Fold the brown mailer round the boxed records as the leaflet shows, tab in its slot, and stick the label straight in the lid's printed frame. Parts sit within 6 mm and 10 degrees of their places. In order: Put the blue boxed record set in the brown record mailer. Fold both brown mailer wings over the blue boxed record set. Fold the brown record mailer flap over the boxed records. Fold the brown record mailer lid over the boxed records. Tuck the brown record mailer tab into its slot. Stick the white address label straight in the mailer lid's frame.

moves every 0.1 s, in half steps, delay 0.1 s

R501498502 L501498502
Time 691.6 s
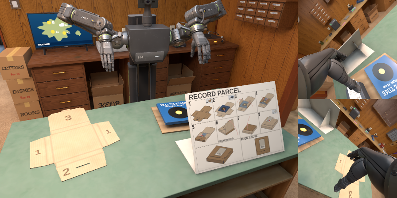C529 R454583489500600500525500403081t513490603i518589604m503590605r489590602l476588586e387531556 L556569477500600500475500597080t513510603i518411604m503410605r489410602l476412586e596526561

R501494502 L501494502
R501482502e502482499 L501482502e499484498
R500466504e502466499 L500466504e499468498
R500448504e500452500 L500450504e500454500
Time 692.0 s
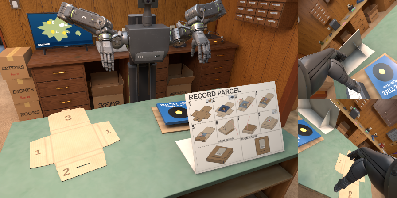C529 R454581489500600500525500403081t513490603i518589604m503590605r489590602l476588586e387530556 L556567476500600500475500597080t513510603i518411604m503410605r489410602l476412586e596525561

R500440504e502448499 L500440504e499450498
R501438502e502446499 L502440503e499448498
R501442502e502446499 L501442502e499448498
R501446502e502446499 L501446502e499448498
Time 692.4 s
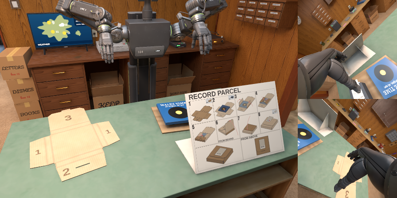C529 R454571489500600500524500403081t513490603i518589604m503590605r489590602l476588586e387522557 L556557477500600500475500597080t513510603i518411604m503410605r489410602l476412586e596517561

R501450502e502448499 L501450502e499450498
R499452503e501450497 L501452502e499452498
R499454503e501450497 L500454504e501452497
R500460504e500452496 L500460504e502454496
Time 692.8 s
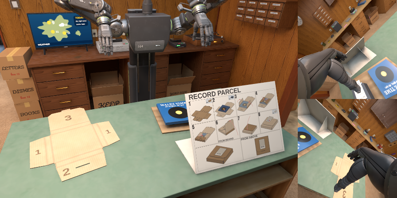C529 R454562489500600500525500403081t513490603i518589604m503590605r489590602l476588586e387512557 L556548477500600500475500597080t513510603i518411604m503410605r489410602l476412586e596507561

R502474503e501466495 Le501468497
L501490502
R501498502
hold
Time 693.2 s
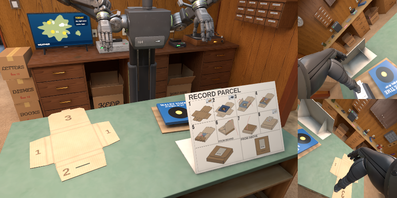C529 R454559489500600500525500403081t513490603i518589604m503590605r489590602l476588586e387506556 L556544477500600500475500597080t513510603i518411604m503410605r489410602l476412586e596501561

hold
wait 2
Li499500500m500511500r500504501
Li497500500m500533492r500524499l501513505
Li496500500m501548473r501551481l504539502
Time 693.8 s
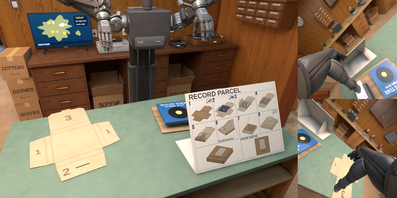C529 R454559489500600500525500403081t513490603i518589604m503590605r489590602l476588586e387506556 L556544477500600500475500597080t513510603i518411604m503413605r489411602l476412586e596501561

Li496500500m502539461r502550460l506553481
Lm502520466r503529456l504540462
Ll503516464
Ll501502482
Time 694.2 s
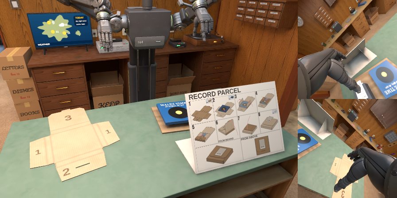C529 R454559489500600500525500403081t513490603i518589604m503590605r489590602l476588586e387506556 L556544477500600500475500597061t513510603i513412604m505462569r492466567l482466570e596501561

hold
Lr500500499l500500498
Ri499500500m500489500r500496501 Ll500500498
Ri497500500m500467492r500476499l501487505
Ri496500500m501452473r501449481l504461502 Ll500499499
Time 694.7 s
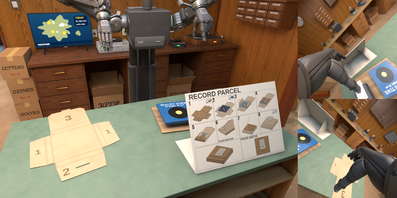C529 R454559489500600500525500403081t513490603i518589604m503587605r489589602l476588586e387506556 L556544477500600500475500597060t513511603i513412604m505464563r492466556l482468551e596501561

Ri496500500m502460461r502450459l506447481
Rm502480466r503471456l505460461
Rm501495482l503483465
hold
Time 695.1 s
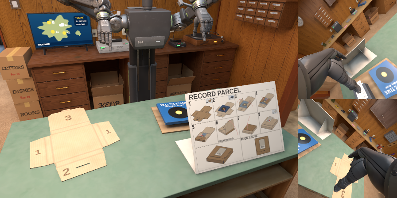C529 R454559489500600500525500403061t513490603i513588604m505537569r492533566l482534570e387506556 L556544477500600500475500597060t513511603i513412604m505464563r492466556l482467550e596501561

Rm500500498
Rr500500499l501500498
R494500501499504498500
R483502494499508494500
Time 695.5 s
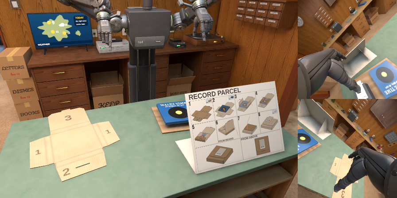C529 R454559489500600500524500403060t513489603i513588604m505537562r491534556l482532552e387506556 L556544477500600500475500597060t513511603i513412604m505464563r492466556l482467550e596501561

R467508487500516488500l500500499
R451516480501524483500
R441528475501530478500
R439544471503536475500l500501499e462584506
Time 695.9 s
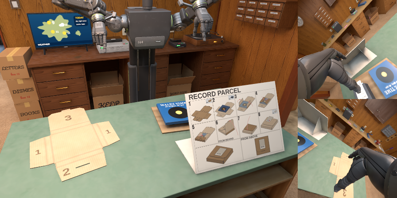C529 R448561486508600500514499401060t513489603i513588604m505537562r491534556l482532551e383512558 L556544477500600500475500597060t513511603i513412604m505464563r492466556l482467550e596501561

R447562469506536471500e464602498
R463580469511536468500e470620485
R490598468514532468500e480634467
R525612468516526469500e500642446
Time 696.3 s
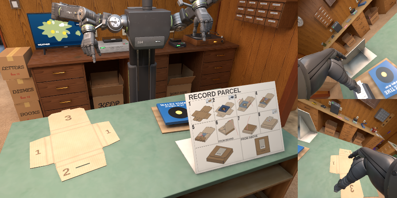C529 R439572480527596501492503400060t513489603i513588604m505537562r491534556l482533550e376529558 L556544477500600500475500597060t513511603i513412604m505464563r492466556l482467550e596501561

R569618471517518474500e521642422
R607618473518508480500e544636406
R647604477513498487500e569612386
R674590487508490498500e589586377
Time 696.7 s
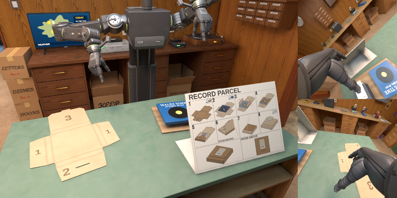C529 R452593474543590508484517403060t513489603i513588604m505537562r491534556l482533550e379554547 L556544477500600500475500597060t513511603i513412604m505464563r492466556l482467550e596501561

R686572496501484506500e607552371
R685554506492480514500e621524374
R672538511485478521500e626494383
R654526515476478526500e625474397
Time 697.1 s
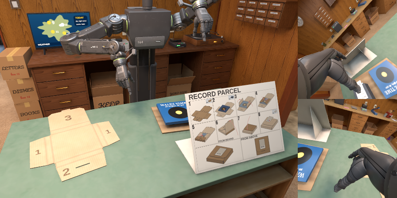C529 R484606473538591513493517402060t513489603i513588604m505537562r491534556l482533550e396565525 L556544476500600500475500597060t513511603i513412604m505464563r492466556l482467550e596501561

R629516513469478530500e623456413
R606508509466480529500e618444429
R582500505464482526500e604442447
R560496499465484523500e585446463
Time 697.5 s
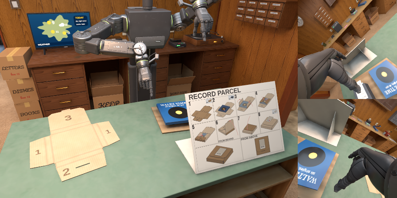C529 R506609474520598501505500400060t513489603i513588604m505537562r491534556l482533550e418559508 L556544477500600500475500597060t513511603i513412604m505464563r492466556l482467550e596501561

R542492496470488520500e571448474
R527492495477492516500e555460483
R517494497485494509500e534476491
Re519486496 L499498503
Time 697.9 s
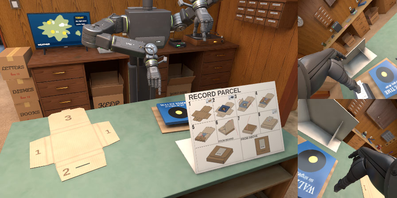C529 R513608473509598484513483402060t513489603i513588604m505537562r491534556l482533550e431550503 L557544477500600500475500597060t513511603i513412604m505464563r492466556l482467550e596501561

R501498502
hold
hold
hold
hold
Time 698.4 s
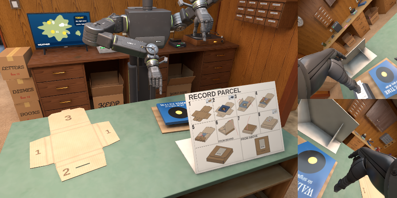C529 R513608473508598483514482403060t513489603i513588604m505537562r491534556l482533550e433548502 L557544477500600500475500597060t513511603i513412604m505464563r492466556l482467550e596501561

hold
R499498503
hold
R498498504
hold
R499498503
hold
Rt500501501i500498501 L499500503t500498501i500502501
R499502503t500505501i500495501 L500518504498500501500t500495501i500505501
R499506503e508494498 L504544507496500500500
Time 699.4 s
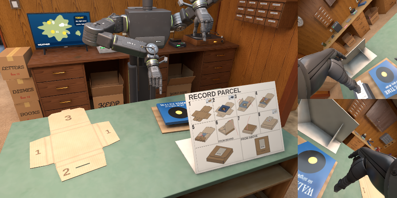C529 R513608473508598483514482403060t513490603i513587604m505537562r491534556l482533550e433548502 L557544477500600500475500597060t513510603i513413604m505464563r492466556l482467550e596501561

R499512503t500506501i500495498e512492497 L506570510496500500500t500495501i500505499
R501514502498500501500i500495496e512492497 L509588511493500500500i500505496
R499518503i500495494e510500497 L507596512493500500500i500505494
R499518503i500496494 L507598512493500500500i500504494
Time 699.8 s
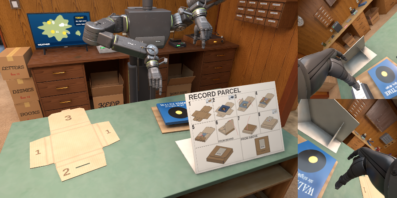C529 R513610473508598482514481403050t513495604i513579604m505537562r491534556l482533550e434547502 L558555478500600497475503597050t513505604i513421604m505464563r492466556l482467550e599504561

R498518501i500496494 L507598512494500501500t500498500i500504494
R498518501t500501499i500496494 L508600514494498501500t500498499i500504494
R498518501t500502497i500496494 L508598514493498500500t500498497i500504494e516544484
R499518503t500504495i500496496 L507598512491500501500t500496494i500504495e518552483
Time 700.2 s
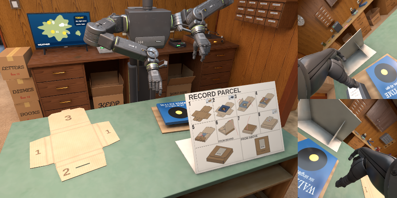C529 R513613473508598482514481403045t513497605i513573596m505537562r491534556l482533550e435548502 L559573479500600493475507597044t513502605i513427596m505464563r492466556l482467550e603511560

R499518503t500505494i500495498 L507598512493500500500t500496493i500505497e522566482
R499518503t499504494i500495499 L509598511493500500500t499496494i500505499
R500520500t499504494 L509600511493500500500t499496494i500505500
R500520500t500504494i501495500 L509600511491500501500t500495494i501505500
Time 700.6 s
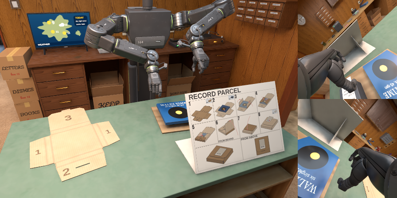C529 R513617473508598482514481403036t513503599i513567592m505537562r491534556l482533550e436550502 L561590481500599489475511596036t513497598i513433591m505464563r492466556l482467550e607521557

R500522500t500504494i500495500 L508600509t500495495i500505500
R498524501t500504496i500495500 L508598509494498501500t501496496i501505500e514582492
R500526500t500505498i500495500 L507598508493498500500t501495498i501505500
R501530497t501505499i501495500 L509598507493498500500i500505500
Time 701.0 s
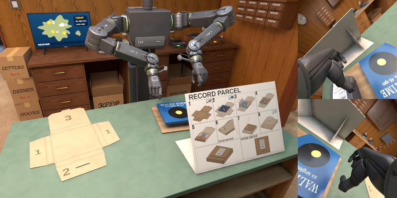C529 R513621472508598482514481403028t513508592i514561592m505537562r491534556l482533550e436553502 L562608482500599485474515596027t513491592i514439591m505464563r492466556l482467550e609534554

R500540493i501495500e516518500 L507598500493500500500t500495499i500505500
R500550488t501505499i501495500 L509598495t500495500i500505500
R502556485t500505500i500495500 L505586490t500495500i500505500e483558482
R502554485t500505500i500495500e515542505 L504570488t501496500i501505500e484544484
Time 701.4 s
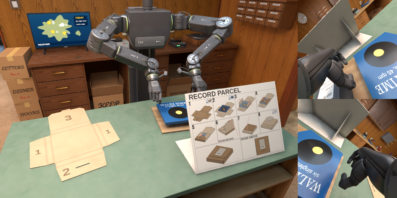C529 R514628471508598482514481403020t514514591i515555592m505537562r491534556l482533550e438556502 L564626482500598481474518595018t513485590i514445591m506464563r492466556l482467550e609548553

R501538490t500505500i500495500e509536507 L501542490t501495500i501505500e486528485
R500520496t501505500i501495500e503524505 L500520496t501495500i501505500e492514491
Rt501505500i501495500 Lt500495500i500505500
Rt501505500i501495500 Lt500495500i500505500
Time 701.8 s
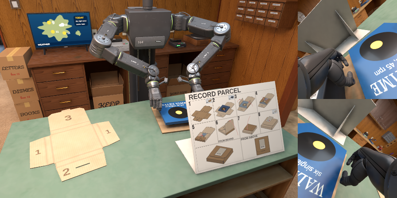C529 R514636469508598482514481403010t514520591i515550592m505537562r491534556l482533550e440562503 L565636479500598481474518595010t514480591i516451592m506464563r492466556l482467550e606554551

Rt500505500i500495500 Lt500495500i500505500
Rt500505500i500496500 Lt500495500
Rt500504500 Lt500496500
Rt500504499 L498496501t500496500
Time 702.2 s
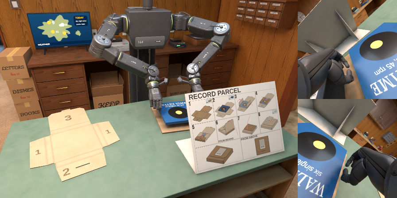C529 R514636469508598482514481403002t514526591i516544592m505537562r491534556l482533550e440562503 L565636480500598481474518595001t514474591i516457592m506464563r492466556l482467550e606554551

Rt500505499 Lt500495500
Rt500505500 Lt500495500
Rt500505500 Lt500495500
Rt500504500 Lt500495500
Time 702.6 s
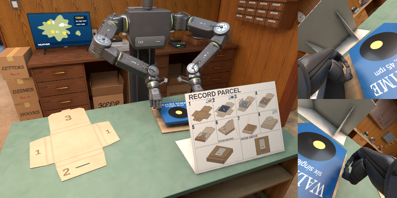C529 R514636469508598482514481403000t514531590i516543592m505537562r491534556l482533550e440562503 L565636479500598481474519595000t514469591i516457592m506464563r492466556l482467550e606554551

Rt500505500i500499499 Lt501498499i501503499
Rt501502499i501496498m500500499r500500499 Lt501496497i501506497m500500497r500500497l501500498
R498504501m500500498r500500498l500500498 L497504502t501498498i501504498
R497518502t501501498m500500497r500500497 L497520502498500501500
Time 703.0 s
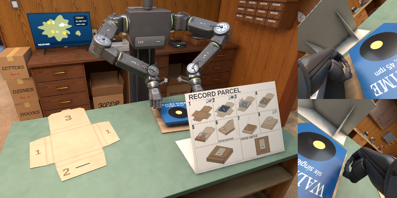C529 R514636469508598482514481403000t514534591i516543592m505537562r491534555l482533550e440562503 L565636479500598481474519595000t515467591i516458592m506464561r492466554l482467549e606554551

R497532502m500500497l501500498 L496532500m500500498r500500498l500500498
R499534503r500500498l501501498 L496534500m500500498
R503526501m500500498r500501498 L495526499i500502498r500499498
R507514503 L491514501m500500499
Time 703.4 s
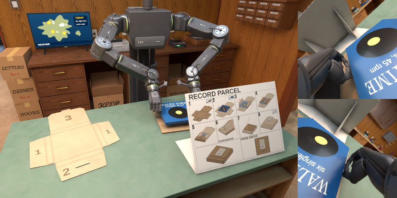C529 R514641469508598482514481403000t515533590i516542592m505537558r491534552l482533547e440565503 L564641479499598480474519595000t515467591i517458592m506464558r492466552l482467547e605558550

R509504504l500500499 L488504500t500498498l500500499
R510500505t501507497i501494496 L487500501t501497498i501503498
R513498506t502513492i502488490r500500499 L486498499t502490495i502510494
R513498506500500500500t504519488i504483486m500500498r500501498l500500499 Lt503484490i503515489m500500498r500500499l500499499
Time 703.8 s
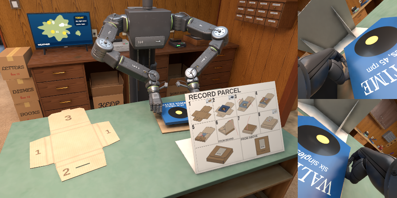C529 R515642469508598482514481403000t514534590i516542592m505537557r492534551l482534546e442567504 L563642479500598480473519594000t514466590i516457591m506464558r492465551l482467546e604559549

R513496506l500500498 L486494499t504482488i504517486r500500498l500499498
R513486506t504517488m500500497r500500498 L486488499m500500497e491490489
R513466511r500501498l500501498e506478494 L486466504r500499498l500499498e499476494
R513428522t504516488i504484486e497456490 L485430518500500500500m500500498r500499498e515454505
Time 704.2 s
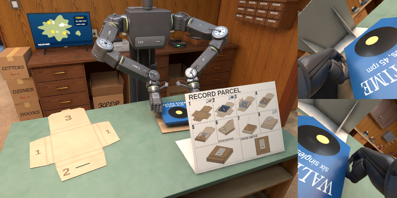C529 R515642468507598482513481403000t513535590i516542592m505537555r492535549l482534544e442567504 L563641479500598480473519594000t513464590i516458591m506463555r492465549l482466544e604559549

R520404533500494500500m500501499e496444489 L492404533500496500500m500499498e525442518
R540408536500486500500t504517488m500501499r500500499e510450489 L507408547500490500500r500499499e533446532
R561430531500480500500i504483486r500500499e530464491 L527430554500484500500e535460539
R577456524500476500500e545478494 L540458551500482500500e535478539
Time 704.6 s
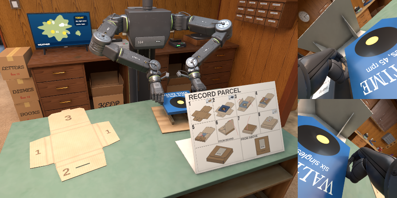C529 R518628472508598482517481403000t513536590i516542592m506538553r492536548l481535543e440559502 L565627485501598480469519593000t513464590i516458591m506463553r492464547l481465543e609550553

R582472521502476499500t504516489i504484487e554488496 L546474545500480500500e528486539
R584482520502476499500t504515489e555492498 L546484542500478500500e525492534
R584488520502476499500 L545488543500478500500
R584490520499474498500 L542492543500478500500
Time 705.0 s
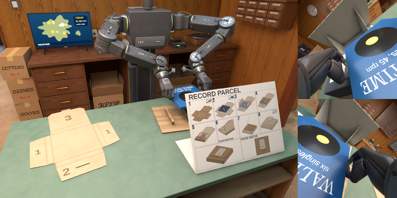C529 R530624475510598484530482406000t513536590i516542592m506538553r492536547l481535543e447556501 L576623493503598480457519588000t513464590i516458591m506462553r492464547l481465543e616547562

R584492520499474498500 L544492542500480500500
R584492520499474498500 L542494540500480500500
R585494521500474500500e562498507 L543494537500478500500e515498533
R585494521499476498500e566498509 L543496537502478499500e513496530
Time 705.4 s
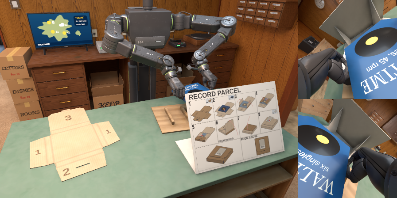C529 R543623476512598485543481412000t513536590i516542592m506538553r492536547l481535543e456556501 L586623501506598481445519581000t513464590i516458591m506462553r492464547l481465543e621548571

R586494523499476498500 L542494535502478499500e513494530
R586494523501476497500 L542494535500478500500
R574494523501478497500 L535494531500482500500
R549494520501484497500 L517494518499488498500
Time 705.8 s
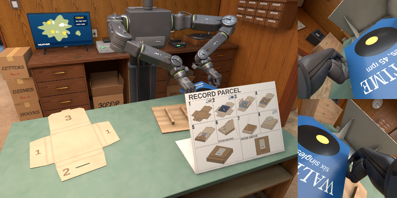C529 R557623477514598487554482418000t513536590i516542592m506538553r492536547l481535543e466556503 L596623508508598482434519573000t513464590i516458591m506462553r492464547l481465543e624547579

R526494517
hold
hold
L488494496500502500500
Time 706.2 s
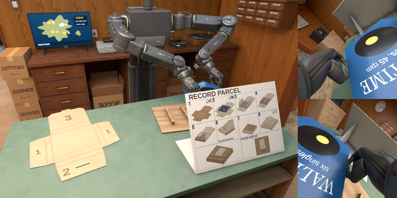C529 R561623478515598488558481421000t513536590i516542592m506538553r492536547l481535543e469557504 L598623510509598483431519570000t513464590i516458591m506462553r492464547l481465543e625548582

R508496514500498500500
hold
R508496514
B500499500
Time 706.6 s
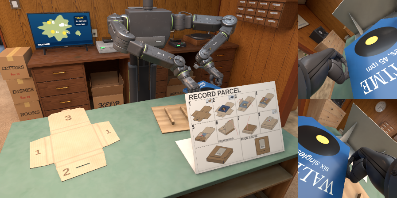C529 R561623478515598488558481421000t513536590i516542592m506538553r492536547l481535543e469557504 L598623510509598483432519570000t513464590i516458591m506462553r492464547l481465543e625548582

B501495499
B504488497
L486494492 B506480495
B508472494
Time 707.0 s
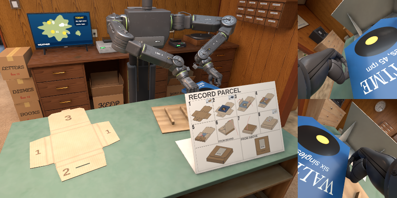C529 R558623476514598487558481420000t513536590i516542592m506538553r492536547l481535543e467557503 L595623508509598482432519571000t513464590i516458591m506462553r492464547l481465543e622548580

B509465492
B511459491
B513453490
B514448489
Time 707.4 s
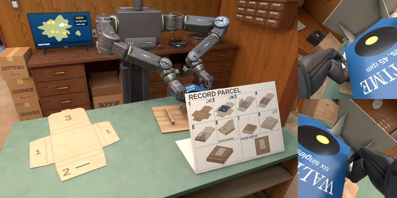C529 R539623467514598487556481419000t513536590i516542592m506538553r492536547l481535543e451557496 L578623497509598482434519572000t513464590i516458591m506462553r492464547l481465543e609548569

B515443487
B516439486
B517436485
B518433485
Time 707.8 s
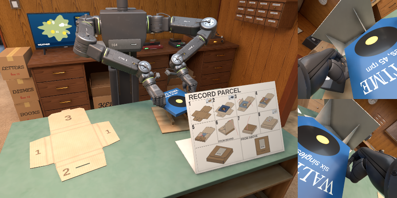C529 R511623452514598487552481417000t513536590i516542592m506538553r492536547l481535543e425557486 L551623482508598482436519575000t513464590i516458591m506462553r492464547l481465543e586548553

B519431485
B519430484
B518430484
B518431485
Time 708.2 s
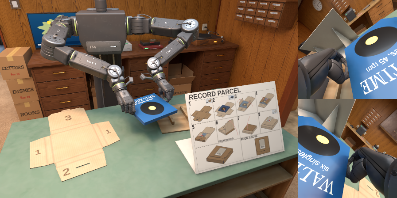C529 R477623437513598486548481414000t513536590i516542592m506538553r492536547l481535543e393557475 L518623464507598482440519578000t513464590i516458591m506462553r492464547l481465543e556548535

B518432485
B518434485
B517438486
B516442487
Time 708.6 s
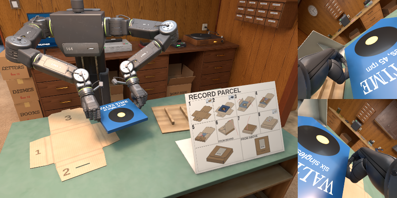C529 R443623424513598485545481412000t513536590i516542592m506538553r492536547l481535543e361557465 L485623449507598482444519580000t513464590i516458591m506462553r492464547l481465543e526548518

B514446488
B513451489
B512457490
B510464492
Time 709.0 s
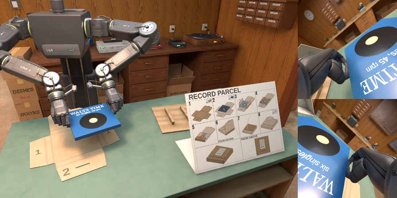C529 R416623414512598485541481411000t513536590i516542592m506538553r492536547l481535543e335557458 L459623439506598481446519582000t513464590i516458591m506462553r492464547l481465543e502548505

B508470493
B506477495
B504485497
B502492498
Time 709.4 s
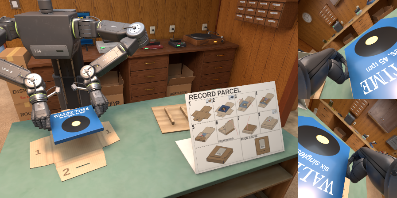C529 R402623410512598485540481410000t513536590i516542592m506538553r492536547l481535543e319557455 L445623433506598481448519583000t513464590i516458591m506462553r492464547l481465543e488548498

hold
hold
hold
hold
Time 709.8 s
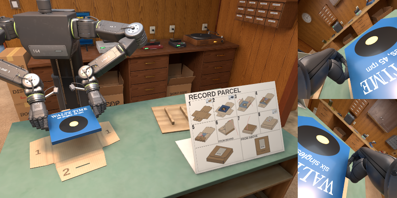C529 R401623410512598485540481410000t513536590i516542592m506538553r492536547l481535543e317557454 L444623433505598481448519583000t513464590i516458591m506462553r492464547l481465543e485548497

hold
R503524517 L480522502
R499552522500500500500 L476552507
R493586527 L471584510500504500500e474554464
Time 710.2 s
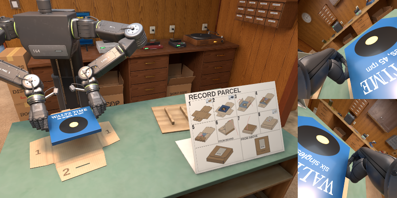C529 R400625410512598485540481410000t513536590i516542592m506538553r492536547l481535543e317557455 L443625433505598481448519583000t513464590i516458591m506462553r492464547l481465543e485548497

R490602529499502498500 L469600511
R492596530e510564517 L471592510
R498574524 L476572507498504501500
R504546519 L481544504
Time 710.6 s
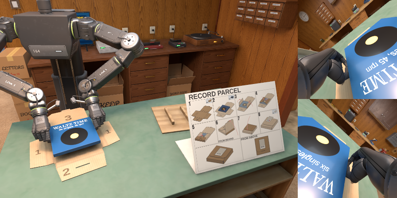C529 R397642413512598484538481409000t513536590i516542592m506538553r492536547l481535543e316569457 L441642435505598482449519584000t513464590i516458591m506462553r492464547l481465543e481558492

R508528514 L486526499
R510514513 L487512498e493518497
R511506510 L489506497e496518500
R507502508 L492500498e500512504
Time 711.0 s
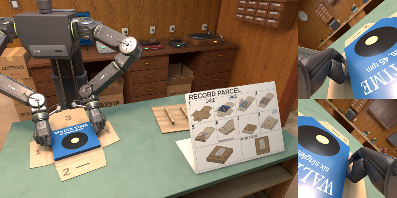C529 R396648413512598484538481409000t513536590i516542592m506538553r492536547l481535543e317573458 L440648436505598481450519584000t513464590i516458591m506462553r492464547l481465543e479562490

R504498502502496499500 L496496500500500500500
R497494499 L503494505
R491492496500498500500 L507492508
R489494497 L509494507
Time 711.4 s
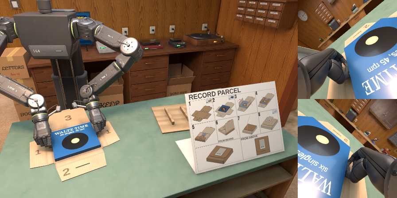C529 R396648413512598485539481410000t513536590i516542592m506538553r492536547l481535543e317573459 L441648436505598481450519584000t513464590i516458591m506462553r492464547l481465543e480563492

Rt504516489
hold
hold
hold
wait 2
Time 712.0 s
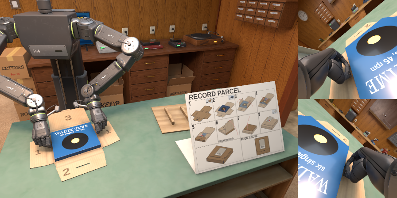C529 R395648413512598485539481410000t513536590i516542592m506538553r492536547l481535543e316573458 L442648437505598481450519584000t513464590i516458591m506462553r492464547l481465543e481563493

R497496502t503511492i503488491m500501498r500501498l500501499 Lt503488491i503513490m500499498r499499498l500499498
Rt502506495i502493494l500501498 Lt502493495i502508494
R497498502t501501498i501497497 Lt501499498i501503498
Rt501499499i501500499r499500500l501500500 Lt501501499i501500499
Rm500499502r500499502l501499502 Lm500501503r500501502l501501502
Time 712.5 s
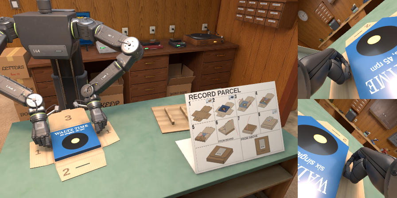C529 R395647413512598485539481410000t513534589i516542591m506539551r492537545l481536541e316573458 L442648437505598481450519584000t514466589i516458591m506461551r491463546l481464541e481563493

Rm500498504r500499503l501499503 Lm500501504r500501503l501502503
R497498502500498500500m500499504r500500501l500499501 L499496503t501500500m500501504r500501501l500501501
R490494499499490503500t500494502i499505501m500499504r500500501l500500501 L505494509501510497500t500506502i499495501m500501504r500500501l500500501
R480490498499478505500t499483503i498518502m500500505r500498505l501498503 L513490513502520496500t499517503i498482502m500500505r501503503l501501505
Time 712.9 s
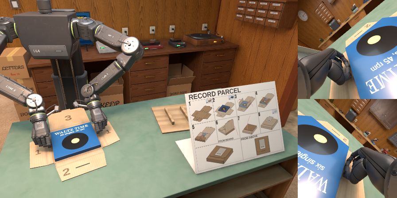C529 R395648413512598485540481410000t514533589i517543591m506537555r492536548l482535544e316573458 L442647437505598481450519585000t514467589i517457591m506463555r491464548l481465543e481563493

R471484494497466507500t497477502i497524501m500500505r500499504l500499504 L521484520503532493500t497523502i497475501m499500505r500501505l501501504e531488551
R464482494498458508500t499481500i497522499m500500505r500499503l500499503 L526482524505542492500i497478500m499500505r500501504
R461480493498456508500r500500502e462462490 L528482527505546492500t499511499r500500502l500500501e539482577
R461484493498454508500i499505499l500500501e472452489 L530482526505548492500t500504499i499496499r500500502l500500501e533480578
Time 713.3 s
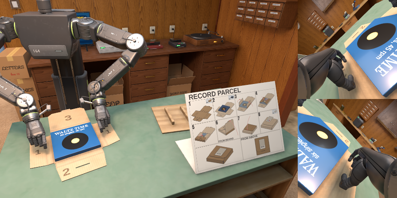C529 R390645412511598486558482421029t512511592i514568592m506537561r492534552l482533547e311568457 L446645440505598483469518593029t512489592i514432592m505463561r492466552l482466547e486560501

R461488493500452507500r500500502l500500501 L528486527503546493500e529480571
R459494494500452507500r500500502l500500501 L527494530504548495500t501500499r500500502l500500501
R459504497500452504500i499499500l501500501 L526506531503548498500r500500502l500500501
R461514500500454504500l501500501 L523514531503546498500
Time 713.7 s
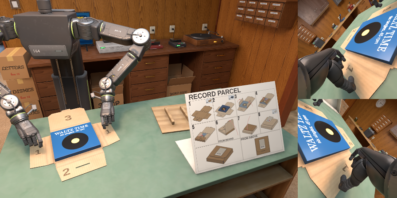C529 R384644410510599488580485441032t513509591i513570591m506537562r492534554l482533548e307559455 L451644445504599484498516599032t512491591i513430592m505463562r492466554l482466549e491557514

R466518502501462502500t500501500i500499500r500500501 L516518527502538499500
R474516504503472501500l500500501 L512516523503528501500
R486518504503484501500 L504518514501518502500
R496518505 L499518505
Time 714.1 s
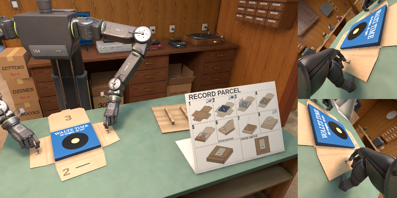C529 R378647410512599490591486460031t513510591i513569591m506537562r492534555l482533549e308556454 L454647449501599485520514597031t513491591i513430592m505463562r492466555l482466549e493555521

R500514504 L496514500
hold
hold
R498502501t500499500
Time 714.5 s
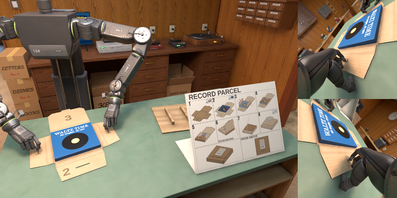C529 R378649411511599491591486462030t512510591i513569591m506537562r492534555l482533550e309557454 L454649450500599485523514596031t512490591i513430592m505463562r492466555l482466549e493556520

Rt500499500
R500502500 L497502499
R505502501 L492502495
R510502505t501499500 L488500491t501501500
R513502506t501499500 L487500489
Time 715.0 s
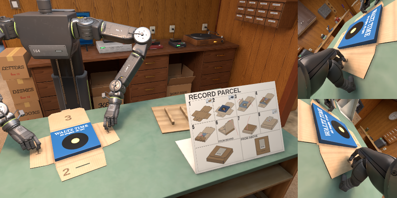C529 R379649411511599491591486462031t512509591i513569591m506537562r492534555l482533550e310557454 L454649450501599485523514596031t512490591i513430592m505463562r492466555l482466549e493556520

R511500507499498498500 L489498493
R509496507t503500500 L490494495
R508492505 L490490495t503499500
R508482505 L488480496t504498500
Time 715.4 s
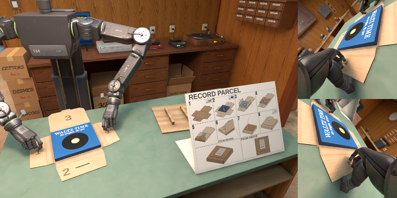C529 R380649411511599491592486463033t510508591i513569591m506537562r492534555l482533550e311557454 L452649448501599486523514596033t510492591i513430591m505463562r492466555l482466549e493556518

R509474507t506502499 L489472497t505498500
R511468510t507503499 L486466497t507497499
R514464512t508504498 L484464496
R520462514 L479460492t509496498
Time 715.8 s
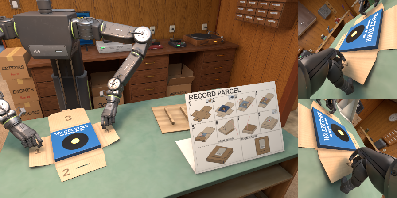C529 R381645411511599490592486463034t509507592i513569591m506537562r492534555l482533550e310554454 L452645448501599485523514596033t508493592i513430591m505463562r492466555l482466549e493555520

R525458515t509504498 L475456489498496501500t510496498
R530458519503502493500t510505498 L472454484492486510500t511495498
R536462521507502489500t511505497 L471456482487476517500
R535472519508500486500t511505497 L474466483485474521500t512495498
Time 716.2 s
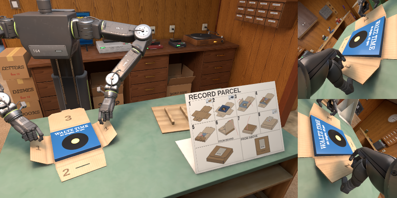C529 R383638413512599490592486463033t508508591i513569591m506537562r492534555l482533550e311547454 L449638447500599484521516597033t508492591i513430591m505463562r492466555l482466549e494553522

R531482516506498487500t510503498 L479476485486476520500t511497498
R524486516504496488500t506500498 L481482488487478517500t505500499
R518482515503494489500t497497501 L483480491488478514500t496503501
R516482516501494490500t494496501 L483480494489480513500t493504501
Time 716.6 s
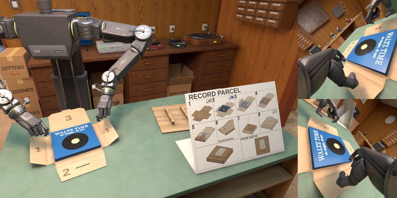C529 R389634415519598495591481463027t520514589i513569591m506537562r492534555l482533550e310547454 L445633443491597476504525597027t520487590i513430591m505463562r492466555l482466549e494554522

R516486516499494491500t494496501 L484486496489480513500
R517490513500492493500t496498501 L484488493489482513500
R517492513501492495500t498499500 L484490493489482513500
R520492514501490497500 L484492493491482512500
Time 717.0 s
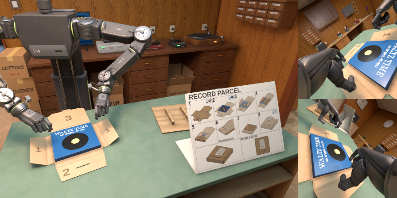C529 R393631418524597496591476467031t514510591i513569591m506537562r492534555l482533550e310548454 L442630442487594468490531595031t513490591i513430591m505463562r492466555l482466549e493555520

R519496516497490499500 L484494493491480512500
R519498516497488502500 L484496493492480514500
R518500515498490501500 L484498493492482514500
R511498510498492501500 L488498496
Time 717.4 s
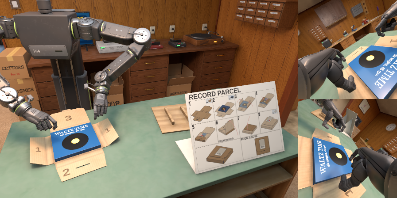C529 R397631420525597497593475473031t513510591i513569591m506537562r492534555l482533550e313547454 L440629440483591461476534591031t513490591i513430591m505463562r492466555l482466549e492557517

L493498500498494504500
hold
hold
hold
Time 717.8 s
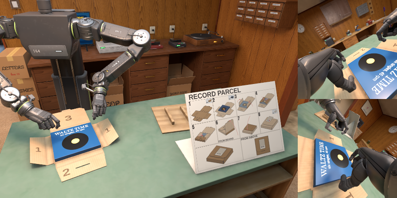C529 R398631421524597497594476477031t513510591i513569591m506537562r492534555l482533550e315547454 L438629439482589458470535589031t513490591i513430591m505463562r492466555l482466549e492558515

R491500496501504502500 L505500504503508493500
R482502490499506503500 L511504507509516488500
R472502484497510507500 L519504512514526480500
R465504481496510509500 L523506514516532476500
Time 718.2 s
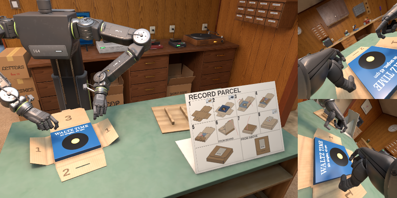C529 R397631420523597497594477474031t513510591i513569591m506537562r492534555l482533550e314546454 L440629440483591462477533591031t513490591i513430591m505463562r492466555l482466549e492558516

R462504479496512509500 L525506518518536475500
R461506477496512509500 L527508519517536474500
R458508476496514509500 L530512519515536475500
R452516475496512505500 L534520522513536476500
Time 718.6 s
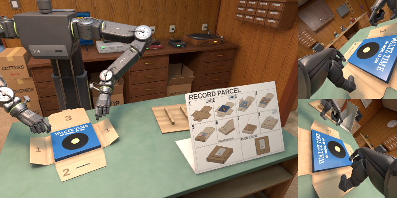C529 R390632416517598493593481468031t513510591i513569591m506537562r492534555l482533550e312545454 L445631443492596475502525597031t513490591i513430591m505463562r492466555l482466549e493554521

R442540469492510495500 L546542526500530481500
R438564470489506486500 L553564531490522487500
R453572479492504486500 L536574525489512493500
R478566494495502491500 L510566513493506497500
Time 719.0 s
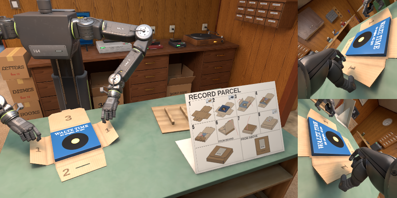C529 R381640410520597488590477464031t513510591i513569591m506537562r492534555l482533550e304553454 L454640447498597475521524595031t513490591i513430591m505463562r492466555l482466549e494554526

R509540507 L485540498
R525514515 L473514490498500501500
R528482516 L471482490
R524462516 L473460490
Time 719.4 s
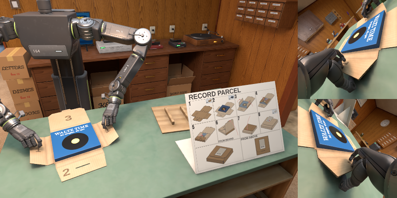C529 R382646411522597487590475464031t513510591i513569591m506537562r492534555l482533550e302564456 L452646447498596473522526594031t513490591i513430591m505463562r492466555l482466549e493558521

R517456513501500497500 L479456492496494505500
R514464512503498493500 L483462491489488509500
R513470511505498492500 L486468492487484513500
R514474512504496491500 L487470494485484514500
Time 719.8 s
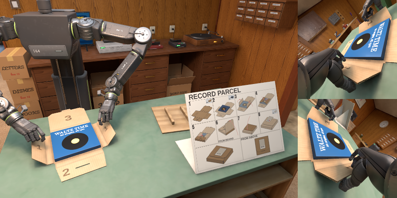C529 R385640413524596488589473464031t512509591i513569591m506537562r492534555l482533550e302560456 L448640445496595470517530594031t513491591i513430591m505463562r492466555l482466549e493557522

R516476511502496492500 L485474495485482514500e499498491
R517478513502496492500 L485476495485482514500
R518480515505496492500 L484476493485482514500
R518480515505494492500t501500500 L484478493487482513500
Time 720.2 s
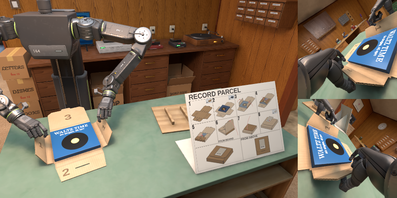C529 R389636415529595490589469465031t512509591i513569591m506537562r492534555l482533550e302559455 L446635443492592461504540592031t512491591i513430591m505463562r492466555l482466549e493556521

R521484515504492495500 L481482492488482514500
R521488515503492498500t502500500 L480486493489480513500t502500500
R521490515502492499500 L481488492489480513500
R521490515500492500500 L480490491492480514500t503500500
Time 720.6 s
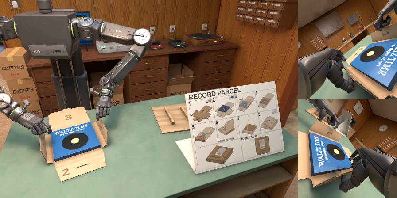C529 R393634417532595494589468469032t512508591i513569591m506537562r492534555l482533550e304557455 L443632441489588453490546588032t511491591i513430591m505463562r492466555l482466549e493558519

R527492519499490503500t503502499 L477492488495476519500
R531494521500488507500 L474494488497472523500t504499500
R525496518499490505500 L479498492499478517500
R511498510499494503500
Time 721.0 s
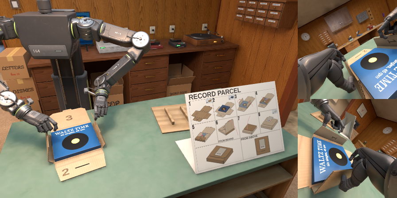C529 R398633420530595496592470475031t513510591i513569591m506537562r492534555l482533550e309554454 L440631439486585448472547584031t512491591i513430591m505463562r492466555l482466549e491561515

hold
hold
R499498503
Lt501500500
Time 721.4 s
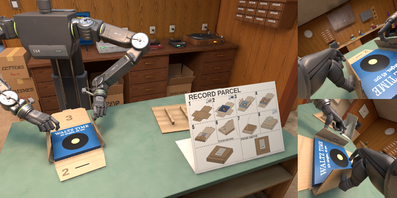C529 R398633420530595496592470476030t513510591i513569591m506537562r492534555l482533550e311553454 L439631439486584448469546583031t513490591i513430591m505463562r492466555l482466549e490562513

R504496507499496505500t504494505i500506506 L502506503503496505500
R509490511497488514500t503488511i500511512 L509514507505490513500t501500499
R513488513496482516500t502484513i500513513 L511522507509486518500
R513490513497478511500t498486507i500511506 L509526504512486521500t501501500
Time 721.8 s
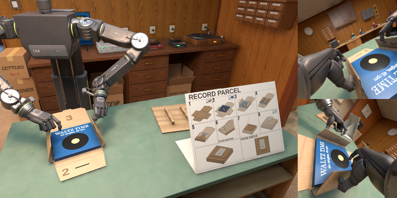C529 R399632421526597496595474481045t514501599i513579601m506537562r492534555l482533550e314550454 L440632439484585449464543583030t513489591i513430591m505463562r492466555l482466549e490562513

R516494516499478505500t503493502e536490502 L499520498515486521500t501502500
R522500517499478503500t504500501i500503499e532506502 L486512492515488521500
R528502520500478500500t506502501e528518504 L477506488515494517500t501502500
R532506523500478500500t505504501e531524505 L473506486514500512500t501502500
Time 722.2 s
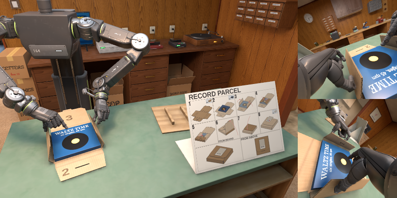C529 R403631424522598499597478494061t512487602i513586605m506537562r492534555l482533550e321546454 L440636439476586455452530583030t513490591i513430591m505463562r492466555l482466549e490562512

R533508524498478501500t505506501e531526505 L471506487513504506500
R531510524497480502500e529524506 L471506487512504504500t500503500
R523508519497486502500t503506502e522518506 L476504491508504502500
Rt502504501
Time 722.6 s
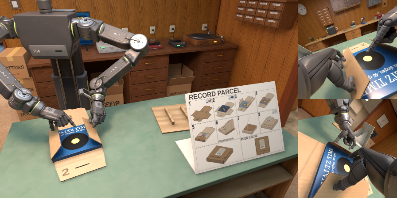C529 R409632428521598501598479508059t515491603i513588604m506537562r492534555l482533550e327549455 L435637436471588463453521586031t513491591i513430591m505463562r492466555l482466549e489563509

Rt502505501
R499500503t501505501
Rt500505501
Rt500504501 L498500501t502501500
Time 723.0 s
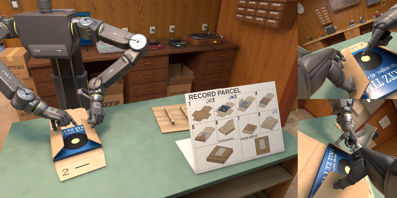C529 R410633428520598500597480509057t516493604i513588604m506537562r492534555l482533550e328550455 L434637436471589464454520586032t512491591i513430591m505463562r492466555l482466549e488562507

Rt500503500
Rt500502500 Lt502500499
Rt500500499
R507506508496496505500t501500499 L496504500500500500500t501500499
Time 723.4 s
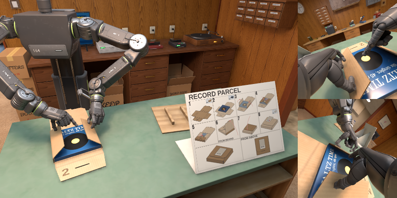C529 R410633428520598500597480509057t516493603i513588604m506537562r492534555l482533550e328550455 L434637436471589464454520586032t513491591i513430591m505463562r492466555l482466549e488563507

R515516514490488511500 L493510497503502501500
R521528520487482517500e548510513 L492516495
R521534520486480523500t501501500e554516517 L492518495
R516534519486482523500e547516516 L492520495t499501500
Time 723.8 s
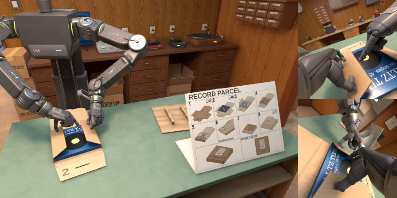C529 R412636430513599496598488518059t515491602i512588604m506537562r492534555l482533550e333550457 L433639436470589466454518587031t514491591i513430591m505463562r492466555l482466549e488563506

R513534518488482519500e540520516 L493518497
R509532515492486514500i503508498 L497514499
R506526510495492508500t499502501i504513497
R502516508498496504500t498502501i505514496 L502496503502504496500
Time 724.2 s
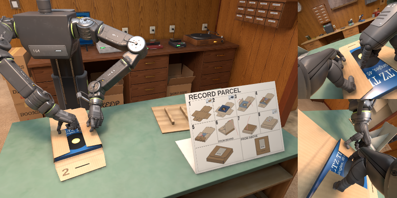C529 R413641432502600490596500527055t517491602i511580606m506537562r492534555l482533550e340553459 L432642435470589466454518587032t513491591i513430591m505463562r492466555l482466549e487565505

Ri504514496 L510484505508508493500
Ri503512496 L532478490515516486500
R498510501501500497500i501507497 L556482469522520482500t500500499
Ri500501499 L570486446527526479500t499500499
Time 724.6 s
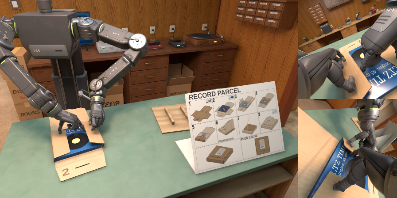C529 R414642433500599489596503527064t515490602i515595602m506537562r492534555l482533550e343553460 L436639435473592473461515591032t513491591i513430591m505463562r492466555l482466549e488562506

Rt499504500i498495502 L574488432529528478500e493448465
L565488422529530478500e483454448
Ri498497501 L558488414530530480500t500500499e470460430
L548492408530532480500t501500500e456470419
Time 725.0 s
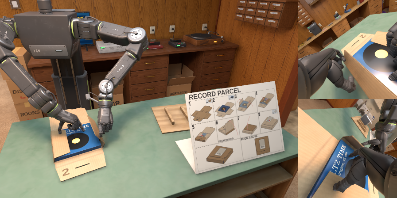C529 R414642432499599489596504527061t516490602i513591603m506537562r492534555l482533550e343552460 L449638424482598494478502598031t512491591i513430591m505463562r492466555l482466549e487554502

Rt498504501 L540494404530532480500t501500500e444484410
Rt497503501 L531502395529532483500e425508398
Rt497504501 L520512385527530484500
L499524389522524487500t499500500
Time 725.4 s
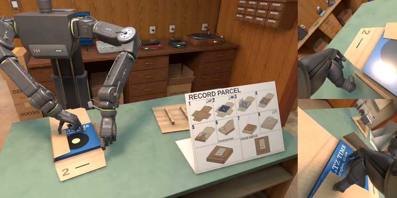C529 R414642432499599489596504527061t516489602i512589604m506537562r492534555l482533550e343552460 L457638406495599515497485599031t513490591i513430591m505463562r492466555l482466549e478551486

L482538404515518491500
Rt496504500i500499500 L475546427510510494500
L479546461505506497500
L487538489
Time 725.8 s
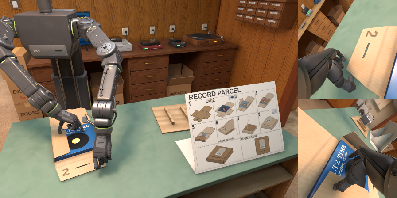C529 R414642432499599489596504527060t516490602i512589604m506537562r492534555l482533550e343552460 L455644389501597525506475597031t512490591i513430591m505463562r492466555l482466549e457563470

Ri501500500 L494524506
Rt495504501 L497512507
hold
Rt495505501 Li499500500
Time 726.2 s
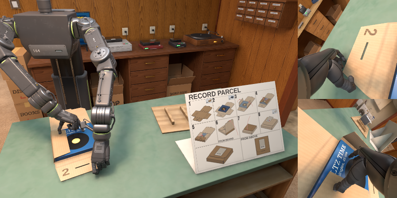C529 R414642432499599489596504527061t515489602i513588604m506537562r492534555l482533550e343552460 L454648389502597525507475597031t512490591i513430591m505463562r492466555l482466549e450569468

Rt495505501
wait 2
Rt496503501i500502499
Rt500501500i501508496
Rt500501500
Rt500501500i501510495
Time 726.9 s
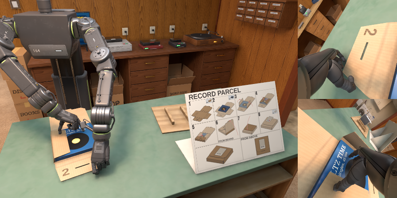C529 R414642432499599489596504527062t515489602i513591603m506537562r492534555l482533550e343552460 L454648389502597525507475597031t512490591i513431591m505463562r492466555l482466549e450569468

Li499500501
hold
hold
Ri499500500 Li499500501
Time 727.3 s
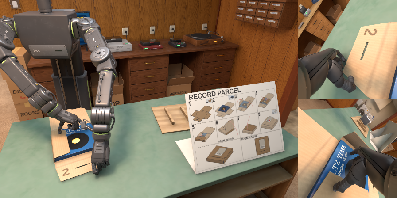C529 R414642432499599489596504527067t516489602i514601598m506537562r492534555l482533550e343552460 L454648389502597525507475597030t512490591i513431591m505463562r492466555l482466549e450569468

hold
Li499499501
hold
hold
L503488505i499499501
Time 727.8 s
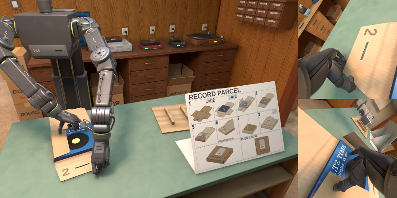C529 R414642432499599489596504527067t515489602i513600598m506537562r492534555l482533550e343552460 L454648389502597525507475597030t512490591i513431591m505463562r492466555l482466549e450569468

L511476510500498500500i499498501
L530466526495494503500
L546462549487490505500i500500499e606438556
L561458578480486510500i500501499
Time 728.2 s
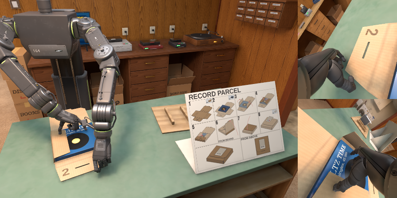C529 R414642432499599489596504527067t516489602i513600598m506537562r492534555l482533550e343552460 L457645390502597524506476597031t512490591i512430592m505463562r492466555l482466549e456565470

L562458600473482514500
L545466610470476516500e618454627
L518474613467474520500e599480634
L490484608466474521500
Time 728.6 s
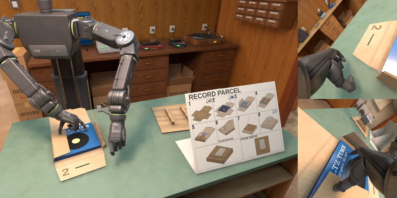C529 R414642432499599489596504527068t515489602i513600598m506537562r492534555l482533550e343552460 L468638405494599509496491600031t512490591i513430591m505463562r492466555l482466549e479553487

L473490607466474521500
R492502498502500492500 L462494604466472521500
R489498497503502486500e465520488 L453494600466472518500
R487494494507504477500e441534484 L434496596466472518500
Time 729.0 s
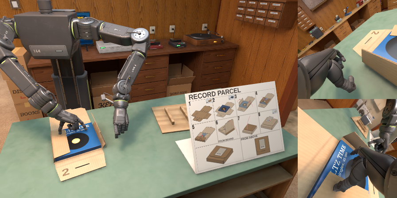C529 R414642432500599489596503527067t515489602i513600598m506537562r492534555l482533550e342553460 L465636423483598486479510597031t512490591i513430591m505463562r492466555l482466549e491556511

R486490492514506468500e425552484 L418498589465472516500
R485486490516510460500e415568486 L414500575470476516500
R484486489518512456500e409582496 L423500555478480513500
R484486489517512457500e419582504 L435502525487488510500
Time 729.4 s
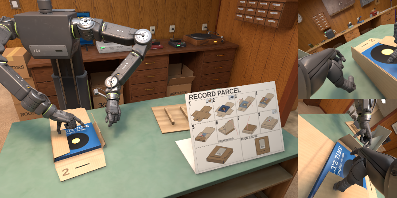C529 R413639431515599495596487523065t516491602i513600598m506537562r492534555l482533550e331558457 L452636438479591464462526589031t512490591i513431591m505463562r492466555l482466549e493559521

R485488490515510463500 L443504499492494507500
R489494493510506473500 L454502486498494508500
L462502483503492512500
L466500486506494510500
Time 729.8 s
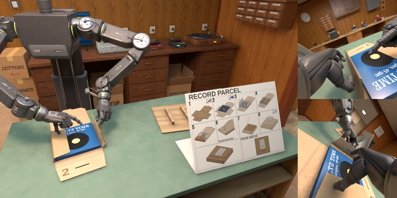C529 R412637430535594502592465515064t516492603i513600598m506537562r492534555l482533550e320569457 L442636440476587457455529584031t512490591i513431591m505463562r492466555l482466549e491564517

L467502485509500507500
L468504486509504504500t501501500
R497504502500500500500 L473508486509504504500t502501500
R500508504496496509500 L478512490508504505500
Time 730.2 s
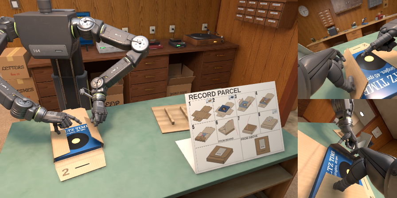C529 R411636430537593502592463515065t516491602i513600598m506537562r492534555l482533550e319570458 L436637437473588461452523585031t512490591i513431591m505463562r492466555l482466549e489566513

R504512507491494520500 L483516491507502503500
R507516508488492531500 L485518495
R507520508487492536500e556464499 L489520497
R507524508486490539500e564470506 L492518498
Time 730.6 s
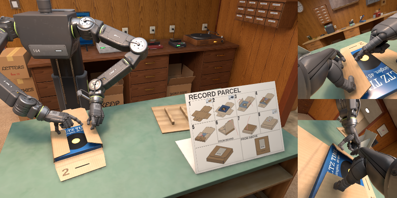C529 R412638431527596500595474519064t516492602i513600598m506537562r492534555l482533550e324565457 L433639435470589465453518587031t513490591i513431591m505463562r492466555l482466549e488568510

R504524507485490537500e562478510 L495514499
R501526506485490533500e557486513
R500524504486492527500e543494514
R497518502490496518500e528500509 Lt499501500
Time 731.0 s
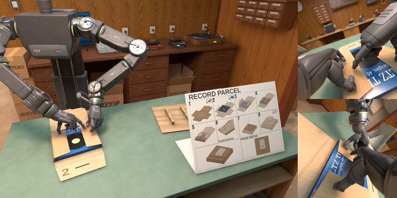C529 R413641432504600492597498526065t516491602i513600598m506537562r492534555l482533550e335559458 L432642435470589465453518587031t514490591i513431591m505463562r492466555l482466549e487570509

hold
R496510500i501497502
Ri502494504 Lt499501500
Ri503492505
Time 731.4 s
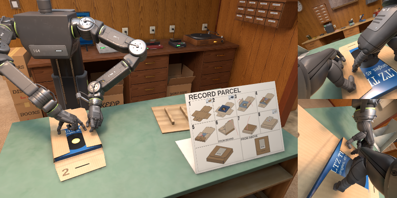C529 R413642432496599488596507527067t515491602i513603596m506537562r492534555l482533550e338558459 L432642435470589466453518587031t513490591i513431591m505463562r492466555l482466549e487570509

Ri503490506
R496510500500500500500i503488506 L501492502
Ri503491504 L507486500501502497500t499501500
R493510500 L524482490508508493500
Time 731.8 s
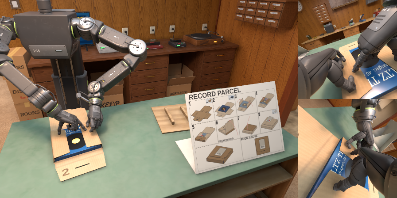C529 R413642432498599488596506527067t516490602i514601598m506537562r492534555l482533550e337558459 L432642435470589466453518587031t513491591i513431591m505463562r492466555l482466549e487570509

L540482478514516489500
Ri499499500 L558484465522522482500t500499500
Ri499497501 L567484455527526479500
Ri498496502 L567484444529528478500e498456469
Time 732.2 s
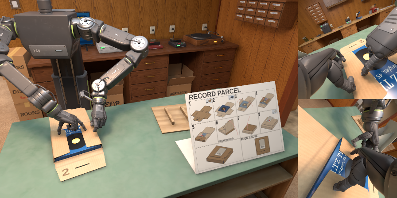C529 R413642432498599488596505527067t516490602i514602597m506537562r492534555l482533550e337558459 L439639432473593475461514591032t512491591i513431591m505463562r492466555l482466549e489565510

Ri499494504 L563486434529530478500
Ri499495503 L554490423530532480500
Ri500493504 L547494416530532480500
L540498406531532482500
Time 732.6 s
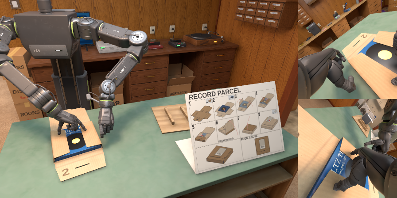C529 R413642432497599488596506527066t515490602i513602597m506537562r492534555l482533550e337558459 L451638422483599496480500598031t512490591i513431591m505463562r492466555l482466549e487558503

R496510500500500500500 L533504399531532482500
L518514386527530484500
L502528382524526486500
L486538399517518490500
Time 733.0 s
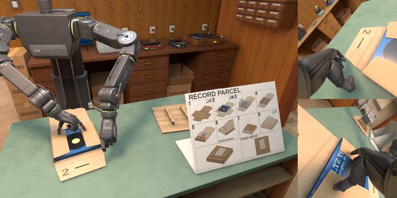C529 R413642432498599488596506527067t515490602i513601598m506537562r492534555l482533550e337558459 L458639405495598517498483598031t512490591i513431591m505463562r492466555l482466549e476556484

L476544426510512494500
L479542461
L485538490
L490526511
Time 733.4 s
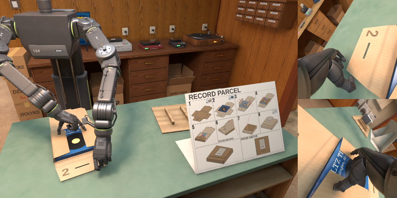C529 R413642432497599488596506527067t516490602i513602598m506537562r492534555l482533550e337558459 L456645389501597525506475597031t512490591i513431591m505463562r492466555l482466549e454568469

L491514520
L490504522
L491502520
L493500511
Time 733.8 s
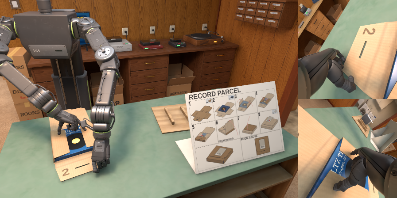C529 R413642432498599488596506527067t515490602i513601598m506537562r492534555l482533550e337558459 L454648391502597525506475597031t512490591i513430591m505463562r492466555l482466549e455568470

L495498508
L496492505i500504501
L497484502
L496468505i501505500
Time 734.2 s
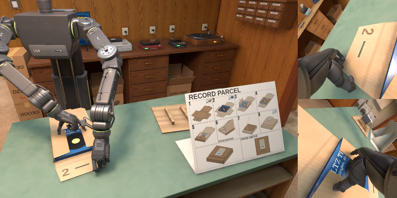C529 R413642432498599488596506527067t516489602i513601598m506537562r492534555l482533550e337558459 L454647392502597525506475597032t512490591i512427592m505463562r492466555l482466549e457567471

L493454509i501506499e523464503
L490442515
L487438524i501506499
L483436534i501506499
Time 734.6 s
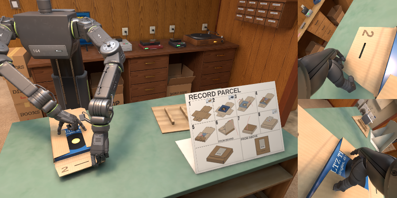C529 R413642432498599488596505527067t515490602i513601598m506537562r492534555l482533550e337558459 L453640393502597525506475597032t512490591i512428592m505463562r492466555l482466549e461561472

L478440541i501507499
L475448548
L478460541i501507498
L498482504
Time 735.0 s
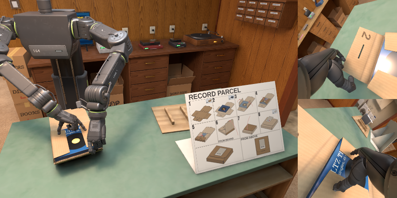C529 R413642432498599488596505527067t516489602i513601598m506537562r492534555l482533550e337558459 L450630399502597524506476597031t512490591i512429592m505463562r492466555l482466549e470552477

L519508461i501507499
L529540436i501505499
L530570438i500499501
L520586455i499495501
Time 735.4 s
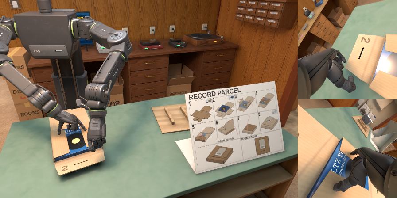C529 R413642432498599488596505527067t515490602i513601598m506537562r492534555l482533550e337558459 L452630395501597525506474597028t512490591i514436590m505463562r492466555l482466549e467554475

L513586476
L505572492
L499554503
L496532505
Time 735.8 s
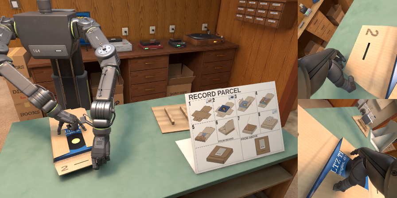C529 R413642432498599488596505527067t515489602i513601598m506537562r492534555l482533550e337558459 L455644389501597526506474596030t512490591i513431591m505463562r492466555l482466549e454567469

L498514504
hold
hold
Lt501500500
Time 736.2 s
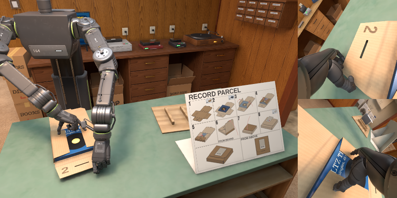C529 R413642432498599488596506527067t515489602i513601598m506537562r492534555l482533550e337558459 L455648390501597525506475597030t512490591i513431591m505463562r492466555l482466549e452570469

Li500499500
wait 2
L497502502
Lt500501500
Li500499501
hold
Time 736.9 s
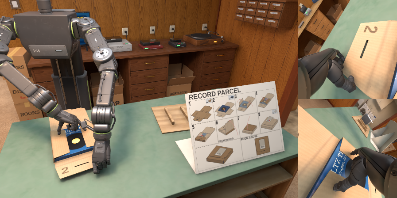C529 R413642432498599488596505527067t515489602i513601598m506537562r492534555l482533550e337558459 L455648390502597525506475597031t513491591i513431591m505463562r492466555l482466549e452570469

hold
L492500514
L487496524e537474511
L487484529502506499500
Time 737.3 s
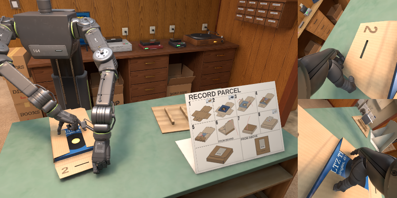C529 R413642432498599488596505527067t515489602i513601598m506537562r492534555l482533550e337558459 L455648390502597525506475597032t513491591i513431591m505463562r492466555l482466549e453570469

L490466527502514499500t500499500
L493448523501524502500
L491438524501532502500i500501500m501500500
L488436531502538503500i500502499
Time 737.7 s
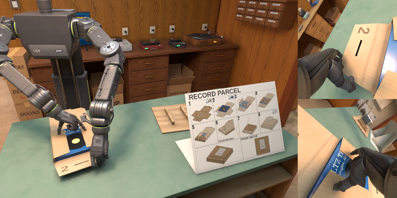C529 R413642432498599488596505527067t515489602i513601598m506537562r492534555l482533550e337558459 L453643394504597525513475596032t513491591i513429592m505463562r492466555l482466549e461563472

L486438534502544503500
L483448538504546507500i501503499
L480458540505546509500i501504499
L480470540504546511500i501505499
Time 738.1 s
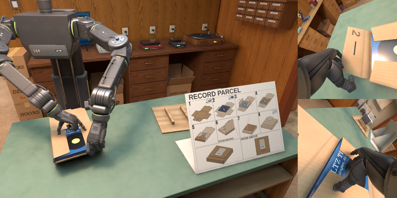C529 R413642432498599488596506527067t516489602i513601598m506537562r492534555l482533550e337558459 L452632400508597524537475590032t513490591i512428592m506463562r492466555l482466549e469557478

Ri501500500 L481482539504546511500m499500501e514502512
Ri502502498 L492502533505546513500e502512508
Ri503504497 L504522526507544512500e488524496
Ri503502498 L514538520509544511500m500500502
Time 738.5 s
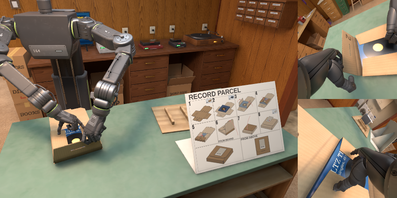C529 R413642432498599488596506527067t515490602i513602597m506537562r492534555l482533550e337558459 L449628406509597523561476575030t513490591i513431591m505464561r492466555l482466549e473557481

R496510500i502498501 L517548518508544509500
Ri501493504 L513538513503542510500i500499500m500500502
L504528514502538508500m500499500
L495516519500528504500m500500499
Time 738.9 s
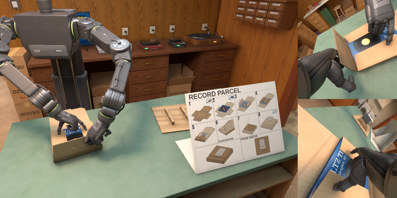C529 R413642432497599488596507527069t516489602i515604595m506537562r492534555l482533550e338558459 L452635409509596525581478555030t513490591i513432591m505464563r492466555l482466549e468563478

L488506523501518502500i500499500
L487502524
L485504525i500499501
L486508523
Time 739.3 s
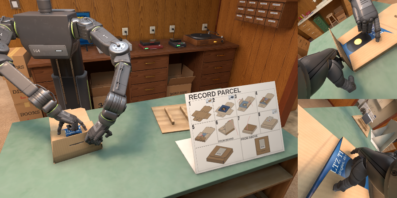C529 R413642432497599488596506527068t516489602i515604596m506537562r492534555l482533550e337558459 L451637412509597524588481544030t513490591i513431591m505464562r492466555l482466549e468565478

Ri497495503 L486514523
Ri494495503 L486520520
Ri491494503 L490526518i499496502
Ri493493503 L492528514i499495503
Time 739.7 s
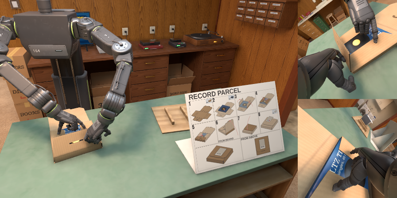C529 R413642432498599489596505528069t517489602i515603597m506537562r492534555l482533550e337558459 L449638414509597524588481544029t513490591i513434589m505464562r492466555l482466549e470565481

Ri496490505 L496528512i499494504
L498524508i499493505
L499520505i498492505
L499516505i498491505
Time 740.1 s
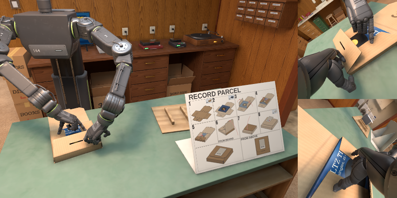C529 R413642432498599488596505528068t515489602i509601598m506537562r492534555l482533550e337559459 L448640416508597524588482544029t513490591i514434589m505464562r492466555l482466549e470566481

Li498491504
Li498490504
hold
Li498490503
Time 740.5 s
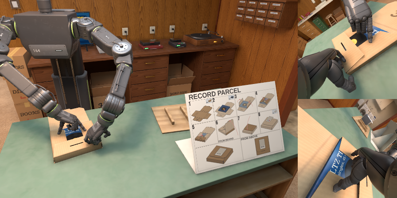C529 R413642432498599488596505528068t515488601i509600598m506537562r492534555l482533550e337559459 L448641416509597524588482543029t513490591i513433591m505464562r492466555l482466549e470567481

R493506497t499504502i504493504e497510499 L498510501i498489503
R493496500t498510501i504481507e491504496
R491484508500502500500t497515497i503477503e480492491
R485474537502508496500t497516492i502479501e462472483 Li498488503
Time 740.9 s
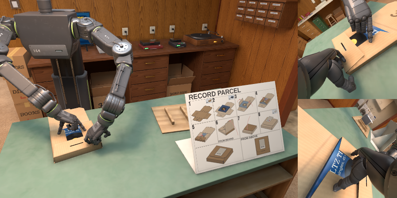C529 R413642432498599488596505528065t515490602i511598599m506537562r492534555l482533550e336559458 L448641416509597524588482543029t513490591i513433591m505464562r492466555l482466549e470567481

R481470570504516491500t499514488i501483491e451450480
R474476600504528488500t500509496i500489496e474408488 Li498487503e493504497
R464488619509536488500t501512501i502484498m500500498r500500498l500500499e540360513 Li498486503
R457498615511538491500t500499499i500500497m499500500r500499500l500500501e574370530 Li498486502
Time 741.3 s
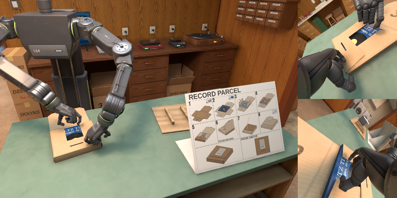C529 R410637442501599489598501519033t513509593i512572596m506537562r492534555l482533550e329550456 L448641416509597524588482543029t513490591i513433591m505464562r492466555l482466549e470566481

R452506592509538495500t500499499i500501499l501500500e561414531 Li497485502e493498492
R454510579505538497500t500506498i500495498m500500499r500500499l501500499e529462518
R452512587506540494500t501517496i502482495m501500497r500500497e510490505
R448514601506542494500t502519495i503481493l500500498e494516494 Li498486502
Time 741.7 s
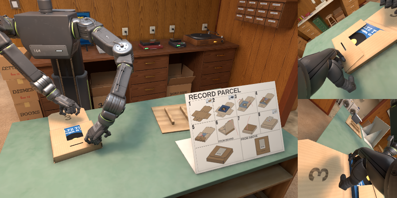C529 R404638461505600493600495496027t513512594i513567596m505537562r492533555l482533550e340532460 L449641417508597524588482543030t513490591i513431591m505464562r492466555l482466549e470566481

R447516611507544491500t502513494i503488490m500500497r500500498l500500498e475548482
R449524610505544490500t499488499i498513500m500500503r500500502l500500502e457596475
R454538595501536483500t498480501i497520503m500499503r500500502l500500501e438636474
R463552574497526479500t498482502m500500504e425666487
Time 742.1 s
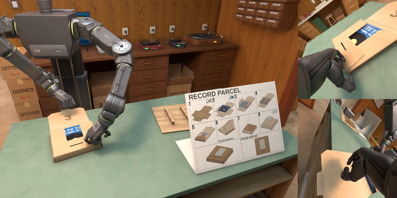C529 R395640479509599495595490469004t514528589i516551587m505537559r492533553l482533548e336539458 L448641416508597524588482543030t513490591i513431591m505464562r492466555l482466549e470566481

R477550544492514475500r500500501l500500501e421654501
R491540520490506476500e431616509
R496524505t500499500e454566509
Re480528505 Li497485503
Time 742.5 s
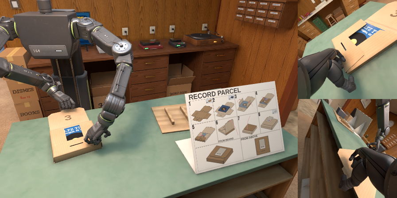C529 R391648489521597490588476459030t513510591i513569591m505537562r492533555l482533550e323565457 L448641416509597524588482543030t513490591i513431591m505464562r492466555l482466549e470566481

hold
hold
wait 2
R499500498
R500502496
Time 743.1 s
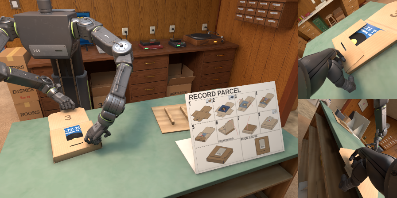C529 R391650489524596488587473459031t513510591i513569591m505537563r492533555l482533550e320568457 L448641416508597524588482543030t513490591i513431591m505464562r492466555l482466549e470566481

hold
hold
hold
R498506497499500494500
R498510489498500492500e475522505
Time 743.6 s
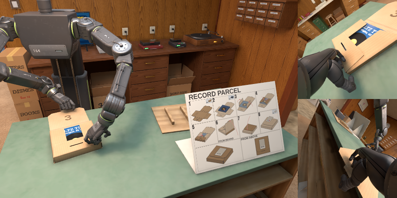C529 R391650488524596488587473459031t513510591i513569591m505537563r492533555l482533550e320568457 L448641416508597524588482543031t513490591i513431591m505464562r492466555l482466549e470566481

R501510486499500498500e476516503 Li498485502
R504506484502500508500e486502499
R504500488508500521500e500486496
R503496493515500533500e508476493
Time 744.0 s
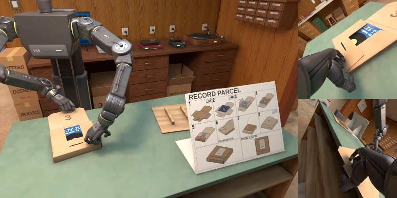C529 R391651486525596488587472460030t513510591i513569590m505537563r492533555l482533550e317571458 L448641416508597524588482543031t513490591i513431591m505464562r492466555l482466549e470566481

R501492497519500540500i499502502e514470492
R502492499520498542500i499502503e521466492
R501492497517490541500i498503504e527456491
R499492494515480537500e531452493
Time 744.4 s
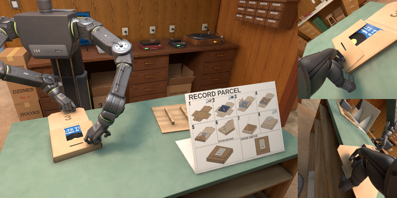C529 R391650486505600497591494458032t513508592i513568589m505537563r492533555l482533550e319566456 L448641416508597524588482543031t513490591i513430591m505464562r492466555l482466549e470566481

R499494491510470529500e522458494
R499498487506464517500t497502499i499503504e509468495 Li498486502
R497502488502464503500e489490497
R497504488500470496500t494503498i499505504e473504498
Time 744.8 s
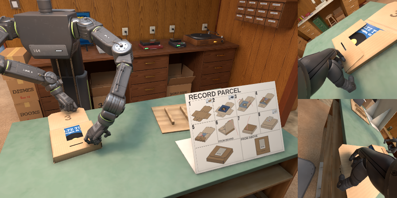C529 R391648485488599503595513473032t517508592i513568591m505537563r492533555l482533550e322559455 L448641416508597524588482543031t513490591i513430591m505464562r492466555l482466549e470566481

R497506488499480494500t493503498e471520501
R493506488499492494500t492503498i499506502e464526503
R476500479497506488500i499506501e425540507
R457492472496516481500t490502498e381558520
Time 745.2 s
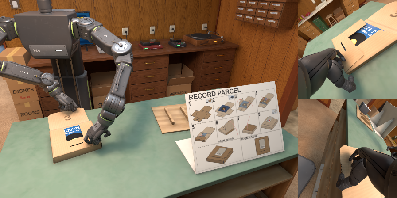C529 R390648485491600502598509485031t519509591i513568593m505537563r492533555l482533550e316562455 L448641417508597523588482544031t513490591i513429591m505464562r492466555l482466549e470566481

R449496481494520474500t490502498i500503499e362580538 Li498490503
R451500499493522469500t491502498i500497498e371584554
R467504508493516476500i501496498e415562544 Li498491503
R484502508t499500499e457532526 Li498491503
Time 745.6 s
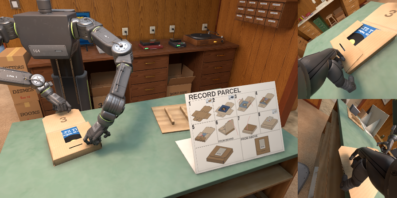C529 R383647481505600499597495474031t509511590i512573593m505537563r492533555l482533550e295574461 L448641416508597524588482544032t513490591i512428591m505464562r492466555l482466549e470566481

Rt504498501 Li499492503
Rt506497501 Li499493503
hold
Li499494503
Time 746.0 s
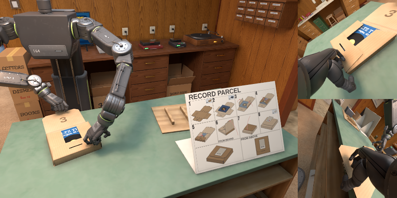C529 R382648482510599497595489471030t510510590i513570592m505537563r492533555l482533550e290578464 L448641416508597523588482544032t513490591i512428591m505464562r492466555l482466549e470566481

hold
Li499495503
R501500502
Li499496503
hold
Li499497503
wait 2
R523506514501492497500 Li499497503
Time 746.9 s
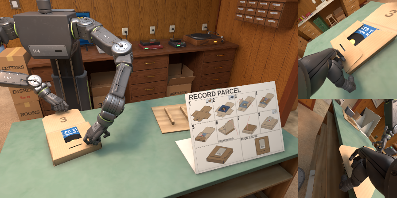C529 R382648482510599497595489471031t512509591i513570592m505537563r492533555l482533550e290578464 L448641416508597523588482544031t513490591i512429592m505464562r492466555l482466549e470566481

R542512524501486497500 Li499498503
R540516520501482506500
R522516510503480517500
R506512499502476520500
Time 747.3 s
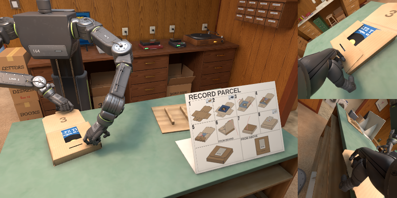C529 R387650485509600498597491479031t512509591i513569591m505537563r492533555l482533550e296579463 L448641416508597523588482544031t513490591i512429592m505464562r492466555l482466549e470566481

R499512494504472519500 Li500498503
R496510493502468520500e548444476
R496506493502468522500e552442478 Li500498503
R498506492500466523500i500501505e561442482
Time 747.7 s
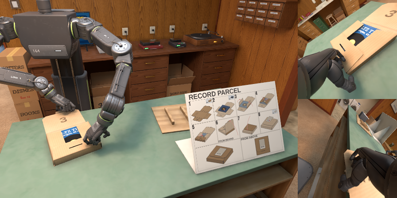C529 R388650484499600500600501496032t514509591i513569588m505537563r492533555l482533550e305570458 L448641416508597523588482544031t513490591i513429592m505464562r492466555l482466549e470566481

R498506492498466524500i499500505e568440485 Li500499503
R498506492498464520500i499501506e561442489 Li500499502
R497508490498464515500t496501500e552454494
R496510489499466505500t495501499i499502506e536468497
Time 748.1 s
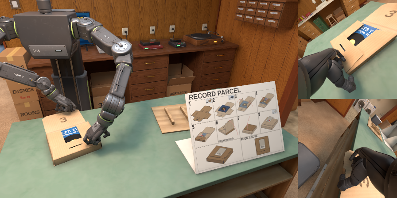C529 R388649483489599498598512516031t516509591i513569589m505537563r492533555l482533550e314560455 L448641416508597523588482544031t513490591i513429592m505464562r492466555l482466549e470566481

R495514491500470500500t494501499e522478498 Li500500502
R495514491499480498500e516488500
Rt492501499i499503505e510500501
Rt492501499 Li500501503
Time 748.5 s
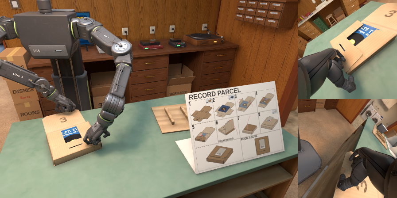C529 R388648482491600497594510531031t515509591i513569591m505537563r492533555l482533550e318555454 L448641416508597523588482544031t513490591i513430591m505464562r492466555l482466549e470566481

hold
hold
Rt499499500i499504504
Rt500499500
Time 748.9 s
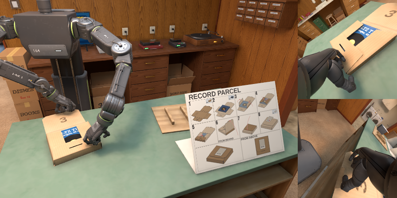C529 R388648482491600497594510532030t509511590i513569591m505537563r492533555l482533550e318554454 L448641416508597524588482544031t513490591i513430591m505464562r492466555l482466549e470566481

R493514497498504508500t501499500
R496510500495514519500t502498500e499526503
R495506503492524526500t502498500i498504504e491544505 Li500500502
R494502506495534519500t503498500e468566510
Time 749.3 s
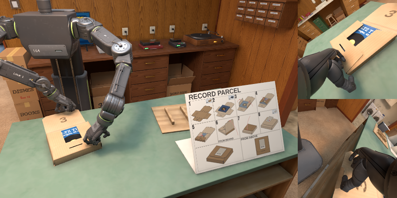C529 R388648482485599496595515528031t510510591i513569592m505537563r492533555l482533550e318555454 L448641416508597524588482544031t513490591i513431591m505464562r492466555l482466549e470566481

R492502507497538507500t503499500i498505503e450574514
R491502505500534496500t502500500e437578519
R493504504500528488500e434578526
R495504503500524484500e436572529
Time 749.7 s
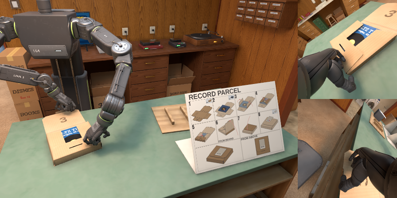C529 R387647484482598499598518509032t513509591i512570593m505537563r492533555l482533550e311567456 L447641416508597524588482543030t513490591i513431591m505464562r492466555l482466549e470566481

R496504505499522479500i499504500
R499504505499522475500i499503500
R500504507497522472500i499502499
R500504507498524469500i500498498 Li500499503
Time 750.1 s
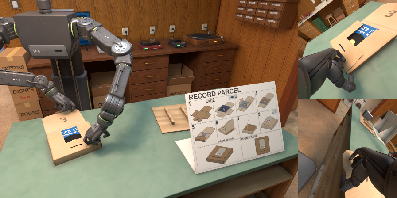C529 R387648484496600500600505495034t513509591i512574594m505537563r492533555l482533550e300578462 L447641416508597524588482543030t513490591i513431591m505464562r492466555l482466549e470566481

R497504507497520472500i501496498
hold
R499502503
R501500502499502498500
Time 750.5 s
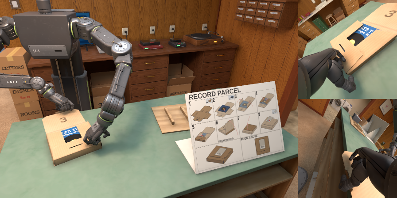C529 R387648485510600499598490485032t513509591i513570592m505537563r492533555l482533550e290588469 L447641416509597524588482543030t513490591i513431591m505464562r492466555l482466549e470566481

hold
Li500498503
hold
R499502498500502496500
R494506494497506488500 Li500498502
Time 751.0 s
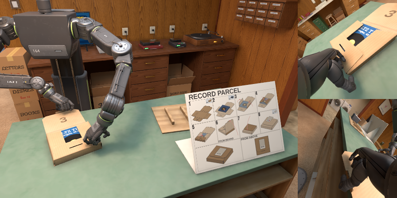C529 R387648485510599498598490484032t513509591i513570592m505537563r492533555l482533550e290588470 L447641416508597524588482543030t513490591i513431591m505464562r492466555l482466549e470566481

R487508489497510479500
R484512489494510474500
R484510484492514472500
R491510477492522472500
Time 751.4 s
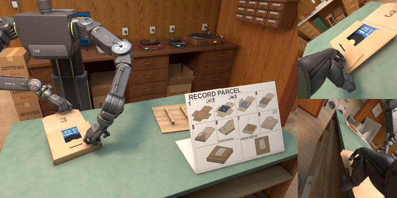C529 R386649483520598496596479480032t513509591i513570592m505537563r492533555l482533550e284592476 L448641416508597524588482543031t513490591i513431591m505464562r492466555l482466549e470566481

R497498472494528474500
R503474470494528483500
R508444470497522490500 Li500498503
R514416468497514495500e504478472
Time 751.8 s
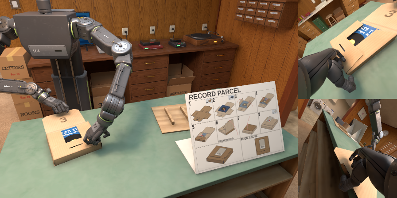C529 R385649479534593488588464468032t513509591i513570592m505537563r492533555l482533550e277600488 L448641416508597524588482543030t513490591i513431591m505464562r492466555l482466549e470566481

R518400464499506498500e512458446
R523392456499504503500e522446431
R528392446500504504500t499501500e532440425
R534398433501508506500e543436423 Li500497503
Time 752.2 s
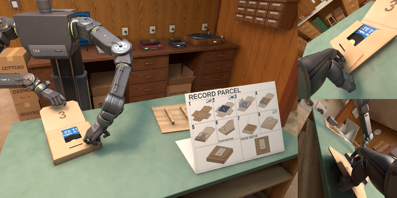C529 R388632472534593485585463463032t514508591i513570592m505537563r492533555l482533550e279594481 L448641416509597524588482543030t513490591i513431591m505464562r492466555l482466549e470566481

R542406421503510505500
R546418414502510503500
R549430407501510502500t498502499
R553444401500514500500
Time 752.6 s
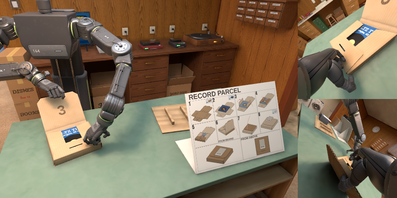C529 R395616459531594485584466457032t514509591i513570592m505537563r492533555l482533550e287584468 L448641416508597524588482543030t513490591i513431591m505464562r492466555l482466549e470566481

R555458397499516498500t497501499e562460463
R554476395499516498500e564470471
R546486409497514499500
R529494443498510501500 Li499497503
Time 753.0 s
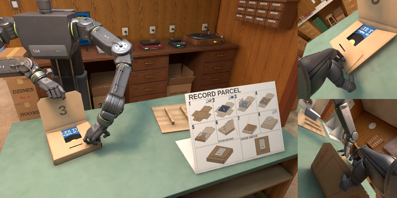C529 R404608441529594483580466450031t512510591i513570592m505537563r492533555l482533550e297576461 L448641416508597524588482543030t513490591i513431591m505464562r492466555l482466549e470566481

hold
hold
Rm500499499
hold
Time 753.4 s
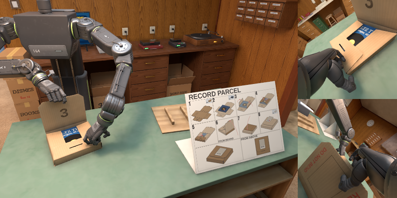C529 R408607434528594481578466447032t513509591i513570592m505537563r492533555l482533550e302575460 L448641416508597524588482543031t513490591i513431591m505464562r492466555l482466549e470566481

R504498488499502498500t499497504i500504505
R521490462499506498500t499491510i500510511m500498499
R537490433499512498500t497487513i500515512
R547502416499514498500t497485508i500513507m499500500
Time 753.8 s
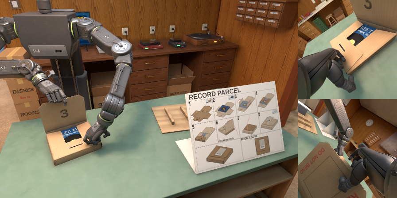C529 R410606429528594480576466445042t513503598i512578600m505536562r492533555l482533550e304575460 L448641416508597524588482543030t513490591i513431591m505464562r492466555l482466549e470566481

R550524412496516498500t496492502i500507501m500501500
R544548418495518496500t500498500 Li499496503
R534564433493518492500i500501500e562534519
R518574456490518492500
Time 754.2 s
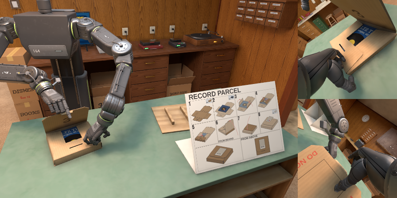C529 R418611414527593477570464438059t512490603i512586605m505537562r492533555l482533550e316575459 L448641416508597524588482543031t513490591i513431591m505464562r492466555l482466549e470566481

R502576487489516490500
R487576524492514495500t500501500
R474574553501512502500t501501500
R466570576515508514500
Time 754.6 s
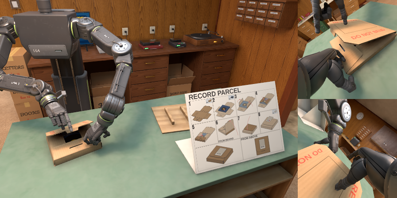C529 R418623413528591470562459433057t512493604i512588604m505537562r492533555l482533550e321585464 L448641416508597524588482543031t513490591i513431591m505464562r492466555l482466549e470565481

R465562589525504522500e475518508
R465546593527500526500t502499499e478504499
R466532588521498520500t501498500e475504501
R468526580510498508500t500497500
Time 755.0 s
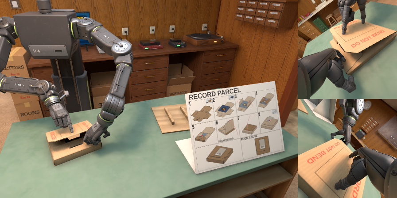C529 R412633428516597482564475428058t513493603i512590603m505537562r492533555l482533550e316590467 L448641416508597524588482543030t513490591i513431591m505464562r492466555l482466549e470566481

R472526566494500494500i501498501
R481528542481500484500
R491524520479500480500i501497502
R502520499488500488500
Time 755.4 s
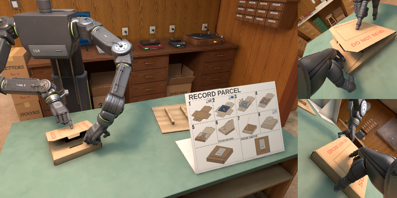C529 R408637437520595477563469429062t513490603i513591603m505537562r492533555l482533550e310595471 L448641416508597524588482543031t513490591i513431591m505464562r492466555l482466549e470566481

R509512488499500498500i501495502
R513506483506500506500
R511500484506500506500i500496502
R507500491505500504500
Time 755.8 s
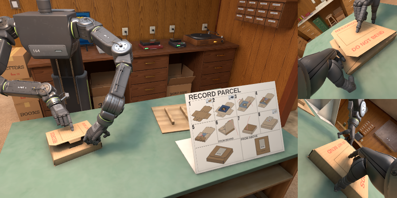C529 R410639435522594475563467430059t513490603i513587605m505537562r492533555l482533550e310598473 L448641416508597524588482543030t513490591i513431591m505464562r492466555l482466549e470566481

R502500496
Ri500502499
Ri500503499
Ri500504499 Li500495503
R500502500501500502500i500505498 L498510501502496499500
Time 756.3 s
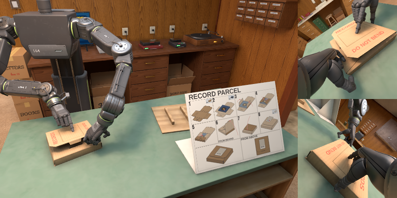C529 R410639434521595476563469429058t513490603i513584605m505537562r492533555l482533550e312597472 L448641416508597524588482543030t513490591i513431591m505464562r492466555l482466549e470566481

R502504499505498504500i500505498 L487510498499488503500
R503504498508498505500i499504499 L477508493499484510500i499495502
R502504496508498505500 L465508484497490518500
R501504497506500506500 L458510476496500524500i499491502
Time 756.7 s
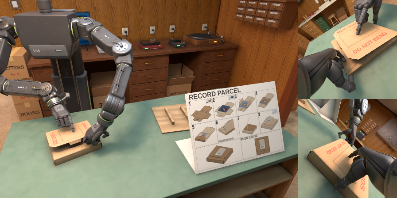C529 R411639434519596479564471429061t513490603i513590603m505537562r492533555l482533550e312596471 L446641415504597523586485548029t513490591i513434592m505464562r492466555l482466549e471566482

R499504498506500506500 L458510476494508529500i499491502
R499504498 L465510481495510526500i499491502
R499502498504500502500 L475508494496506516500i499491502
R498502501 L484508505i499494501
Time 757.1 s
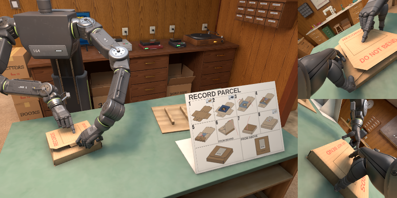C529 R411640434517597482565475428061t513490603i513590604m505537562r492533555l482533550e314595470 L439642411488597520589501546031t513491591i513429592m505464562r492466555l482466549e465571479

R498502501501500502500i500501500 L487510510t499498500i500503500l501501501
L488510512t500494500i501511499m500500498r500500499l501501500
L488510512t501490499i502516497m500500497r500500497l500500498
R499502498 L488510512t502488498i502515495l501500498
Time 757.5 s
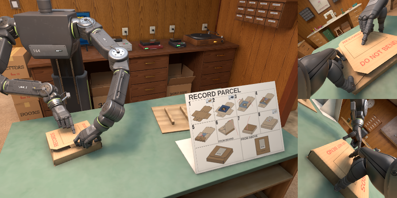C529 R411640434516597482565476428061t513490603i513590603m505537562r492533555l482533550e314594470 L438641412486597519589504545031t511490591i512428593m505464562r492466555l482467550e465572479

Ri500499501 L490508511t502493499i501507497m500500497l501500498
R498502501 L492506510t501499500i500499499m500500497r500500498l501500498
R498502501e504494495 Lt500503501i499496501r500500498
R498504501 Lt501504501i499495501m500500497r500500498l500500498
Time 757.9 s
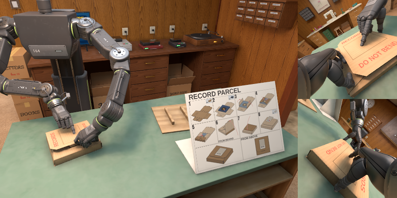C529 R411640434516597482565476428061t513490603i513589604m505537562r492533555l482533550e314594470 L437642412486597519589503545018t512482589i514439590m505464558r492466552l483467547e467572480

Lt501505502i499495501r500499498
Lt501506502m500499500r500499499l500499499
Li499495501m500500502r500499500l500499501
L497506507t501506501m500500503r500500502l500500502
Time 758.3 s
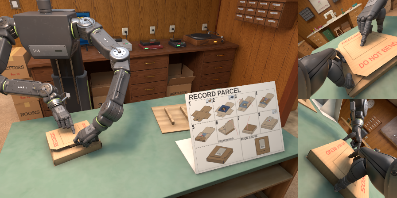C529 R411640434516597482565476428060t513490603i513588604m505537562r492533555l482533550e314594470 L436642413486597519589504545021t511483590i513436591m505463555r492466550l482467545e467572480

hold
Lm500500502r500500502l500501502
R497504502504500502500 Lt502506501m500500502r500500502
L495508508i500497500m500500502
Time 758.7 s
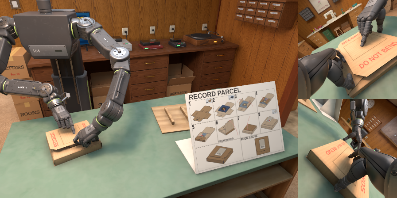C529 R411640434516597482565476428060t513490603i513588604m505537562r492533555l482533550e314594470 L436642413486597519589504545023t511484590i513434591m505463559r492466552l482467547e467572480

R497506502 Lt501506501l500500501
R497506502502502503500 Lm500500501r500500501
hold
R498506501i500501500 L496506505m500500501
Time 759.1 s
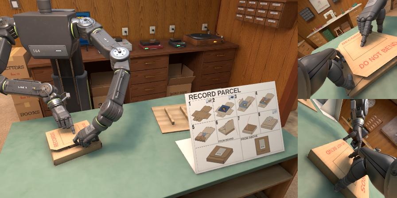C529 R411640434515597483566477428060t513490603i513589604m505537562r492533555l482533550e314594470 L436642413486597519589504545024t511485590i513433591m505463561r492466554l482467549e467572480

L498506504
R500506500
R501506497 L500506500l500500501
R501508497 L502506499
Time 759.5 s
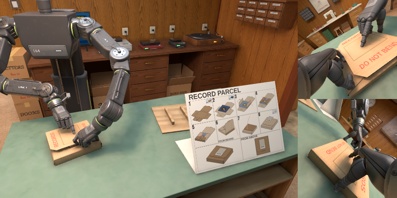C529 R411641434515597483565477428061t513490603i513590603m505537562r492533555l482533550e314594470 L436642413486597520589504545025t512485590i513432591m505463561r492466554l482467549e467572480

L502506499
R500508500 L502506499
R500508500i499499500
R500510500 L503506501
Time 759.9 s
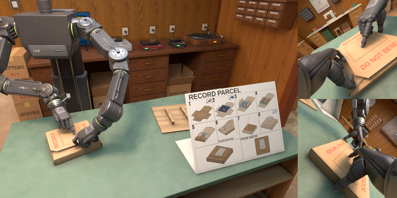C529 R411641434515597483565478428061t513490603i513590603m505537562r492533555l482533550e315594470 L436642412486597520589504545026t514486591i513431591m505463561r492466554l482467550e466572479

Lt499506500m500500501r500500501
Lt498507500
Ri500497501
Lt498508500
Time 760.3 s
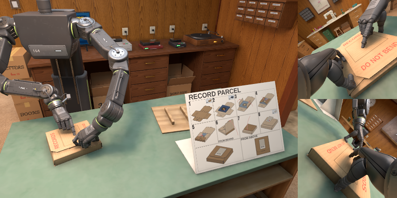C529 R411642434515597483565477428062t513490603i513591603m505537562r492533555l482533550e315594470 L436642412486597520589504545027t514487591i513431591m505464562r492466555l482467550e465572479

Ri500496501 Lt498508500
Lt498509500
hold
Ri500495502
Ri500494502 Lt498508499
Ri500492503 Lt498508499
Ri500490503
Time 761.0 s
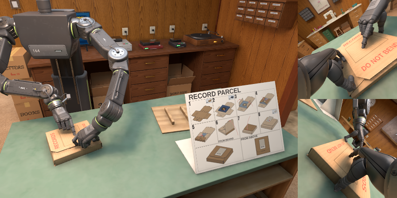C529 R411642434515597483565477428061t513490603i513590603m505537562r492533555l482533550e315594470 L436641412486597520589504545030t513490592i513431591m505463562r492466555l482467550e465572479

Ri499489503 Lt498508498
Ri500489503 L500500500500500500500
Ri500488503
Ri500487503
Ri500487503
R498506501503500501500 L498498501500500500500t500501498
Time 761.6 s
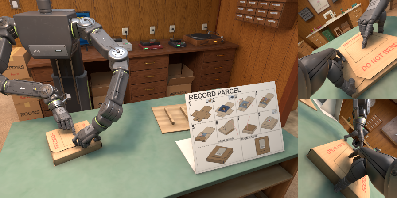C529 R411642434515597483565477428061t513489603i513588604m505537562r492533555l482533550e315594470 L436641412487597520590503544036t511496591i513431591m505463562r492466555l482467550e465572479

Lt500499498
Lt501498497
Lt501498497
Lt501498499
R495502503t500505502i501486503 Lt502503505i499494506
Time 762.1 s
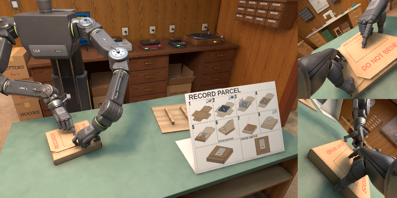C529 R411642433516597483565477428061t513488603i512587604m505537562r492533555l482533550e315594470 L436641412487597520590503544033t512493591i513431591m505463562r492466555l482467550e465572479

R492494507502500503500 Lt501508510i499489512
R483472506507496508500t499506502 L509482499502494499500t500512513i500487513
R468444501510488513500i500489502 L527458495504484495500t499518508i501489507
R449426489512476516500t500501500i500497500 L545440489505474490500t497519502
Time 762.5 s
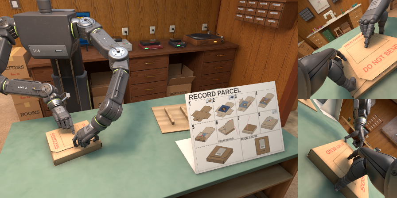C529 R410640434515598484566478428053t513492604i513578607m505537562r492533555l482533550e314593469 L436639411487597520589503545039t514493600i512419603m505463562r492466555l482467550e466571479

R434424479511466519500t500498499i499510498 L550424482506466487500t500509499i501496499
R418428472510460520500i500513498 L545422482508460481500i500497499
R412432469509456518500 L542426484509458480500t501500500
R412438466508456516500t500499500i500505499e438406474 L541430483508458479500
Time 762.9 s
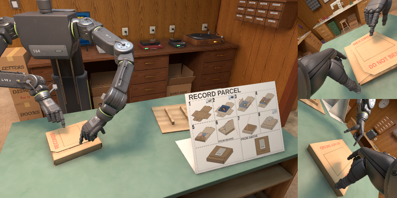C529 R400628431506599492579490440054t512493604i513582606m505537562r492533555l482533550e304580462 L445628408490597522579494561060t512511603i513412604m505463562r492466555l482467550e472563482

R418442468508458516500e450418483 L544434483509458480500e512448500
R438454474507468512500e466442490 L536446486507466484500
R464472487 L521466492
R485488498502492503500
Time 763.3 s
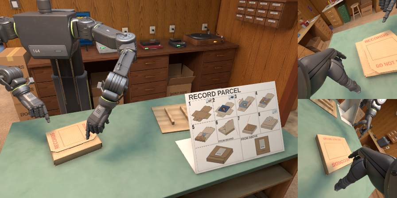C529 R385618425498600496592501461058t512492604i513587604m505537562r492533555l482533550e294566459 L453617405496597525560482578061t513511603i513411604m505463562r492466555l482467550e475554483

hold
hold
hold
Lm500500501
Li502500500m500499510
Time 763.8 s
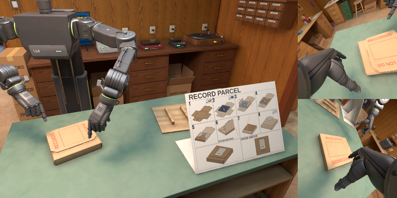C529 R383617425496600497593502464058t512492604i513587604m505537562r492533555l482533550e293565458 L454615404497597526558481579061t513511603i513411604m505463562r492466555l482467550e475553483

Li505500500m499488529
Li506499500m499469539
Li505499500m500452531
Lm501462514
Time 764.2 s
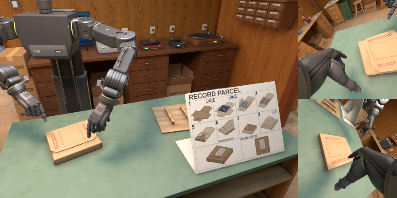C529 R383617425496600497593502464058t512492604i513587604m505537562r492533555l482533550e293565458 L454615404497597526558481579065t513511603i517411604m504454591r492466555l482467550e475553483

Lm501477502
Lm501489499
hold
Lm500497500 B500501501
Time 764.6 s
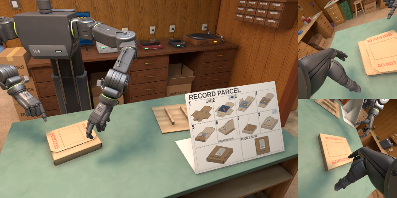C529 R383617425496600497593502464058t512492604i513587604m505537562r492533555l482533550e293565458 L454615404497597526558481579080t513511603i520411604m505413605r492466555l482467550e475553483

B499505503
B497513506
B495523510
R507498503500500500500 L506500506500500500500 B493532515
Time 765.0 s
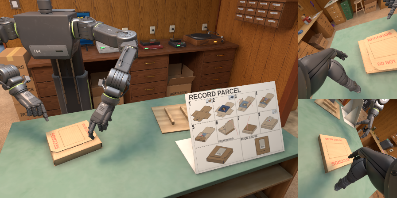C529 R386617425497600497594502465058t512492604i513587604m505537562r492533555l482533550e296565458 L456615406497597526557480580080t513511603i520411604m505410605r492466555l482467550e478553485

B491539519
B489546522
L501498502 B487552525
B486557527
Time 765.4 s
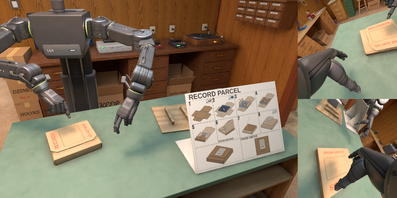C529 R409617431497600497595502470058t512492604i513587604m505537562r492533555l482533550e317565459 L481615415495596526553480583080t512510603i520411604m505410605r492466555l482467550e498553495

B485560529
B485562530
B484563530
B485562530
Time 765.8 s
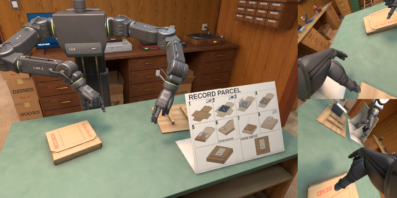C529 R445617443497600497598502478058t512492604i513587604m505537562r492533555l482533550e350565463 L517615433493596525545480587080t512511603i520411604m505410605r492466555l482467550e527553514

B485560529
B486556527
B487552525
B489546522
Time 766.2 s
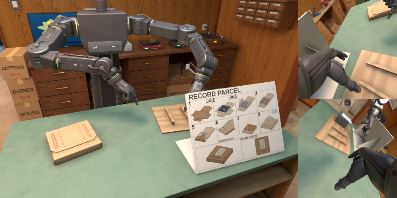C529 R479617458497600497599502487058t512492604i513587604m505537562r492533555l482533550e383565470 L552615455491596525538481591080t512511603i520411604m505410605r492466555l482467550e555553536

B491539518
B493531515
B495522511
B497513506
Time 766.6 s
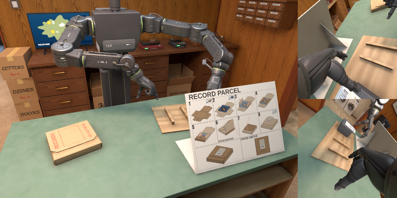C529 R502617470497600496600502493058t512492604i513587604m505537562r492533555l482533550e404565476 L575615470489597524533481593080t512511603i520411604m505410605r492466555l482467550e572553551

hold
hold
hold
hold
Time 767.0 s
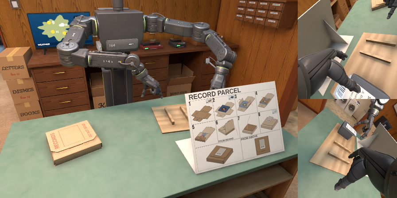C529 R505617472498600496600502494058t512492604i513587604m505537562r492533555l482533550e408565477 L578615473489597524532480593080t512511603i520411604m505410605r492466555l482467550e575553555

hold
R500498504
hold
hold
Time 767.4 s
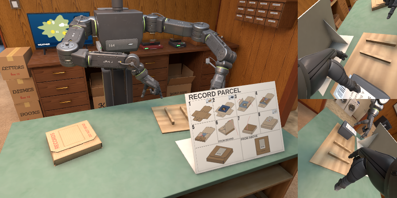C529 R505617472498600496600502494058t512492604i513587604m505537562r492533555l482533550e409565477 L579615473489596524532481593080t512511603i520411604m505410605r492466555l482467550e575553555

hold
L497498502
hold
hold
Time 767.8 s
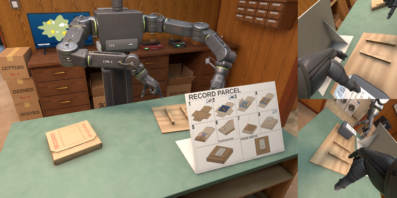C529 R505617472498600497600502494058t512492604i513587604m505537562r492533555l482533550e409565477 L578615473489596524532480593080t512511603i520411604m505410605r492466555l482467550e575553555

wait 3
L509492504502490496500t500492501i500506501m500503500
L522488506507480491500t500486501i500512501m500509500
L536482509509468488500t500484501i500515501m500513500
L543480509511462484500t500486500i500512500m500512500
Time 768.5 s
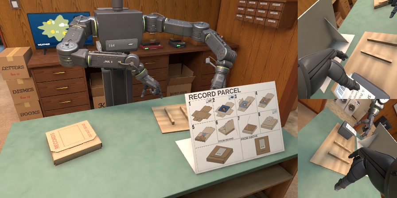C529 R505617472498600496600502494058t512492604i513587604m505537562r492533555l482533550e409565477 L580615474490596525526478594075t513504604i520417605m505414605r492466555l482467550e576552555

L547478509513458483500t500493500i500511500m500512500
L546484507513458483500t500494500i500505500m500511500
L547500500513458483500i500505500m500505500
L546520491514462485500t500498500i500501500m501500500
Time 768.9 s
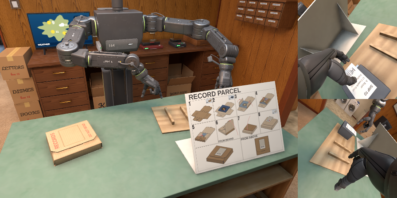C529 R505617472498600496600502494058t512492604i513587604m505537562r492533555l482533550e409565477 L589612475492595530500470595048t513491604i520431605m505430605r492466555l482467550e576549555

L532540483513474490500t500491500i500504500m500502500
L517550478510488494500t500499500i500501500
L505538485t500493500i500504500m500504500
L499518494t500503500i500499500m500501500
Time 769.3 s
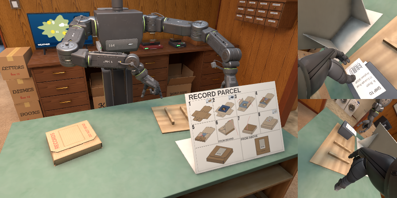C529 R505617472498600496600502494058t512492604i513587604m505537562r492533555l482533550e409565477 L596617473492593536481463591038t513485604i520434605m505433605r492466555l482467550e572551547

hold
hold
L497498502
L496502500
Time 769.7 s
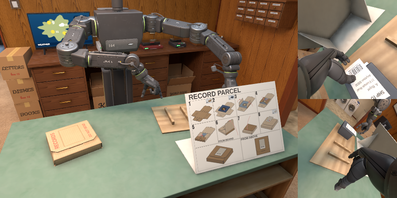C529 R505617472498600496600502494058t512492604i513587604m505537562r492533555l482533550e409565477 L596620472493593537481462591040t512487604i520434605m505434605r492466555l482467550e570553545

L497518502
L495534503
L496540505
L495534508
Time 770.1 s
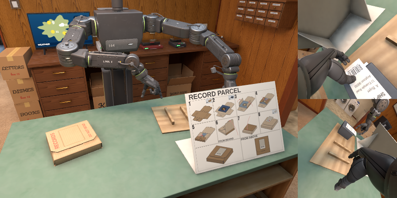C529 R505617472498600496600502494058t512492604i513587604m505537562r492533555l482533550e409565477 L596623472493593537481462591041t512487604i520433605m505434605r492466555l482467550e570555545

L496520512e499504498
L494508517
L493498523
L491492524
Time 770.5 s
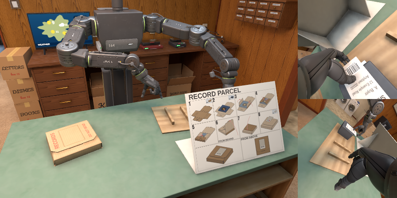C529 R505617472498600497600502494058t512492604i513587604m505537562r492533555l482533550e409565477 L595628473493593537481462591041t512487604i520433605m505434605r492466555l482467550e570556545

L493482520
L494474513
L497478507
hold
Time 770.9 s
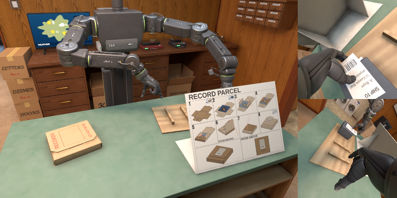C529 R505617472498600496600502494058t512492604i513587604m505537562r492533555l482533550e409565477 L595625476493593537481463591041t512487604i520433605m505434605r492466555l482467550e573553550

hold
L497498502
hold
Lt500497500i500503500m500503500
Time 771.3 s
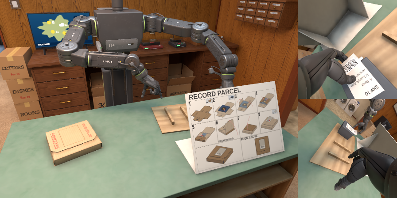C529 R505617472498600497600502494058t512492604i513587604m505537562r492533555l482533550e409565477 L595624476493593537481463591041t512487604i520433605m505434605r492466555l482467550e573553550

L497498499t500495500i500505500m500505500
L498498497i500505500
L499498494t500496500i500505500m500505500
L499498494t500496500i500505500m500505500
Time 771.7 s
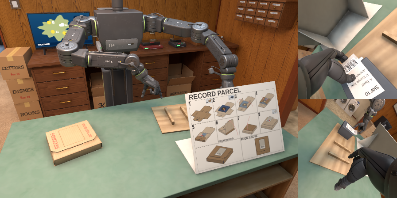C529 R505617472498600496600502494058t512492604i513587604m505537562r492533555l482533550e409565477 L595624476493593537481462591033t513484604i520438605m505438605r492466555l482467550e573553550

L499500494498498501500t500496500i500505500m500505500
L499500494t500496500i500505500m500505500
L499500494t500496500i500505500m500505500
L499500494t500496500i500505500m500505500
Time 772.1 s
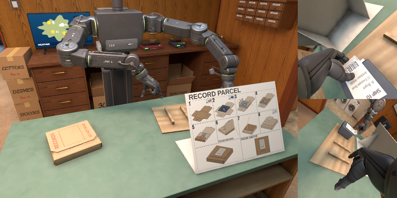C529 R505617472498600496600502494058t512492604i513587604m505537562r492533555l482533550e409565477 L595625475492593536481463591023t513479604i520444605m505444605r492466555l482467550e572554548

L499500494t500496500i500505500m500505500
L499498494t500496500i500506500m500505500
L499498494t500496500i500506500m500505500
L499498494t500495500i500506500m500505500
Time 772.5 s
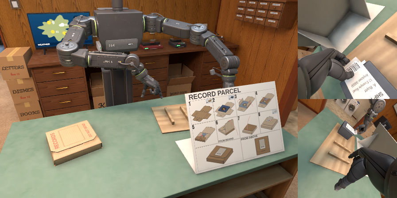C529 R505617472498600496600502494058t512492604i513587604m505537562r492533555l482533550e409565477 L595625473492593536481463591012t513475605i520450606m505450605r492466555l482467550e571555546

Lt500495500i500506500m500505500
Lt500495500i500505500m500505500
L497496502t500495500m500504500
Lt500495500
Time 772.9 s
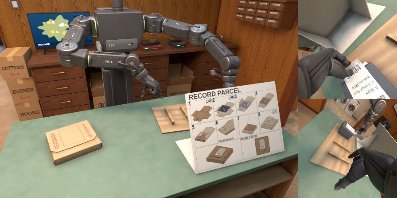C529 R505617472498600496600502494058t512492604i513587604m505537562r492533555l482533550e409565477 L596625472492593536481463591001t513469605i520456606m505456605r492466555l482467550e570555545

Lt500498499i499504499m500501499
L498494504t500493497i499505498m500503498r500500499
L495490508t501489495i498507497m499506496r500500497l501500498
L494484513t501488495
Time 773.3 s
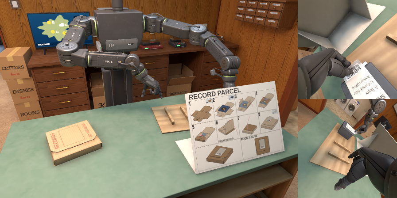C529 R505617472498600496600502494058t512492604i513587604m505537562r492533555l482533550e409565477 L596625472492593536481463591000t513468605i520458605m505457605r492466555l482467550e570555545

L491470528
L488456542497500499500m500504498r500500498l501500498
L486444555495500499500i498507497r500500498
L484438563490500499500r500500498l500500498
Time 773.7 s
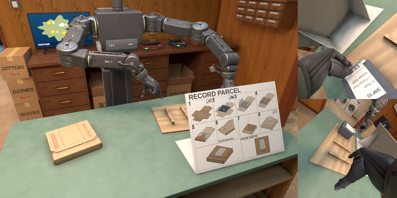C529 R505617472498600497600502494058t512492604i513587604m505537562r492533555l482533550e409565477 L595620475492593536481464591000t513467604i520459605m504458604r492466552l483467547e574551551

L486432562490500499500
L486430558490500499500r499500498l500500498e523470582
L487426548490500499500e516472574
L488432542490500499500e512480563
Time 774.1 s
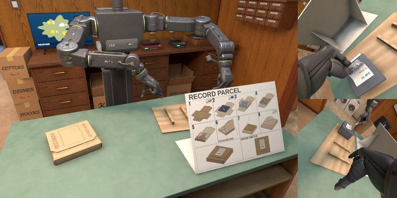C529 R505617472498600496600502494058t512492604i513587604m505537562r492533555l482533550e409565477 L593609486494595529480470593000t513467604i521458605m505458605r492466550l482467545e580545567

L491434528r500499498l500499499e506482541
L494446517
L495464508
hold
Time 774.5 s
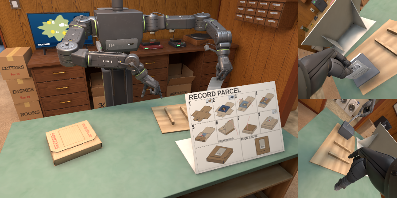C529 R505617472498600496600502494058t512492604i513587604m505537562r492533555l482533550e409565477 L592599491495597525480475595000t513467604i520459605m505458605r492465548l482466544e582542577

hold
hold
hold
hold
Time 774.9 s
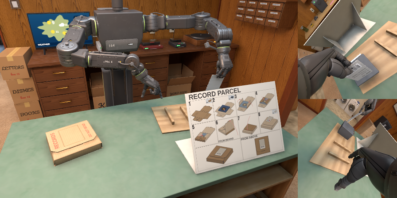C529 R505617472498600497600502494058t512492604i513587604m505537562r492533555l482533550e409565477 L592597491494597525480474594000t513467604i520459605m505458605r492465547l482466544e582542577

hold
hold
hold
L497496502 B501497498
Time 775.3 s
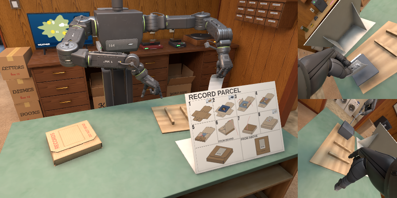C529 R505617472498600496600502494058t512492604i513587604m505537562r492533555l482533550e409565477 L591597491494597525480474594000t513467604i520459605m505458605r492465547l482466544e582542577

B503490493
B507479485
B511467477
B514456470
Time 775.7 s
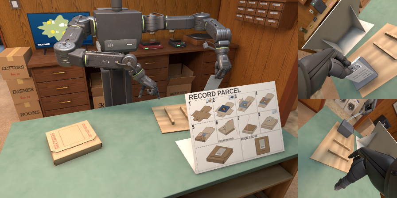C529 R500617469497600496600503492058t512492604i513587604m505537562r492533555l482533550e402565475 L587597487494597525482474595000t513467604i520459605m505458605r492465547l482466544e578541571

B516448464
B517443460
B518439458
B518437457
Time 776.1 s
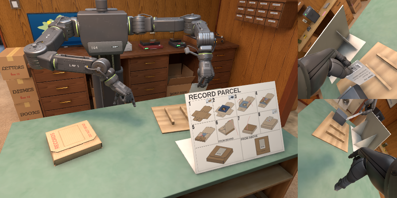C529 R468617450497600497598502481058t512492604i513587604m505537562r492533555l482533550e373565468 L556596459497597526492474596000t513467604i520459605m505458605r492465547l482466544e558541545

B518438457
L497498502 B518441458
B517446462
B514454468
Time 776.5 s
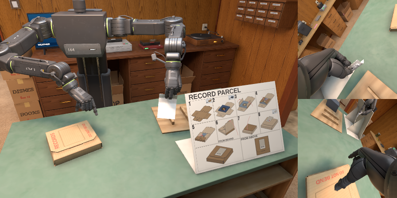C529 R428617434497600497595502469058t512492604i513587604m505537562r492533555l482533550e336565463 L516596431501597526504474596000t513467604i520459605m505458605r492465547l482466544e529541517

B511463474
B508474481
B505485490
hold
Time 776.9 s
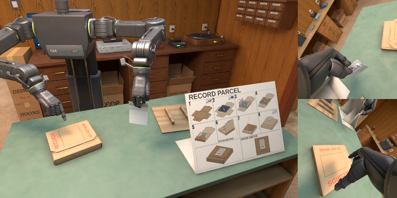C529 R401617426497600497592502461058t512492604i513587604m505537562r492533555l482533550e313565463 L489596417503597526512474596000t513467604i520459605m505458605r492465547l482466544e509541501

hold
hold
hold
hold
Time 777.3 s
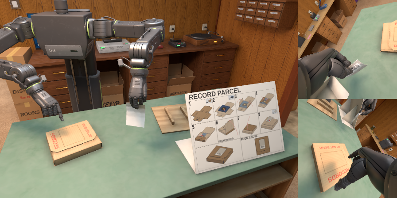C529 R401617426497600497592502461058t512492604i513587604m505537562r492533555l482533550e311565463 L489597416503597526512474596000t513467604i520459605m505458605r492465547l482466544e507541500

Lt502490497i497508497m500505497r500499499l500499499
hold
hold
hold
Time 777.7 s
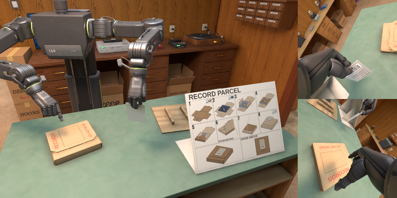C529 R400617426497600497592502461058t512492604i513587604m505537562r492533555l482533550e311565463 L488596416503597526512474596000t513467604i520459605m505458605r492464547l482465543e507541499

hold
hold
R482502501502490503500 L456502512505488501500
R465506500504480507500 L416506523511476503500
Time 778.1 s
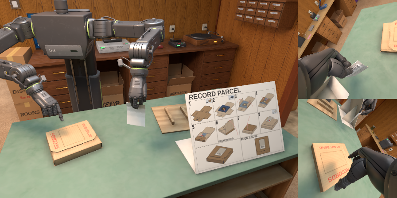C529 R400617426497600497592502461058t512492604i513587604m505537562r492533555l482533550e311565463 L488596416503597526512474596000t513467604i520459605m506458605r492464547l482465543e507541499

R447510497505468513500 L383510530516466504500
R435516497508462516500 L372510532518462503500
R432530496509460518500 L369510534519462505500e467484450
R437546496509462515500 L372510535519462505500e463482445
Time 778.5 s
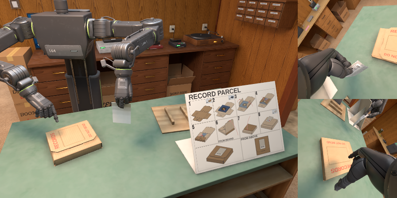C529 R392619425490600499597509477058t512492604i513587604m505537562r492533555l482533550e308564463 L471598420496594534496466594000t513467604i520459605m506458605r492464547l482465543e505541495

R457556498506474510500 L372512535519462505500e456474442
R478556502503486505500 L372512535519462505500e446466437
R492540502 L371514533519462505500e435458434
L372514532516464504500
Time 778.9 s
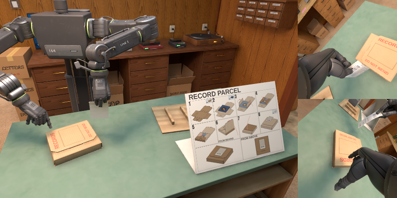C529 R384628424483599501598517495058t512492604i513587604m505537562r492533555l482533550e308567464 L447600426485590542476456586000t513467604i520459605m506458605r492464547l482465543e498536485

L373518529516464504500
L375524526516466504500e417486435
L387540514514472503500e410496435
L405552501509480504500e418508444
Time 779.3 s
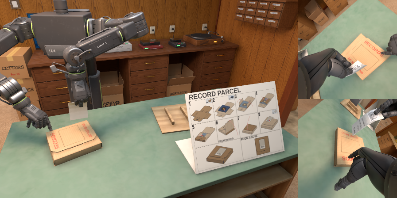C529 R384630425483599501598517495058t512492604i513587604m505537562r492533555l482533550e309568465 L424604431473584546459446574000t513467604i520459605m506458605r492464547l482465543e485532474

L439542495
L472522496501496502500
hold
Lt502488495i498506497m499504498
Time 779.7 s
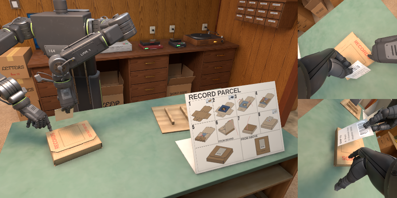C529 R383630424483599501598517495058t512492604i513587604m505537562r492533555l482533550e309568465 L411611431468582548453443567000t513467604i520459605m506458605r492464547l482465543e474533467

hold
hold
hold
Lt502489497
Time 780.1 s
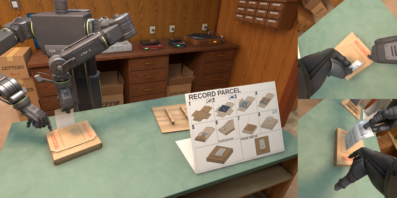C529 R384630424483599501598517495058t512492604i513587604m505537562r492533555l482533550e309568465 L412611431468582547454443567000t513467604i520459605m505457605r492464547l482465543e474533467

L501500502
hold
hold
hold
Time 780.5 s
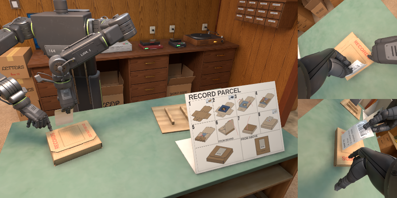C529 R384630424483599501598517495058t512492604i513587604m505537562r492533555l482533550e309568465 L412611431468582547454443568000t513467604i520459605m505457605r492464547l482465543e474533467

L503510498505498492500
L506522494510498485500
L504530495508498486500
L502528496
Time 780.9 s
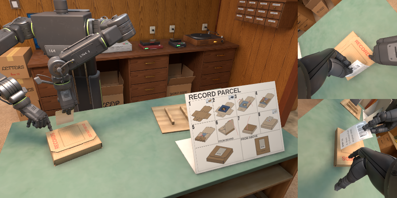C529 R384630425483599501598517495058t512492604i513587604m505537562r492533555l482533550e309568465 L413613430470582549451443566000t513467604i520459605m505457605r492464547l482465543e472534465

L506522494501500497500
L509514488
L511512484
L513512483
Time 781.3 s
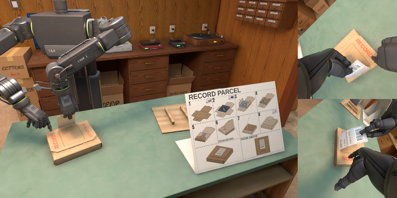C529 R384630424483599501598517495058t512492604i513587604m505537562r492533555l482533550e309568465 L413617429473582551449443564000t513467604i520459605m505457605r492464547l482465543e469537464

L515516479
L518518475
L518520475
L514520477
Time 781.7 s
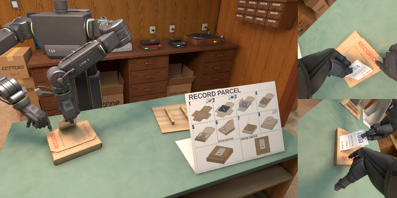C529 R384630424483599501598517495058t512492604i513587604m505537562r492533555l482533550e309568465 L416620425473582551449443564000t513467604i520459605m505457605r492464547l482465543e469539463

L514520480
L511520484
L507514491
hold
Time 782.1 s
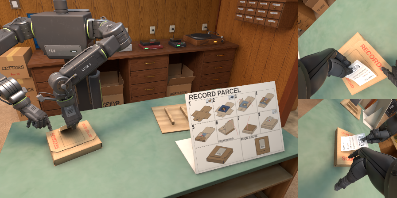C529 R384630424483599501598517495058t512492604i513587604m505537562r492533555l482533550e309568465 L419624420473582551449443564000t513467604i520459605m505457605r492464547l482465543e468543463

hold
hold
hold
hold
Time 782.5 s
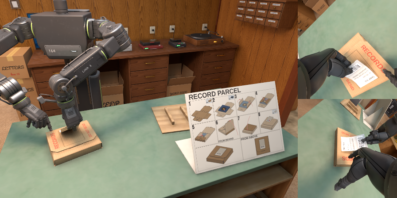C529 R384630424483599501598517495058t512492604i513587604m505537562r492533555l482533550e309568465 L419625420473582551449443564000t513467604i520459605m505457605r492464547l482465543e468543463

L504502495
L508506490
L510512489
L508516490
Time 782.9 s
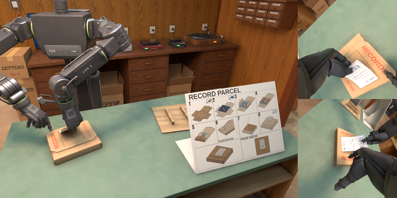C529 R384630424483599501598517495058t512492604i513587604m505537562r492533555l482533550e309568465 L420625419473582551449443564000t513467604i520459605m505457605r492464547l482465543e468544463

L508518493
L506518494
L503512498
hold
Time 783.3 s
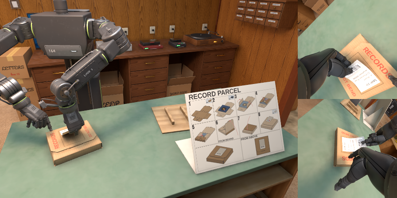C529 R384630424483599501598517495058t512492604i513587604m505537562r492533555l482533550e309568465 L421629417473582551449443564000t513467604i520459605m505457605r492464547l482465543e467546462

hold
hold
R511502519 L500504500
R526506536 L500510500
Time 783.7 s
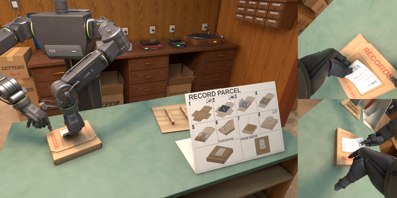C529 R384630424483599501598517495058t512492604i513587604m505537562r492533555l482533550e309568465 L421630417473582551449443564000t513467604i520459605m505457605r492464547l482465543e467547462

R546512542 L502516499e488506496
R560514538 L502516499e488510496
R559516532 L502514499e491512496
R547518528 L502512499e491512496
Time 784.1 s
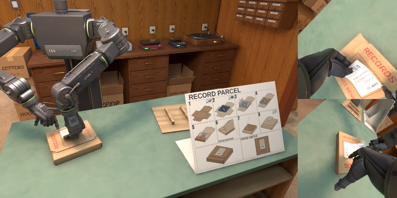C529 R391632430483599501598517495058t512492604i513587604m505537562r492533555l482533550e312570464 L422632416473582551449443564000t513467604i520459605m505457605r492464547l482465543e466548462

R531520521 L502510499
R517522513 L500506500
R507522508
R500520504
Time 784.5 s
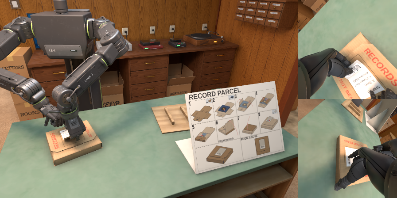C529 R397636434483598501598517495058t512492604i513587604m505537562r492533555l482533550e317572463 L422634416473582551449443564000t513467604i520459605m505457605r492464547l482465543e465549461

R498518504498500501500
hold
hold
hold
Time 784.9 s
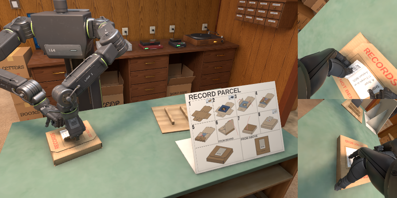C529 R398637434485599500599515495058t512492604i512587604m505537562r492533555l482533550e316573464 L422634416473582551449443565000t513467604i520459605m505457605r492464547l482465543e465549461

Ri502500500
L500500500498500501500t502492497i499505498m500504498
L500500500494502501500t501497499i500502499m500501499
L502502499485504502500t500501500i500499500m500499500
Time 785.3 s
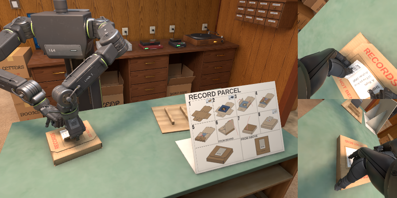C529 R398637434486599500599514495057t512492604i512586605m505537562r492533555l482533550e316573464 L422634416473582551449443565000t513467604i520459605m505457605r492464547l482465543e465549461

Ri502502500 L503502498479508501500t500501500m500499500
L503502498477508500500t500502500i500498500m500498500
L504500495476506496500t500502500i500497500m500497500
R499514503i502502500 L505500490479502492500t500506500i501491500m500493500r500501501l500500501
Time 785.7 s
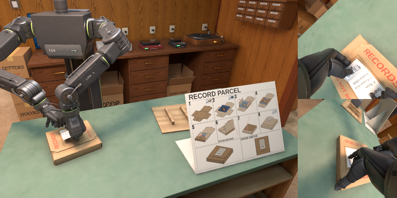C529 R398637434486599500599514495057t512492604i512586605m505537562r492533555l482533550e316573464 L422635415474587543452450572000t513469604i520457605m505456605r492464547l482465543e468548462

L509498483479500489500t500512500i500485500m500488500r500502503e502500499
L511496479481500488500t500515500i500477500m500485500r500501505l500501503e503504501
Ri505496502 L517492485481500488500t500517500i500473498m500483500l501502505e511504503
Ri506492504 L525488499481500488500i498474498m500486500r500500502e521500508
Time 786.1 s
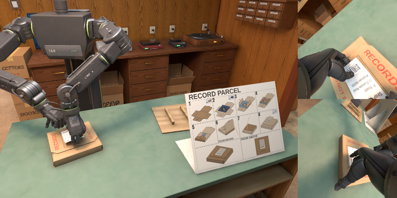C529 R398638434485599500599515494061t512492604i509595601m505537562r492533555l482533550e316574464 L423636413480593531450463578021t512479605i520447605m505444605r492466549l481465544e469547463

Ri506490504 L540492539481500488500i499492500r500500503l500500503e548498522
Ri507489505 L551494574481500488500i500502502l500500501
Ri507487505 L548504595l500500502
Ri507486506 L533514594493500497500r500500502
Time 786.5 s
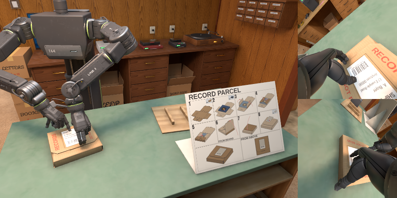C529 R398637434485599500599515494061t512492604i510594601m505537562r492533555l482533550e316573464 L430634417487597520448476582049t512490605i519427604m505430605r492466553l482467548e476546466

Ri507485506 L514518566
Ri507485505 L504516535
Ri507484505
hold
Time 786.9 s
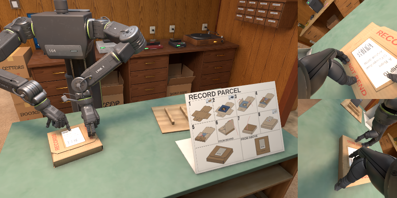C529 R399637434485599500599515494059t512492604i513590604m505537562r492533555l482533550e317573464 L434636429488598516448480583049t512491605i520429605m505430605r492466555l482467550e484547471

Ri504487504 Li499502500
hold
Ri503489503 Li499503500
R491512505i502489503
R492506507502502508500
R494500506502506508500 Li499503501
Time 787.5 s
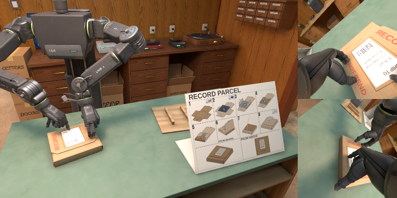C529 R399637434486599500599514494058t512492604i515587605m505537562r492533555l482533550e317573464 L434636429489598516448480583049t512491605i520429605m505430605r492466555l482467550e484547471

R502500492501506506500i501489502 Li499504501
R513502476i501492502
R524502458i500496501 Li499504500
R530504445i499502499
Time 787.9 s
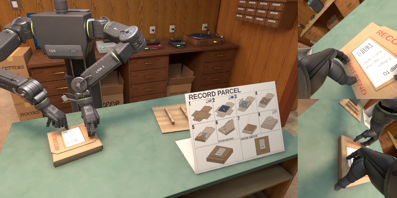C529 R399636433484599502598516492053t513492604i517577608m505537562r492533555l482533550e318573463 L434636429489598516448481583049t512491605i520429606m505430605r492466555l482467550e484547471

R534506440i498506498 Li499505500
R536506439i497508498
R536504439i496511497
R535504442i496513496
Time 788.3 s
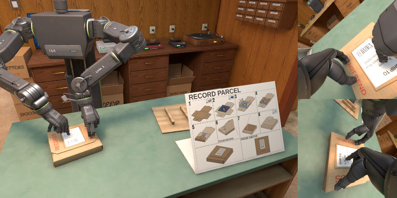C529 R405636423484599502598516492052t512492604i517575608m505537562r492533555l482533550e329573462 L434636429489598516448481583048t512491605i520430606m505430605r492466555l482467550e484547471

R530504449i496512496
R525500460i496510496 Li499504499
R515490475i496509496 L499496505
R505474485 L498482508
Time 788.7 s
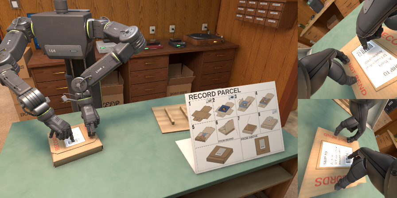C529 R411637414484599503598517492057t512492604i513586605m505537562r492533555l482533550e343573462 L434636429489598516448480583048t512491605i520431605m505430605r492466555l482467550e484547471

R484450493e478470487 L504444511i501499500e514466512
R459430494i501500500 L513410518i501497501e530448526
R433418489i502499501 L528396535e548440546
R416416485 L535404547i500498500
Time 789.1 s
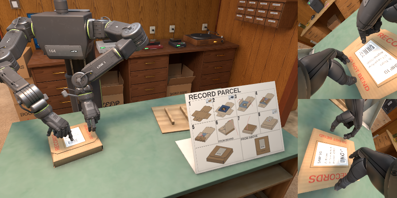C529 R410630411483598501598517491058t512492604i511588604m505537562r492533555l482533550e341569461 L436629431488598517448480583047t512491605i520432605m505430605r492466555l482467550e487542474

R414428484 L528436539
R425446487 L515468521
R450470490
hold
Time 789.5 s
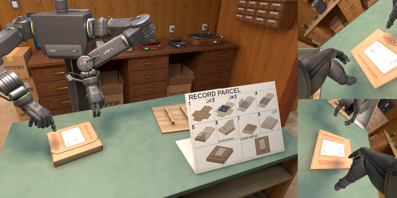C529 R396617408483599501598517491058t512492604i513587604m505537562r492533555l482533550e328562459 L441616437488598517448480583048t512491605i520430605m505430605r492466555l482467550e494536482

R491496501
hold
hold
hold
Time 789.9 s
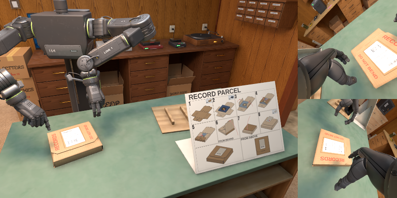C529 R393615407483599502598517491058t512492604i513587604m505537562r492533555l482533550e325562459 L441616437488598517448479583048t512491605i520430605m505430605r492466555l482467550e494536482

hold
hold
hold
R498498504
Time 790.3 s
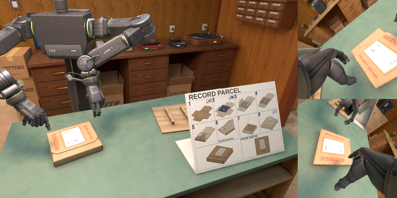C529 R393615407483599502598517491058t512492604i513587604m505537562r492533555l482533550e326562459 L441616437488598517448479583048t512491605i520430605m505430605r492466555l482467550e494536482

hold
hold
hold
hold
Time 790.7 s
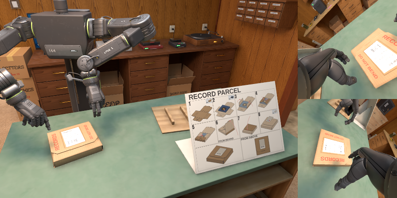C529 R393615407483599502598517491058t512492604i513587604m505537562r492533555l482533550e325562459 L441616437488598517448479583048t512491605i520430605m505430605r492466555l482467550e494536482

done
